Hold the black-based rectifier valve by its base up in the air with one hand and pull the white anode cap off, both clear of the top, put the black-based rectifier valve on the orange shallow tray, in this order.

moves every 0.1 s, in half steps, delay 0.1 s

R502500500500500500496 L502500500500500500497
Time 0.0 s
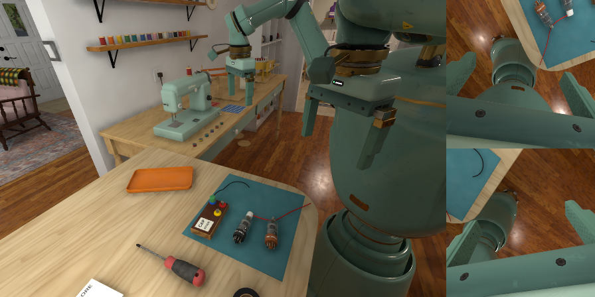C531 R512555423501600500460500592110e563487472 L546548330501600500460500592110e585506270

R498510502496498502500e491518517 L500500500
R490528505488494503493e479550545 L500500500500498502495
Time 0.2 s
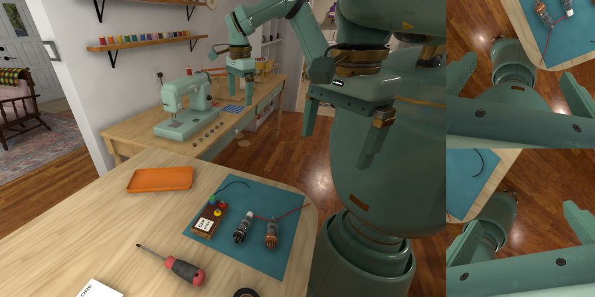C531 R512556423501600500460500591106e563487472 L546549330501600500460500592107e585506270

R479550511480490505500e473580566 L498502502
R475568514473486506493e474604576 L496502502498496504495
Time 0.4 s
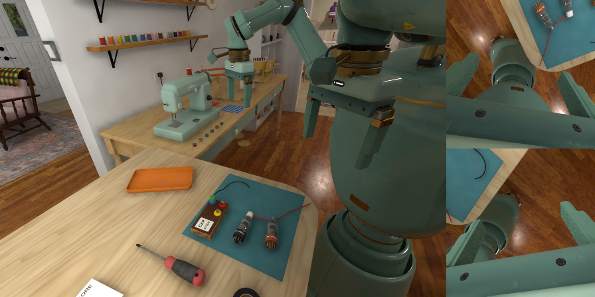C531 R510561424499600492456507589099e559497481 L545549330500600500459500591103e585506270

R471578514469484508500 L496502500498496504500
R471582514467484510492 L498502500498496504494
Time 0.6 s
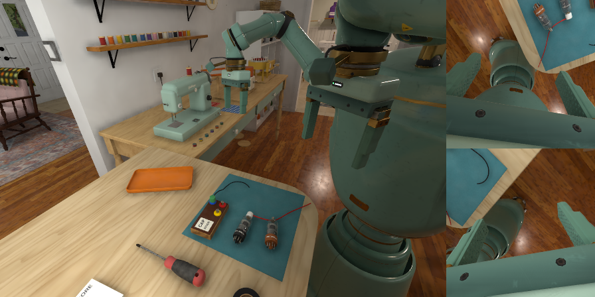C531 R507570425498598481450516585092e557509489 L545549330498600499458500591098e585506270

R471586514467482510500 L496504500500496506500
R471586512469482510491 L494504502500494506492
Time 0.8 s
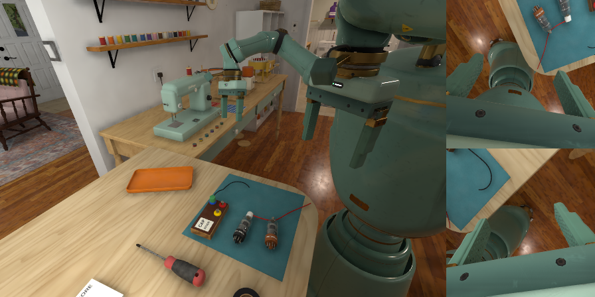C531 R505577426496596471446522581084e557517493 L545549330497600499457500590092e585506270

R472586500471480510500 L496504500498494506500
R473584484473478510495 L496504500498494506492
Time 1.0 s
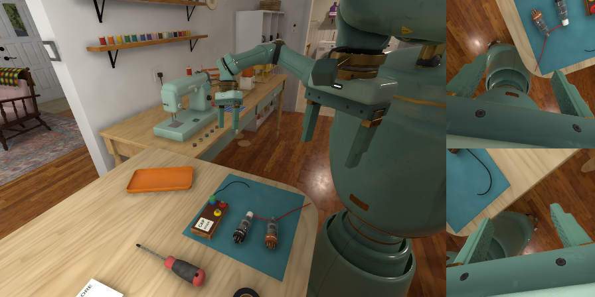C531 R501588427496590457438531572075e557531497 L544550330495600498454499589084e585506270

R483566455485480507500 L494506500497494508500
R495540423500482506497 L492506499497492508493
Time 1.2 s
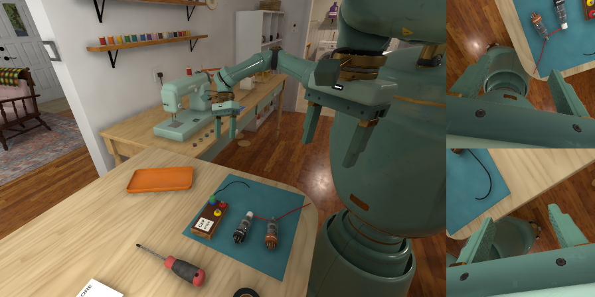C531 R499596422498587451431534564070e554538497 L543551330492600497452499588076e584506270

R505516402510486503500 L494506498498492506500
R509500398516490503496 L494506498498494506494
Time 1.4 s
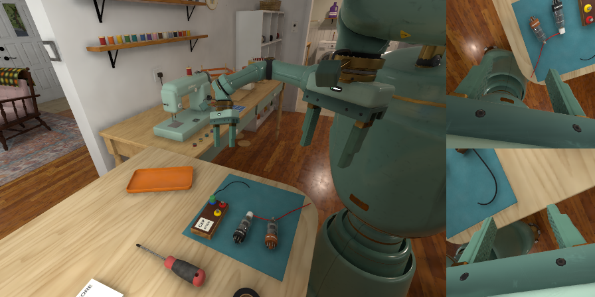C531 R499598415499588452428532561067e550544495 L542551330490599496450499587069e584507270

R509494396520492503500 L494506500498494506500
R512492395520490503497 L494504500500494506494
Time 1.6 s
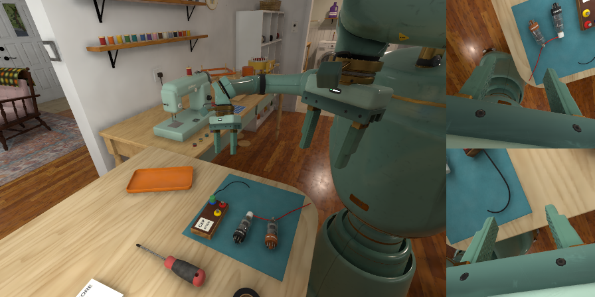C531 R500598401500592460425526560063e537564483 L541552330488599494448498585063e584507270

R512494395520490501500 L494504500500494506500
R512494395520490501497 L496504500498496506495
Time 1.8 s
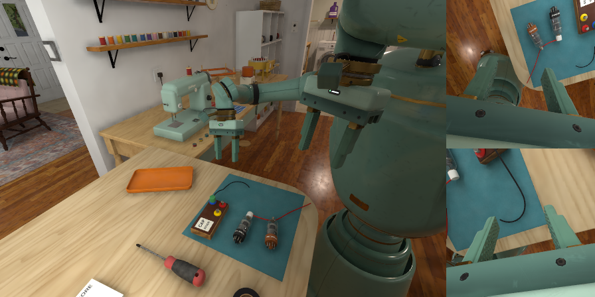C531 R501597390501594467422521559060e527568471 L540553329486599494446497584057e584507270

R514494395520488501500 L498504500498496506500
R514498395520488501500 L498502500500496506496
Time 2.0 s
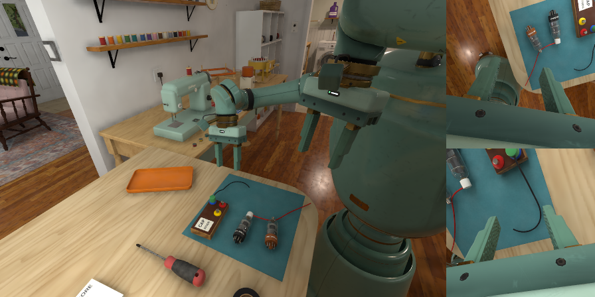C531 R502597381501596472420517557057e523569465 L540553329484598493445498584052e584507270

R513504397518490501500 L496502500500496504500
R513508397518490501500 L496502500500496504497
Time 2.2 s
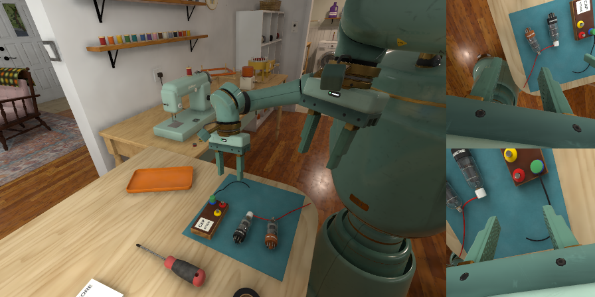C531 R503597367502598482417512554057e514566445 L540554329482598492444496583048e584507270

R511514399518490501500e479492374 L498502500498496504500
R511520401518490503497e493498375 L500502500
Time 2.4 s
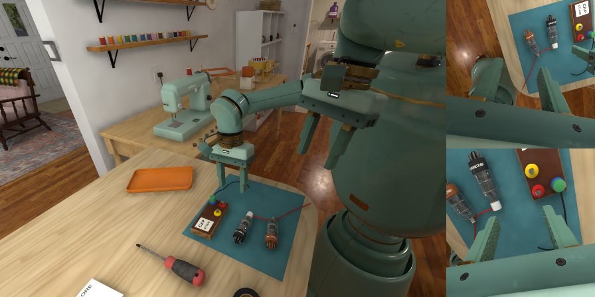C531 R504598359502599487415508552057e512565438 L539554329481598492443496582045e584507270

R512524411514490501500 L498502500500498502500
R512520423512492501500 L498500502500498502496
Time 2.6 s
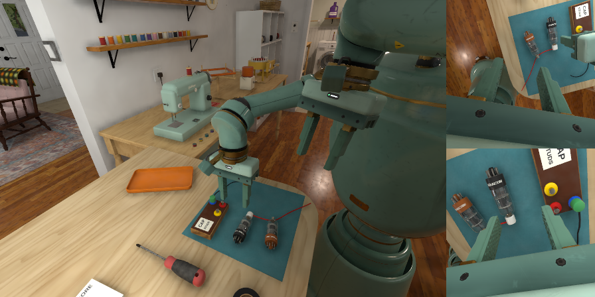C531 R505601346501600496413503549054e511564418 L539554329481598491442496581045e583507271

R508518440510494501500 L500500502500498502500
R505512458506496500500 L500500500500498502500
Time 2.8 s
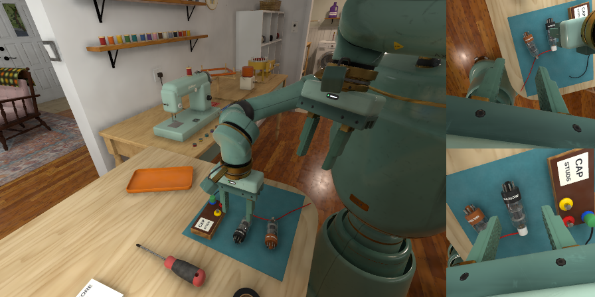C531 R506603339501600500412500547054e512563409 L539554329480598490441496581041e583507271

R504508476502498500500
L502500502500500502500
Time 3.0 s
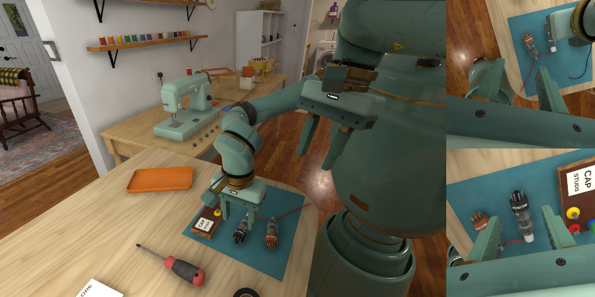C531 R506604336501600502411500546054e513563406 L539555329480597490441496581041e583507271

hold
hold
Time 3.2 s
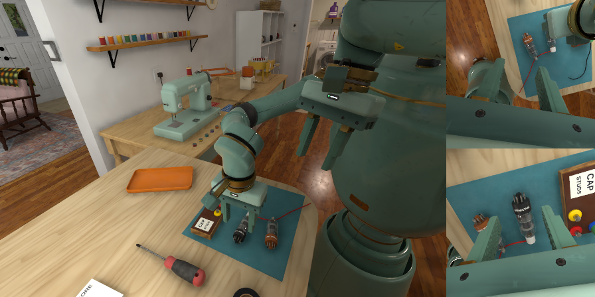C531 R506604336501600502411500546054e513563406 L539555329479597490441495581041e583507271

L500498500
hold
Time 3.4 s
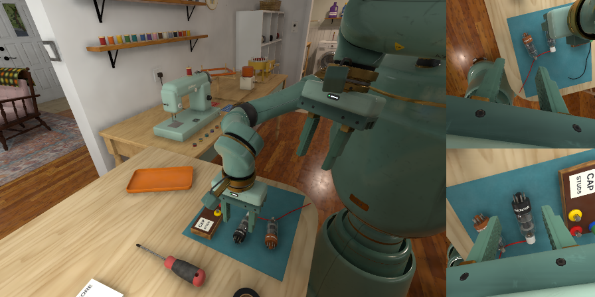C531 R506604336501600501411500546054e513563406 L539555329479597490441495581041e583507270

R500504500
R502524502500498500500
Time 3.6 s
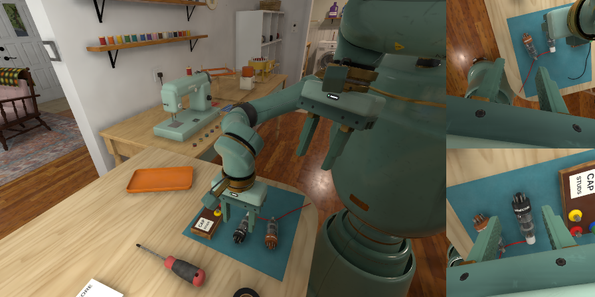C531 R506604336501600501411500546054e513563406 L538554329479597490441495581041e583507271

R502544502500496500500
R502552502e512544501
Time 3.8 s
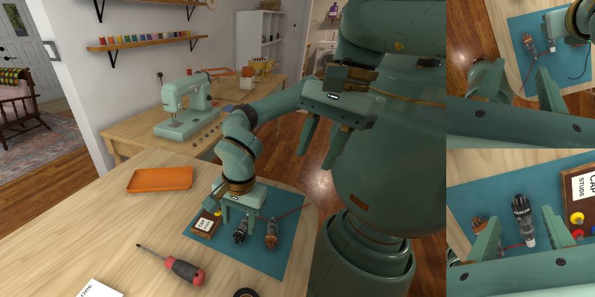C531 R506607336501600502411500545054e514565406 L539554329479597490441495581041e583507271

R502550502500498500500e514542501
R502542502e512532501
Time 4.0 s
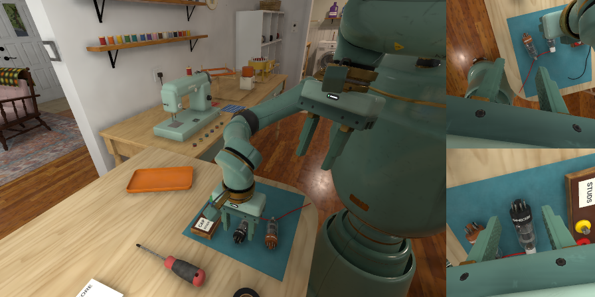C531 R506613336501600502410500544054e515569406 L538555329479597490441495581041e583507271

R500530502e508522501
R500516500 L502500500
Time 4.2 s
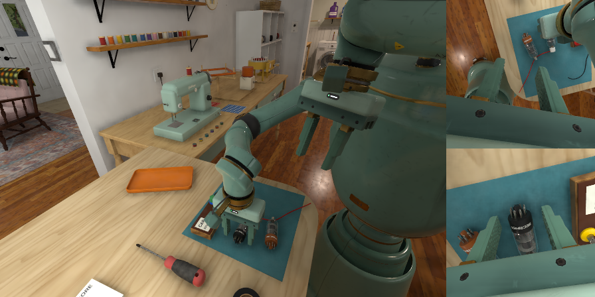C531 R506618337501600502410500544054e517574406 L539554329479597490441495581041e583507271

hold
R502498500
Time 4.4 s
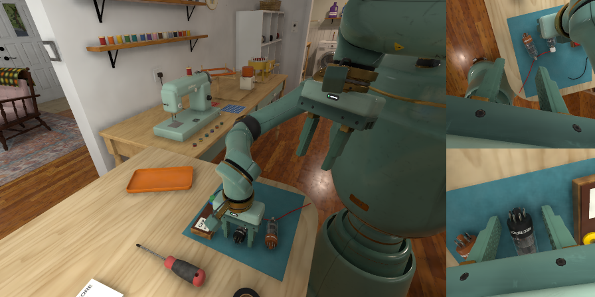C531 R506619336501600502410500544054e517574406 L538555329479597490441495581041e583507270

R502498502500500500461
hold
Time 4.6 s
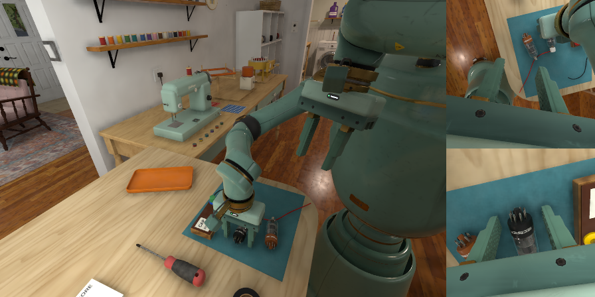C531 R506619336501600501410500544054e517574406 L539555329479597490441495581041e583507270

hold
hold
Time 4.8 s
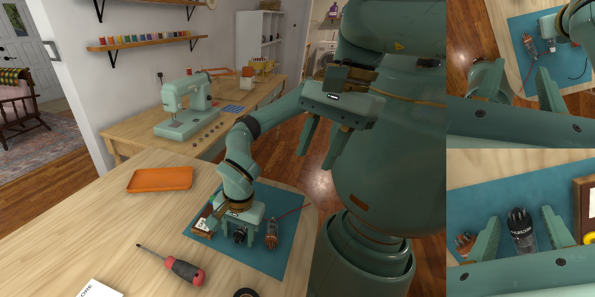C531 R506619337501600502410500544054e517574407 L539555329479597490441495581041e583507270

hold
hold
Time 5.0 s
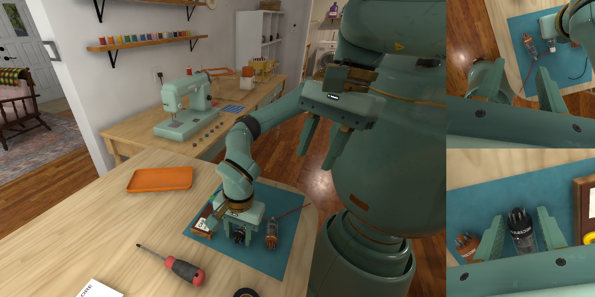C531 R506619337501600502410500544029e517574407 L539555329479597490441495581041e583507270

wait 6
R502498500
R502496500
hold
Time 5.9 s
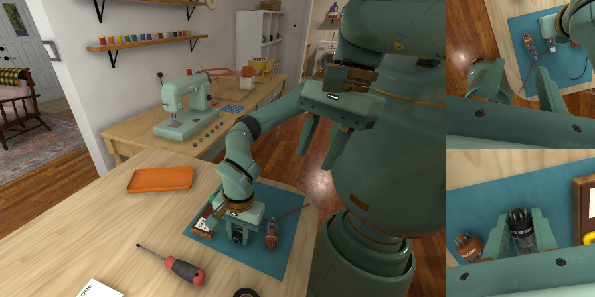C531 R506619337501600502410500544029e517574407 L539555329479597490441495581041e583507270

hold
R502498502
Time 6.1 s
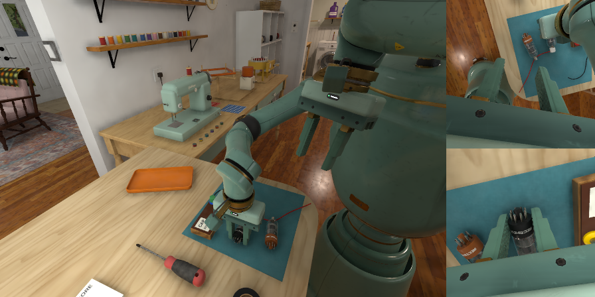C531 R506618337501600502410500544029e517574407 L539555329479597490441495581041e583507270

R509496517 L500500500498498502500
R516494531 L500504500498494506500
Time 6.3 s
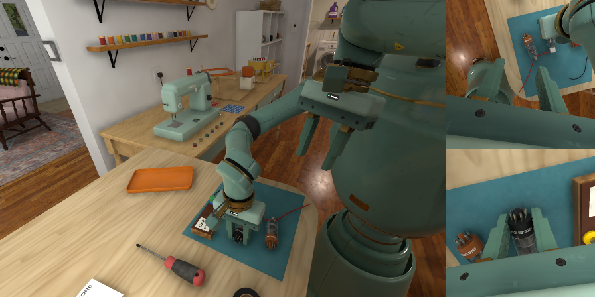C531 R507618337501600502410500544029e517574407 L538555329479597490441495581041e583507270

R521492540500502500500 L498506502497492508500
R521486540 L496506500497490510500
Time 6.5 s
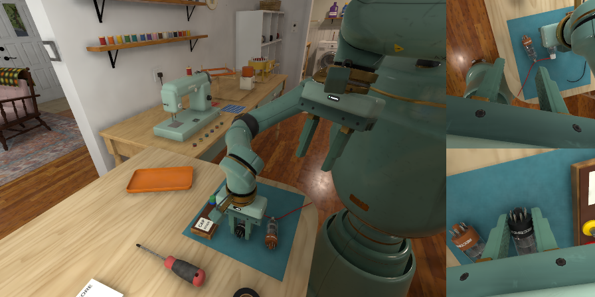C531 R509618341501600501410500544029e516574410 L538555329477597489439495579041e583507271

R516462531 L496510498497488512500
R511438521 L496510498495486514500
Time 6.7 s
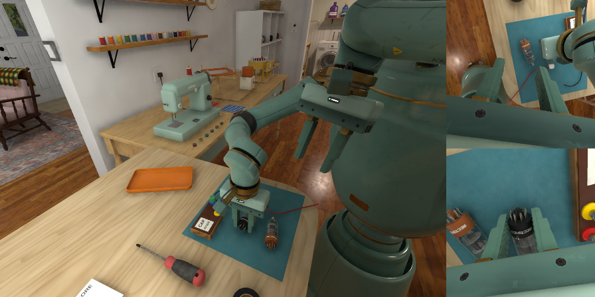C531 R511616345500600501410500545029e515574415 L538556329474596487436493577041e583507271

R507426509502508494500 L496510498495484516500
R504430502503518490500e484442493 L494512498495484516500
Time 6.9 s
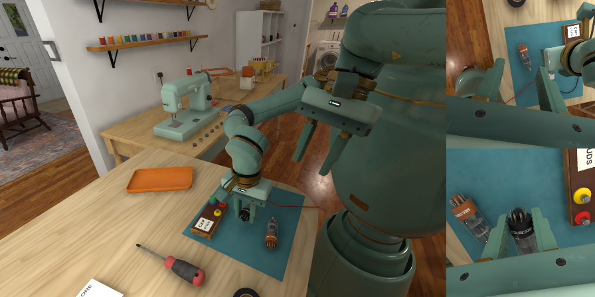C531 R512609347501600501411500545029e513569417 L537557329470594483432491573041e583507271

R498452496505526486500e491458489 L494512498495486516500
R498478494505532484500e497474488 L494512498495486516500
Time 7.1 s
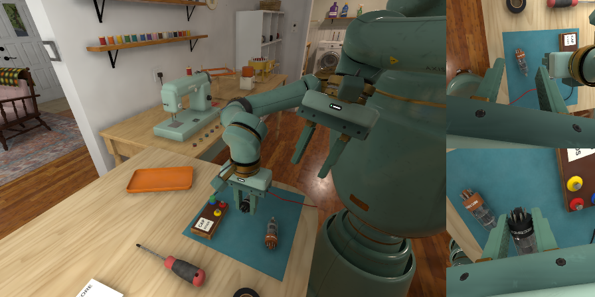C531 R512602347505600502415503552029e511562417 L536559328465591480429488569041e582507272

R499490492505534484500 L496510498495484516500
R499494492503534484500 L496510498495484514500
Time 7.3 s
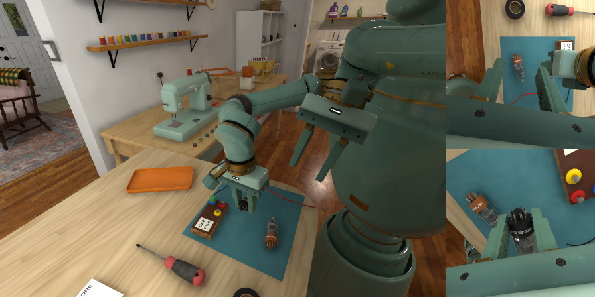C531 R511601346511599503422507563029e510559415 L536560328461589476426485565041e582507273

R499496492503534484500 L496510498495486514500
R497496490505534484500 L494512496495486516500
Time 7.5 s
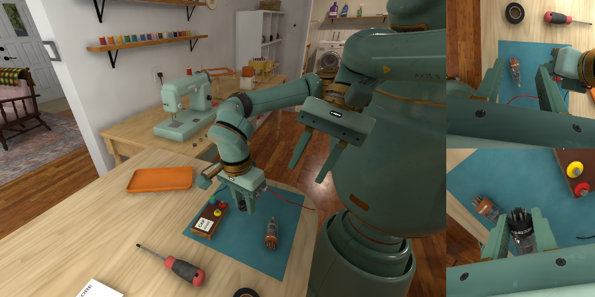C531 R511600345517598503432510572029e510558414 L535561328458586472423483561041e581506275

R497494490505534482500 L494512498495484516500
R499494490503536482500 L494510498495484516500
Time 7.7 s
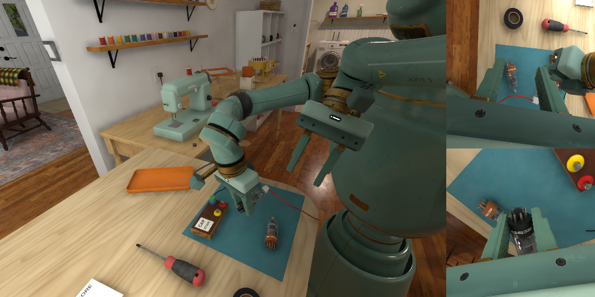C531 R510600343526597502445513583029e510556413 L534563327454582467420478556041e579506277

R497494492503536484500 L490510499495484516500
R497494490505534484500 L490510499495484516500
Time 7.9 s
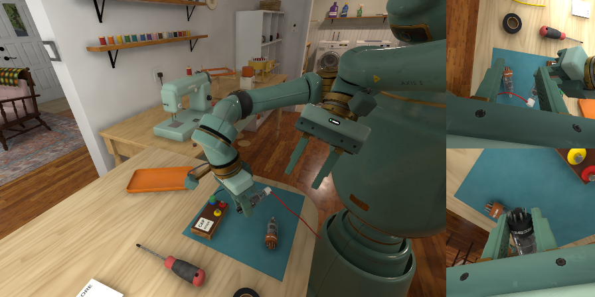C531 R510599342531595499458515589029e510555413 L533564327452579462418475552041e578505279

R497494490505534484500 L490510499495486516500
R497494490505534484500 L488510497495486516500
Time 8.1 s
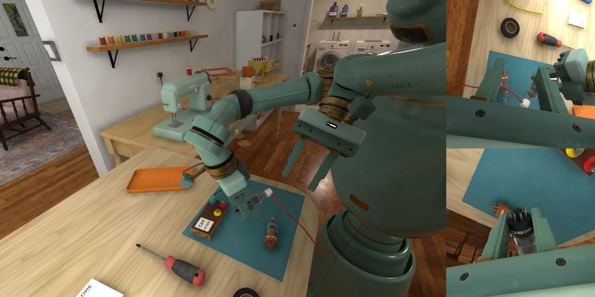C531 R510599342536593498467515593029e510555412 L532565327450576459417472548041e577505281

R497494490503534484500e500506498 L486510499495486514500
R497494488503534482500 L486510499495484514500
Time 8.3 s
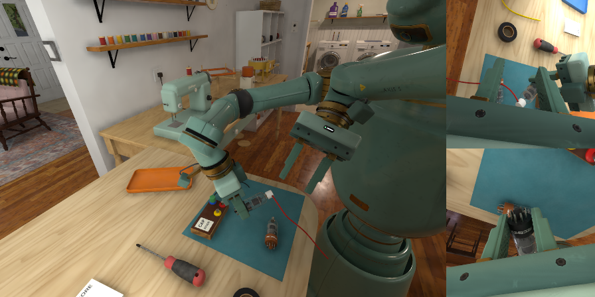C531 R509598340541591494484514598029e510555412 L530567327448572454416467544041e575505285

R497496488505536482500 L484510499495484516500
R495494490505536484500 L482510501495486516500
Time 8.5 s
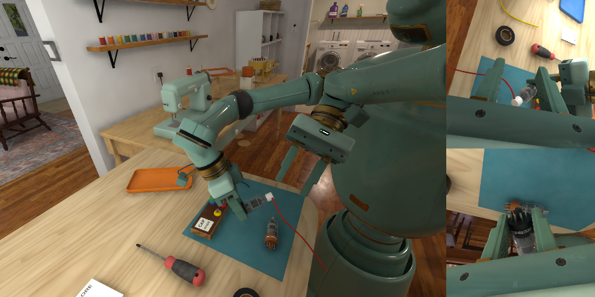C531 R509598339545589490494514599029e510555412 L529568326447569450416464540041e575505287

R495494490503534484500 L482510501493486516500
R495494490503534484500 L482510501493484516500e489492543
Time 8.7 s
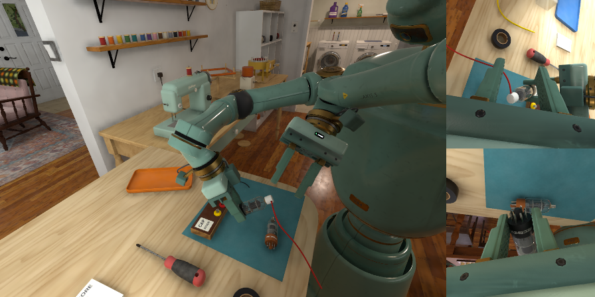C531 R508597337550585484511511599029e510555412 L526569326446564445416460536041e572505292

R495494488505534484500 L480510501495484516500e493488548
R495492488505534484500 L480510501495486516500e493492548
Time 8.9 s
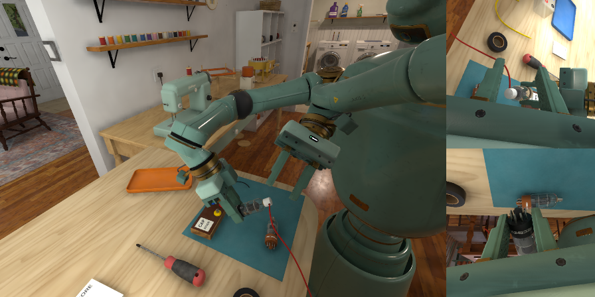C531 R507597337552583481521509597029e510555412 L524570326446560441416456532041e571504295

R495492488503536482500 L478510500495486516500e491498543
R495494488503536482500 L478510502495486516500e487508539
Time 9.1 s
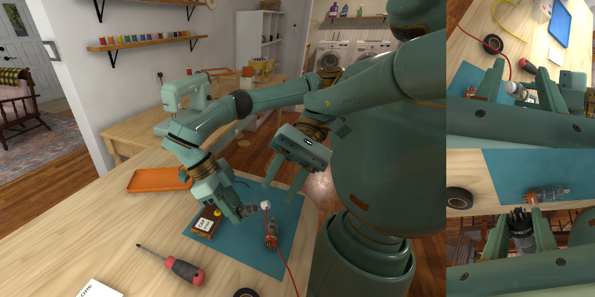C531 R507596335554581476534506594029e510555413 L522572326446556437417452529041e571504300

R493494487505534484500 L480510503497486514500
R493494487505534484500 L482508501497488512500
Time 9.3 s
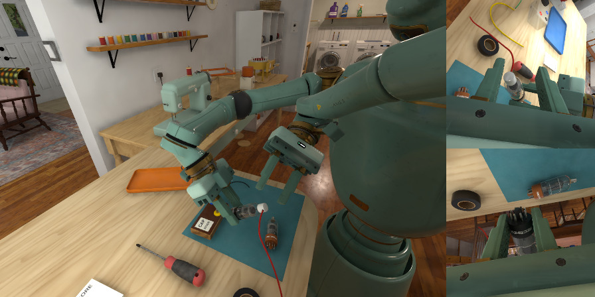C531 R506596333555577468549500587029e510556414 L519573326447551432419447524041e568505306

R493492487503534484500 L484506501497488512500
R495494490503534484500 L486506503495490512500
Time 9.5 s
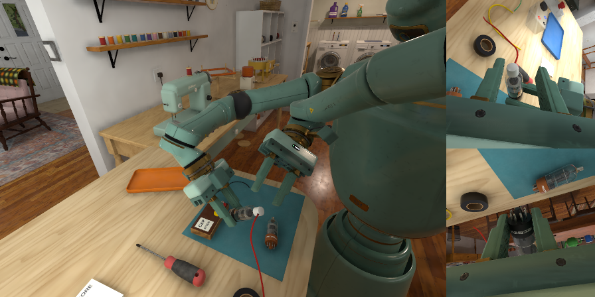C531 R505595332555575464558497582029e510556415 L517574326448549430419445522041e568506308

R495494492503530486500 L490504501495492508500
R495496492503524488500 L492504499498494506500
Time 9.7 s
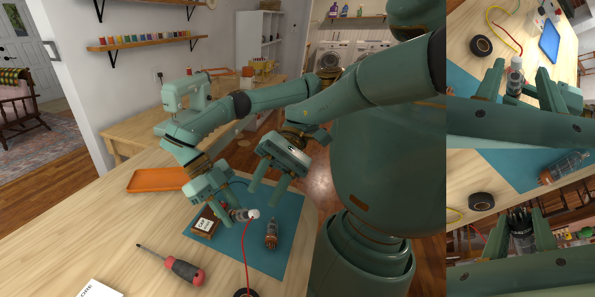C531 R504595331554572457569491572029e510557418 L516575327449545427421442519041e567508312

R496496494503518492500 L494504500500494506500
R498498496502512494500 L496502502
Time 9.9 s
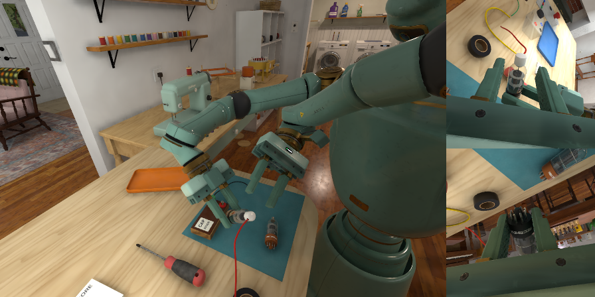C531 R504595330554571454572489568029e510557418 L515575326449544426422440518041e566508313

R500498498500506498500 L498500502
hold
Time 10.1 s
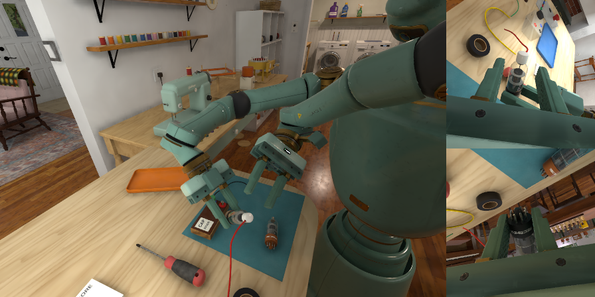C531 R503595330553570453575487565029e510558419 L514575327450544425422440517041e566509314

hold
hold
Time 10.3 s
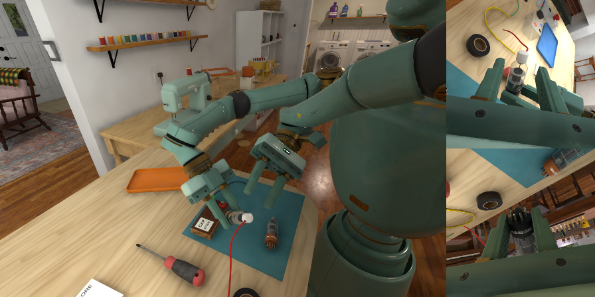C531 R504595330553570453575487565029e510558419 L514575327450544425422440517041e566509314

hold
hold
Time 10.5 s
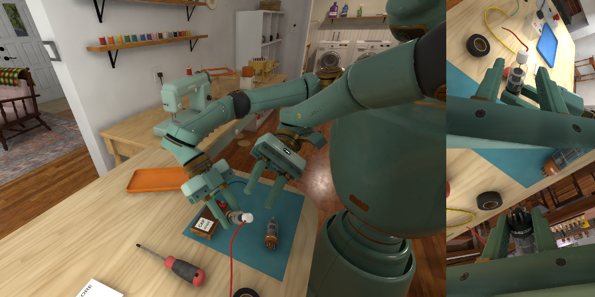C531 R504595330553570453575487565029e510558419 L514575327450544425422440517041e566509314

L502498500
hold
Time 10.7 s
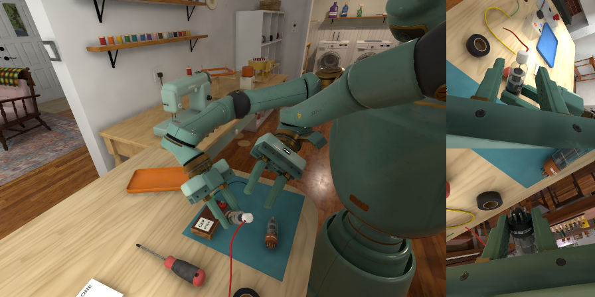C531 R504595330553570453575487565029e510558419 L514575327450544425422440517041e566509314

L502498500
hold
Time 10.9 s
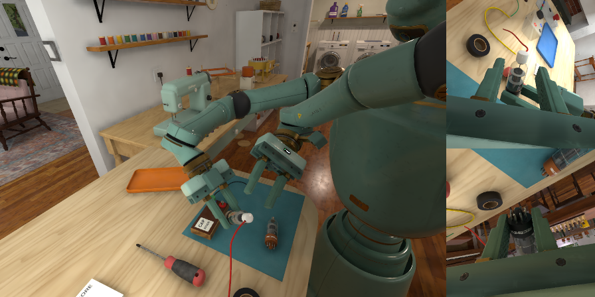C531 R504595330553570453575487565029e510558419 L514575327450544425422440517041e566509314

L502498500
hold
L496502494500500502500
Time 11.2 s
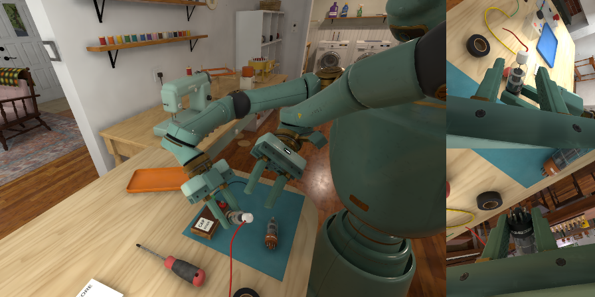C531 R504595330553570453575487565029e510558419 L514575327450544425422440517041e566509313

L485508479
L478514468500500502497
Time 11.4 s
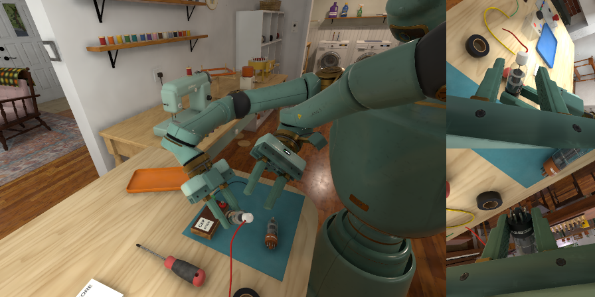C531 R504594330553570453575487565029e510558419 L514576325449543425423439518041e566509313

L478514468
L482514473
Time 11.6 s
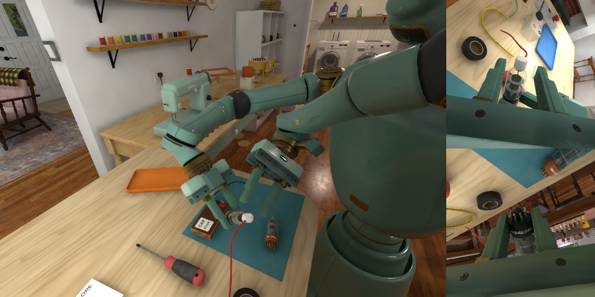C531 R504595330553570453575487565029e510558419 L511577322449543425423439517038e565510311

L486510477
L491508485
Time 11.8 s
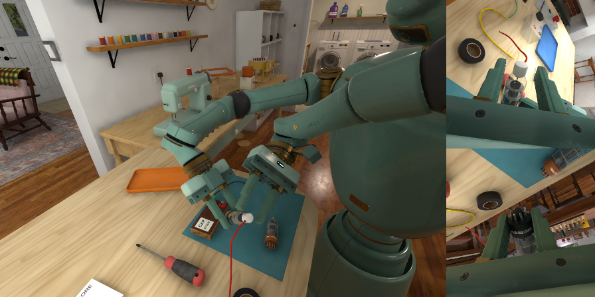C531 R504595330553570453575487565029e510558419 L509579319449543425423439517038e565512309

L496502494
hold
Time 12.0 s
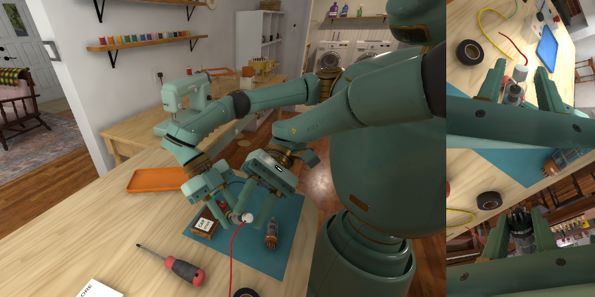C531 R504595330553570453575487565029e510558419 L508580318449543425423439517038e564513308

L502498500
L502500500500500500469
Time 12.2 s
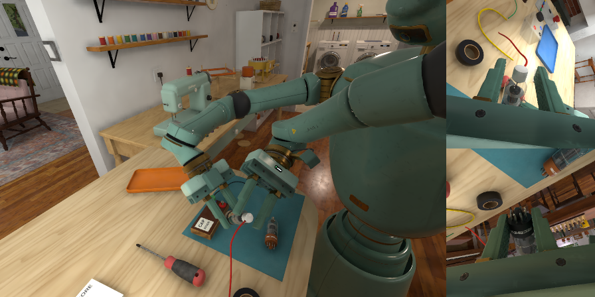C531 R504595330553570453575487565029e510558419 L508580318449543425423439518038e564513308

hold
hold
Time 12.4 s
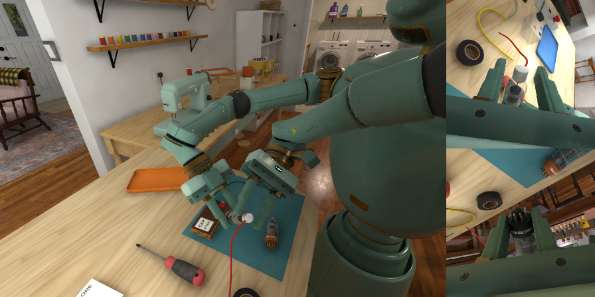C531 R504595330553570453575487565029e510558419 L508580317449543425423439517024e564513308

hold
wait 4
L502494498
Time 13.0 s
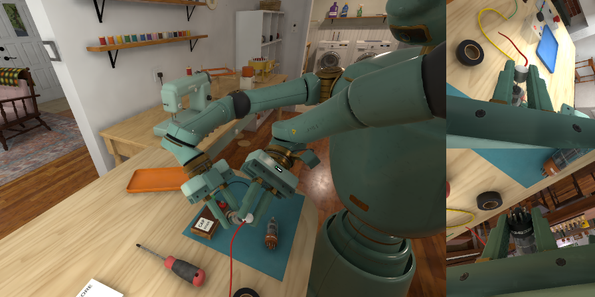C531 R504595330553570453575487565029e510558419 L508580317449543425423439517017e564513308

L504492496
L507490492
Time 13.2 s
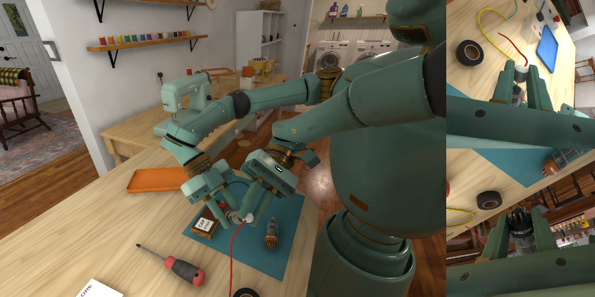C531 R504594330553570452575488565029e510558419 L508579317449543426423439518017e565512307

L509486491
L511482487
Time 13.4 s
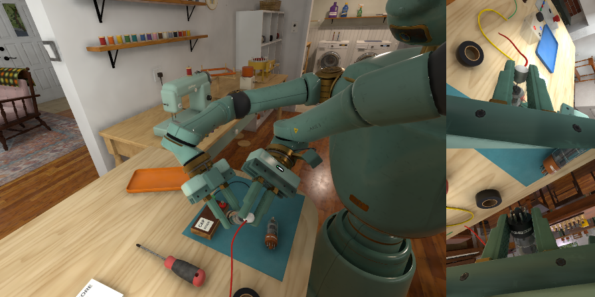C531 R504594329553570452575488565029e510558419 L509579317449543426423439518017e565512307

L511482485
L511484489
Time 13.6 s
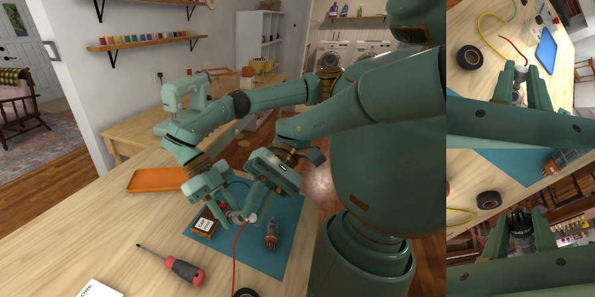C531 R504595330553570453575487565029e510558419 L510576315449543425423439518017e566509305

L509486491
L506492494
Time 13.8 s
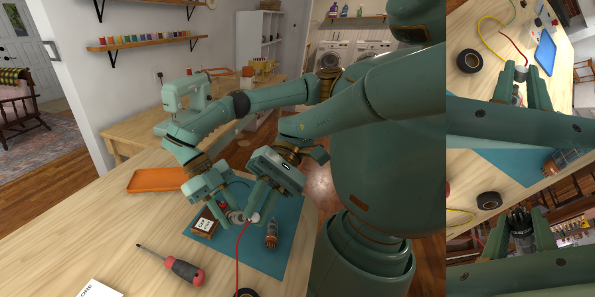C531 R504595330553570453575487565029e510558419 L511575314449543425423439518017e567509304

hold
hold
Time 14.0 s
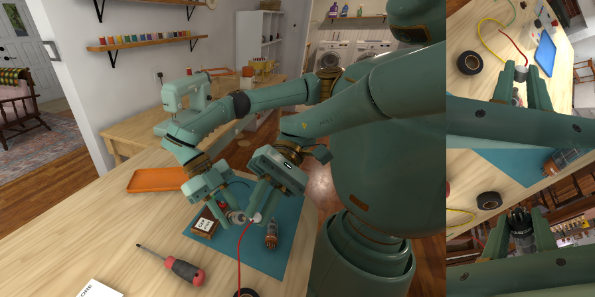C531 R504595330553570453575487565029e510558419 L511575313449543425423439517017e567508303

L500498500
hold
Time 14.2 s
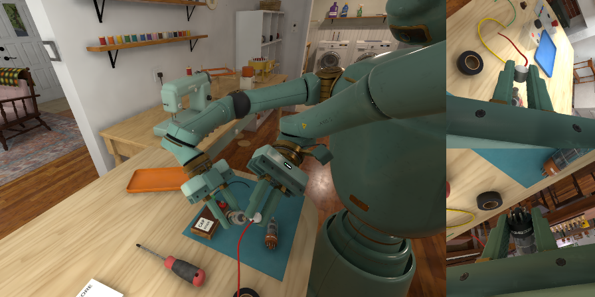C531 R504595330553570453575487565029e510558419 L511575313449543425423439517017e567508304

hold
R487502517504496504500 L503508508506498496500
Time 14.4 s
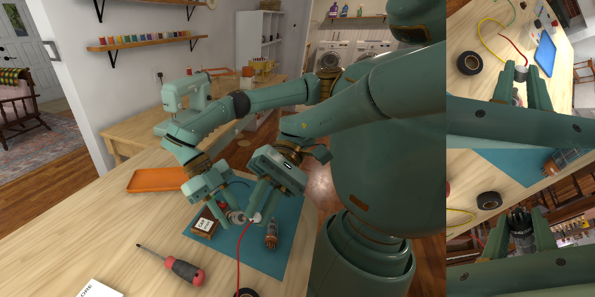C531 R504595330553570453575487565029e510558419 L511575313449543425423439517017e567508303

R471504538507492511500 L505518520513498491500
R456508559509490517500 L504530530521498485500
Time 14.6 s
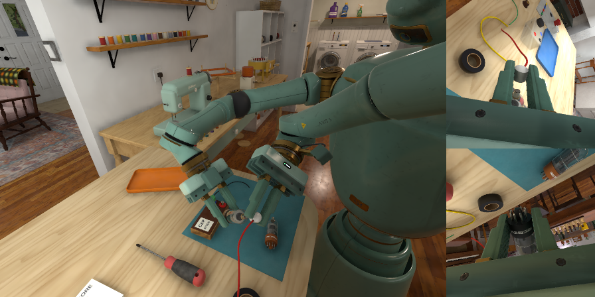C531 R501595333552573456573488567029e509556420 L511577315451548427421441514017e567509303

R445512572510486523500 L505536538527500482500e486538477
R438514582514484525500 L505540544532500480500
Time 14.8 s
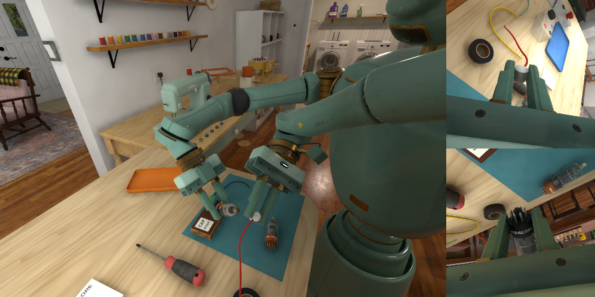C531 R495596341548579461571492570029e509555423 L512581319455558432417445508017e565513301

R434514583516484527500 L507542545533498480500
R432512585514482527500 L507542547533498480500
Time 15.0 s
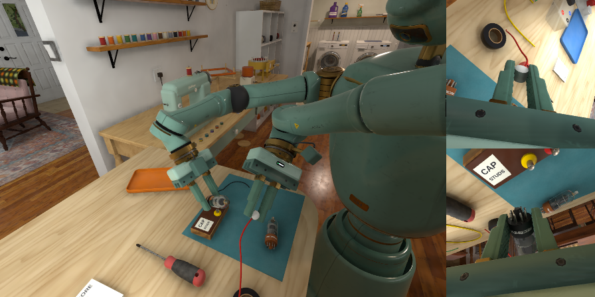C531 R487598350542585468567495574029e509553425 L512585324461569439413451501017e564517299

R432512587514482527500 L507542547532500480500
R434514585514484527500 L507542547532498480500
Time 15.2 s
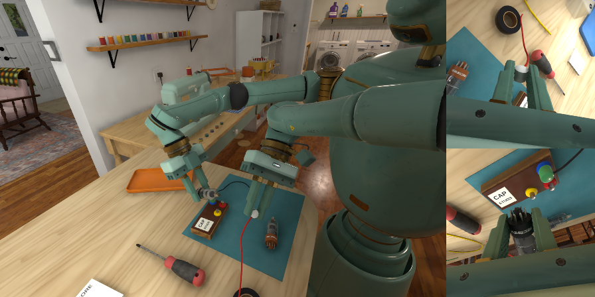C531 R480599359536590475563497578029e509552427 L513590329466578448409458495017e562522297

R432512585516484527500 L507540547533498480500
R432512585516482527500 L507540547533498480500
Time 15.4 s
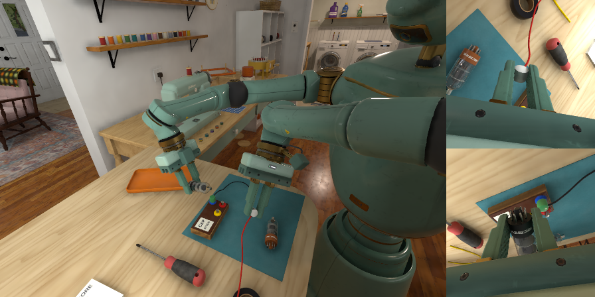C531 R475601366530593479559499580029e509551429 L513593333472584454407464491017e562525297

R430510585514482527500 L507538547532500480500
R430510585514482527500 L507538549532500480500
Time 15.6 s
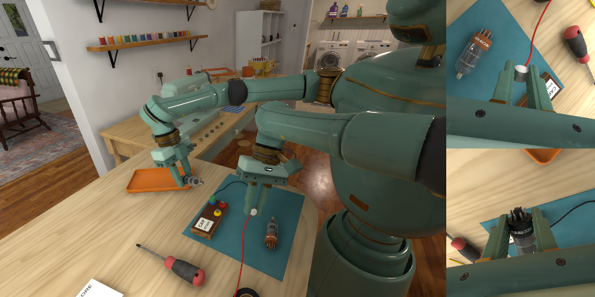C531 R465602377520597488552500585028e509550432 L514599339480593468404475485017e560532296

R432512585514484527500 L509538549533498480500
R438518578512486523500 L509536547531498482500
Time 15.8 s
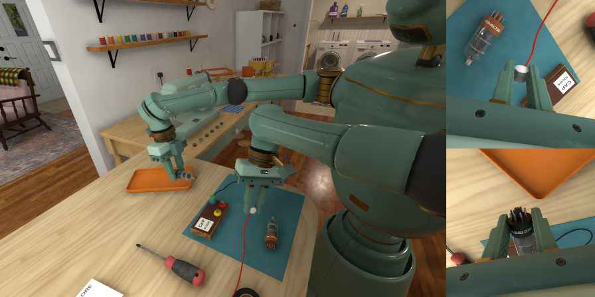C531 R458603386511599494547500588028e509550434 L515603345488597479403484482017e560538295

R445522568511488519500 L507534543529498484500
R456532551507492513500 L505534540525498486500
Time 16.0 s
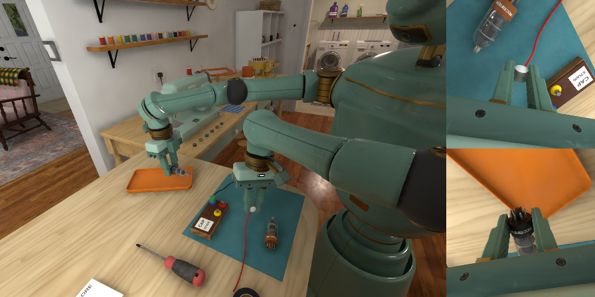C531 R453605392507600497544500590028e509551435 L516606348493599487402490481017e559541295

R469538536 L505536536519500487500
R482536523502500504500 L504534528511500493500
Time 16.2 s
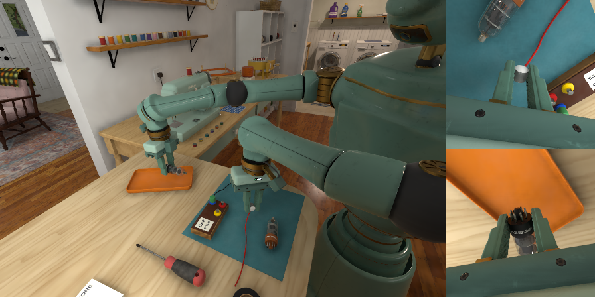C531 R448610398503600499541500591028e509553435 L516611353499600497402499480017e559548297

R489526515 L503532518
R495514508 L503528514
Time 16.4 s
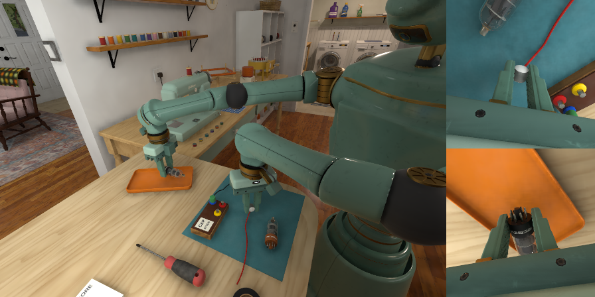C531 R447612399502600500542500591028e509554435 L516614355501600498402500479017e559549298

L501524512502500502521
hold
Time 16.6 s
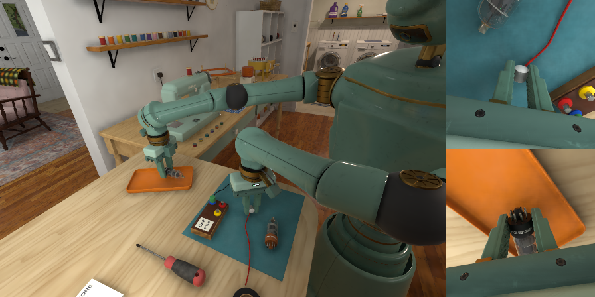C531 R447614400502600500542500591028e510555435 L516617357500600499402500479037e558552299

L502504502500500500500
hold
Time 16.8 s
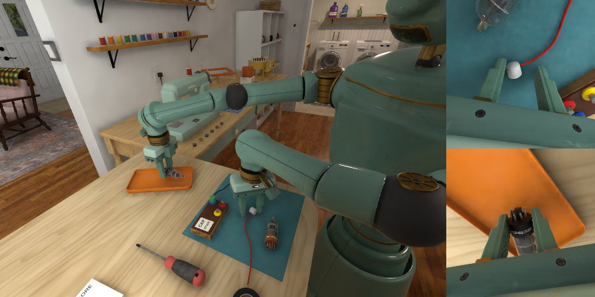C531 R447614400502600500542500591028e510555435 L516618357500600499402500479038e559553299

hold
hold
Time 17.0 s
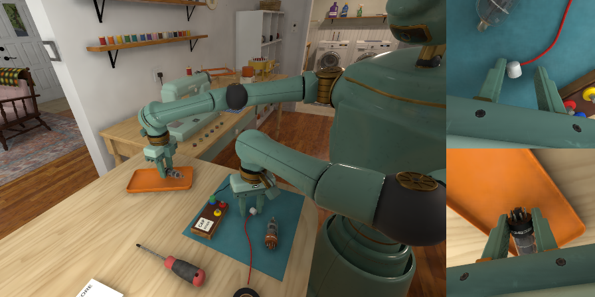C531 R447614400502600500542500591028e510555435 L516618357500600499402500479038e558553300

L502494500500500500503
L500480500
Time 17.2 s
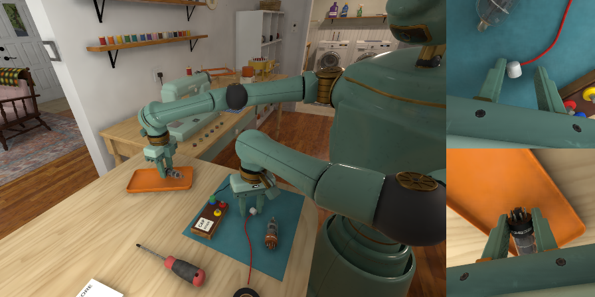C531 R447614400502600500542500591028e510555435 L516618357500600499402500479038e558553300

L500464500500500500509
L502446500e500474496
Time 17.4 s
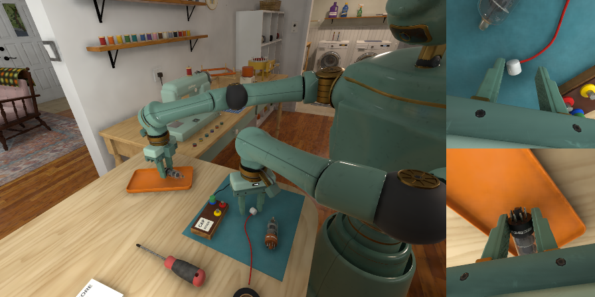C531 R447614400502600500542500591028e510555435 L516614357500600499402500479048e558550299

L502436500500500500514
L502438500
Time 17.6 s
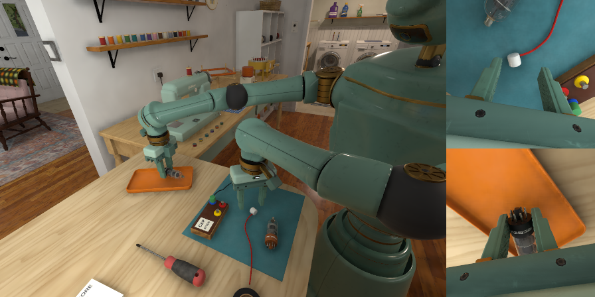C531 R447614400502600500542500591028e510555434 L516607357500600499402500479062e558547299

L502446500500500500508
L502458500
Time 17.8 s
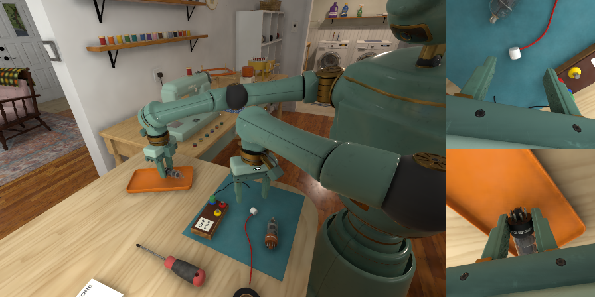C531 R447614400502600500542500591028e510555434 L516603357500600499402500479070e558545299

L502472500
L500486500
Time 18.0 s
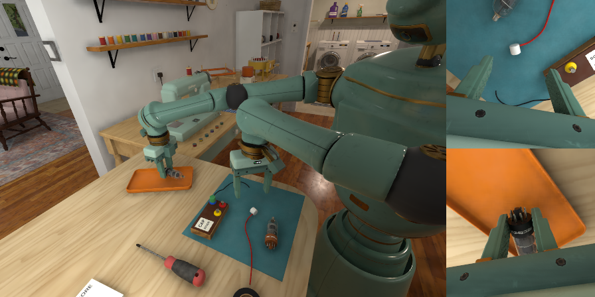C531 R447614400502600500542500591028e510555434 L516599357500600499402500479070e559542299

R500498502 L500494500
hold
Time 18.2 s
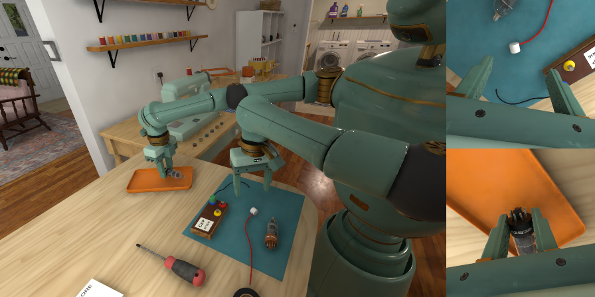C531 R447614400502600500542500591028e510555434 L516598357500600499402500479070e559541299

R502498500
hold
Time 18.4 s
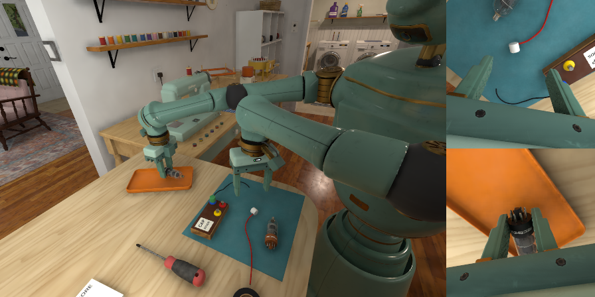C531 R447614400502600500542500591028e510555435 L516598357500600499402500479070e559540299

hold
hold
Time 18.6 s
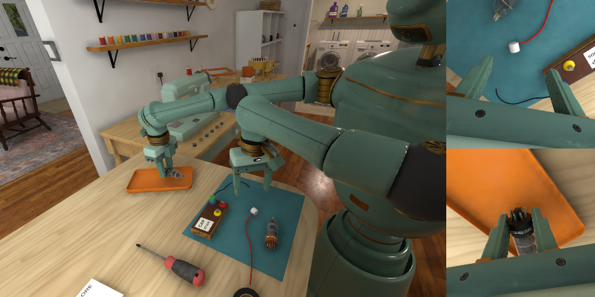C531 R447614400502600500542500591028e510555435 L516598357500600499402500479070e559540299

hold
hold
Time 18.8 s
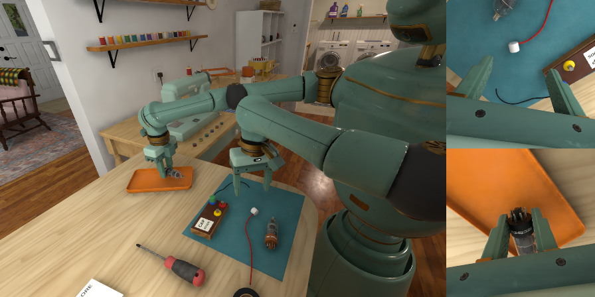C531 R447614400502600500542500591028e510555435 L516598357500600499402500479070e559540299

hold
hold
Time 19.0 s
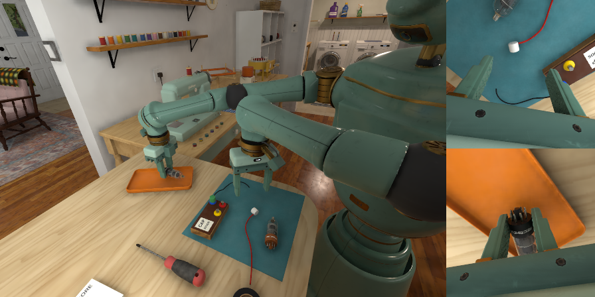C531 R447614400502600500542500591028e510555435 L516598357500600499402500479070e559541299

hold
hold
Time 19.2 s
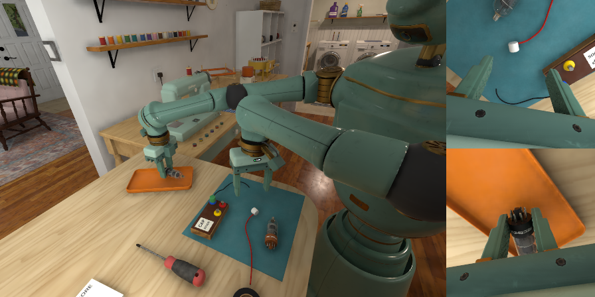C531 R447614400502600500542500591028e510555435 L516598357500600499402500479070e559541299

hold
hold
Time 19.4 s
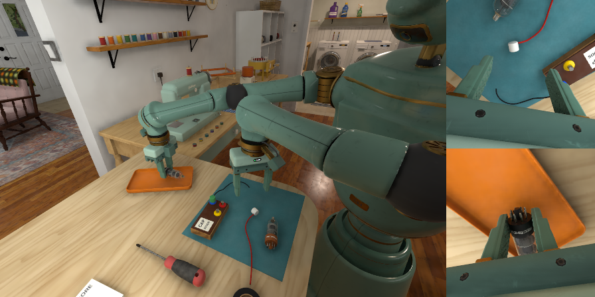C531 R447614400502600500542500591028e510555435 L516598357500600499402500479070e559541299

hold
hold
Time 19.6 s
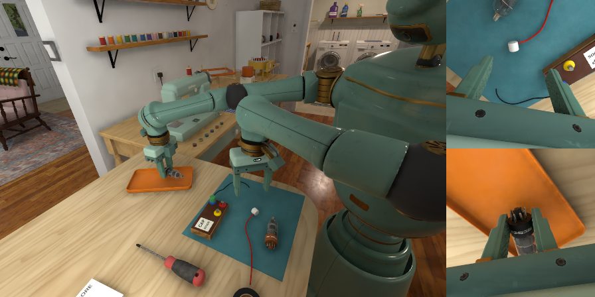C531 R447614400502600500542500591028e510555435 L516598357500600499402500479070e559541299

hold
hold
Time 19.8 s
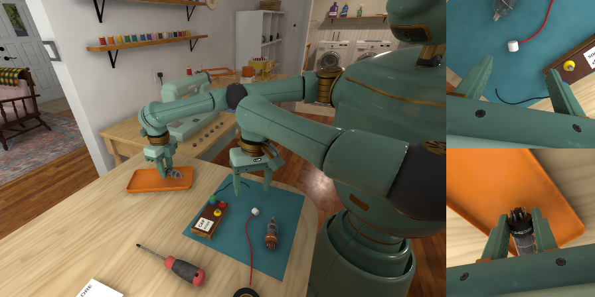C531 R447614400502600500542500591028e510555435 L516598357500600499402500479070e559541299

hold
hold
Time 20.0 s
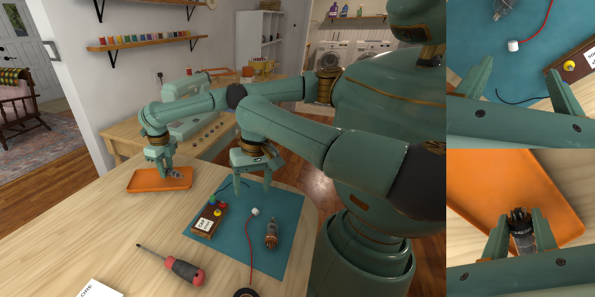C531 R447614400502600500542500591028e510555435 L516598357500600499402500479070e559541299

hold
hold
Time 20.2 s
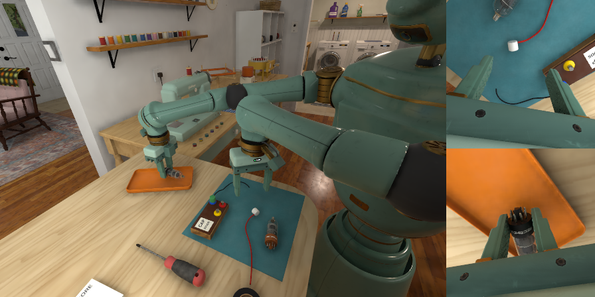C531 R447614400502600500542500591028e510555435 L516598357500600499402500479070e559541299

hold
hold
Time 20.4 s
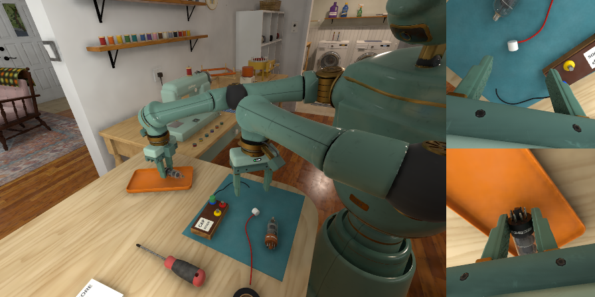C531 R447614400502600500542500591028e510555435 L516598357500600499402500479070e559541299

hold
hold
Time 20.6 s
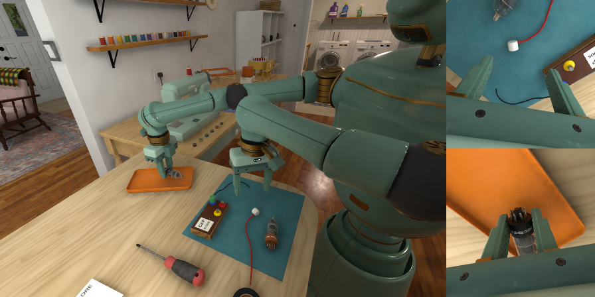C531 R447614400502600500542500591028e510555435 L516598357500600499402500479070e559541299

hold
R500508500
R500516500
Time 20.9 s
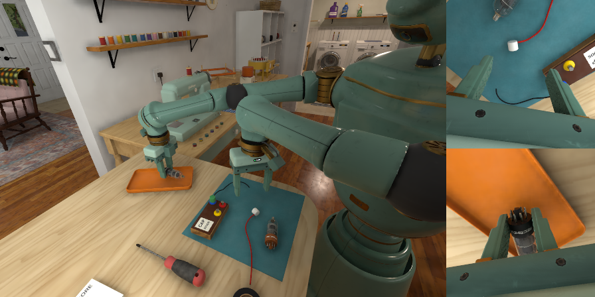C531 R447614400502600500542500591028e510555435 L516598357500600499402500479070e559541299

R502520500
R502518500500500500517
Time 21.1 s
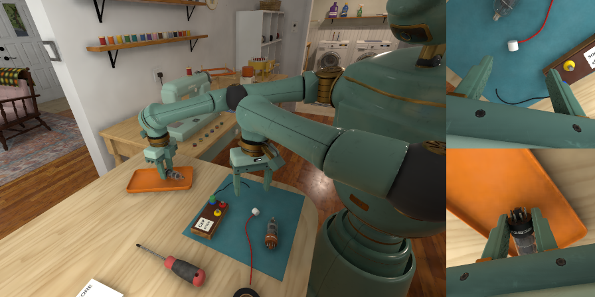C531 R447616400502600500542500591028e510556434 L516598357500600499402500479070e559541299

hold
hold
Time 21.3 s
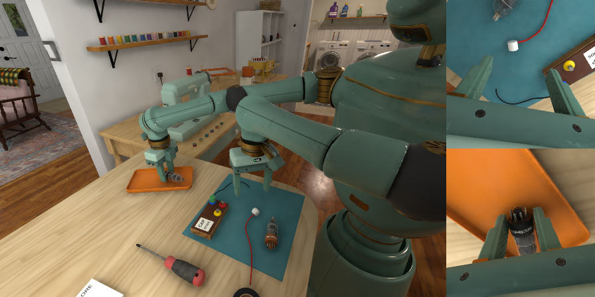C531 R447618400502600500542500591046e510557434 L516598357500600499402500479070e559541299

hold
R502496500
R500480500
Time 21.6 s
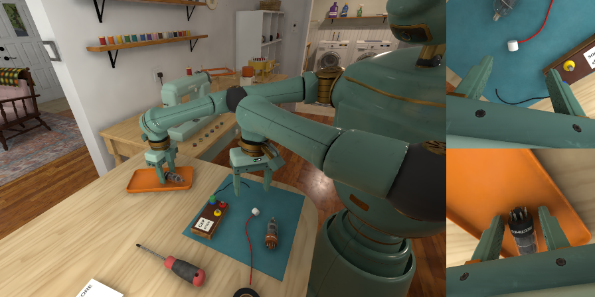C531 R447618400502600500542500591045e510557434 L516598357500600499402500479070e559541299

R502460500500500500509
R508440503
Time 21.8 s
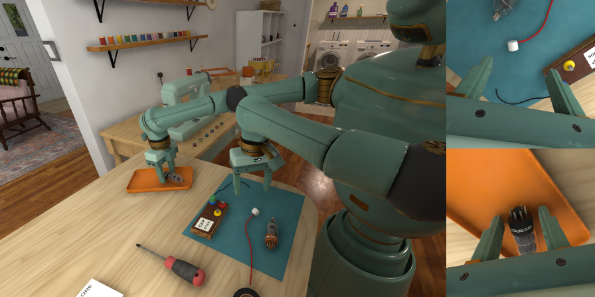C531 R447617400502600500542499591045e510557434 L516598357500600499402500479070e559541299

R514430507500500500510
R519432511
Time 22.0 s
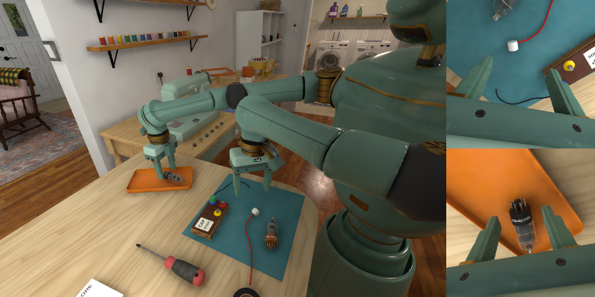C531 R447611400502600500542500591054e510554436 L516598357500600499402500479070e559541299

R523442512500500500505
R521458510
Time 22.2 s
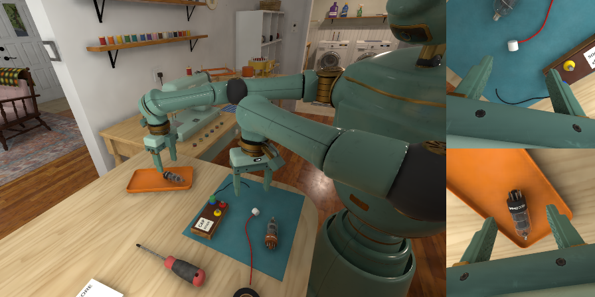C531 R450602402501600499542500591070e510550442 L516598357500600499402500479070e559541299

R516470505
R508486503
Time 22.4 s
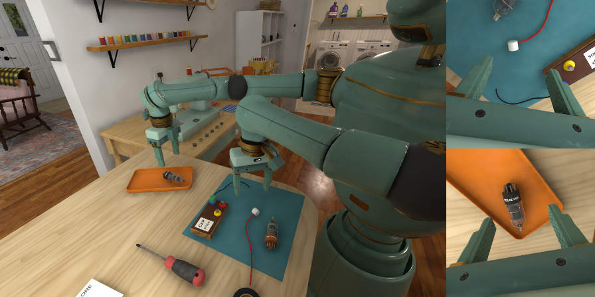C531 R451599402501600500542500591070e510549443 L516598357500600499402500479070e559541299

R504494502
hold
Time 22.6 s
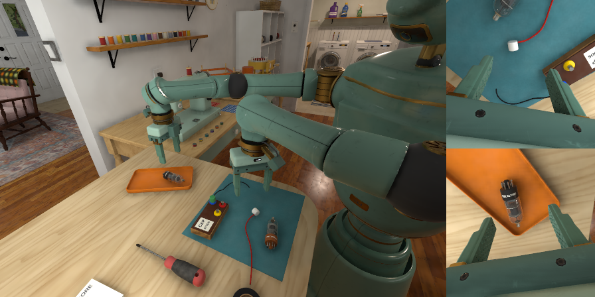C531 R452597403501600500542500591070e511548444 L516598357500600499402500479070e559541299

hold
hold
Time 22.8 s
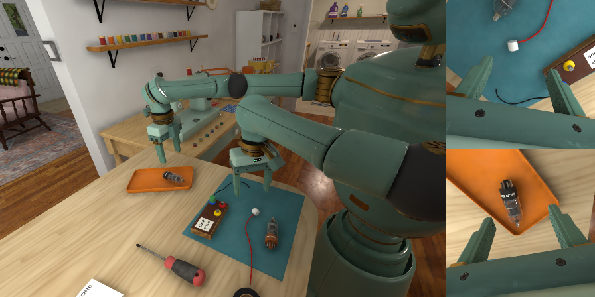C531 R452597403502600500542500591070e511548444 L516598357500600499402500479070e559541299

hold
hold
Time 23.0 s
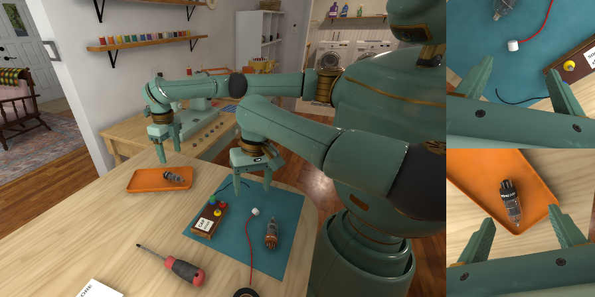C531 R452597403502600500542500591070e511548444 L516598357500600499402500479070e559541299

hold
hold
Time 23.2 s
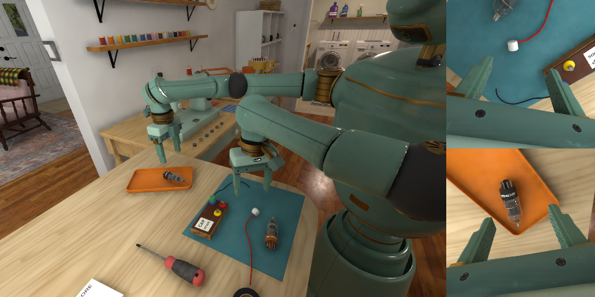C531 R452597403502600500542500591070e511548444 L516598357500600499402500479070e559540299

hold
hold
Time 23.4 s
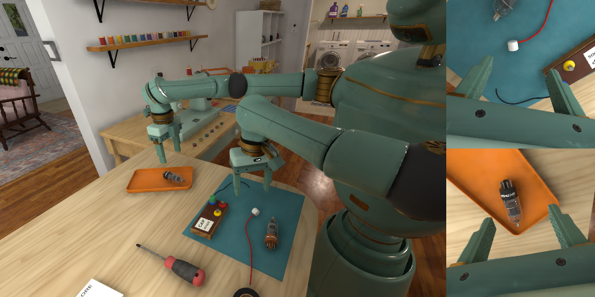C531 R452597403502600500542500591070e511548444 L516598357500600499402500479070e559540299

done
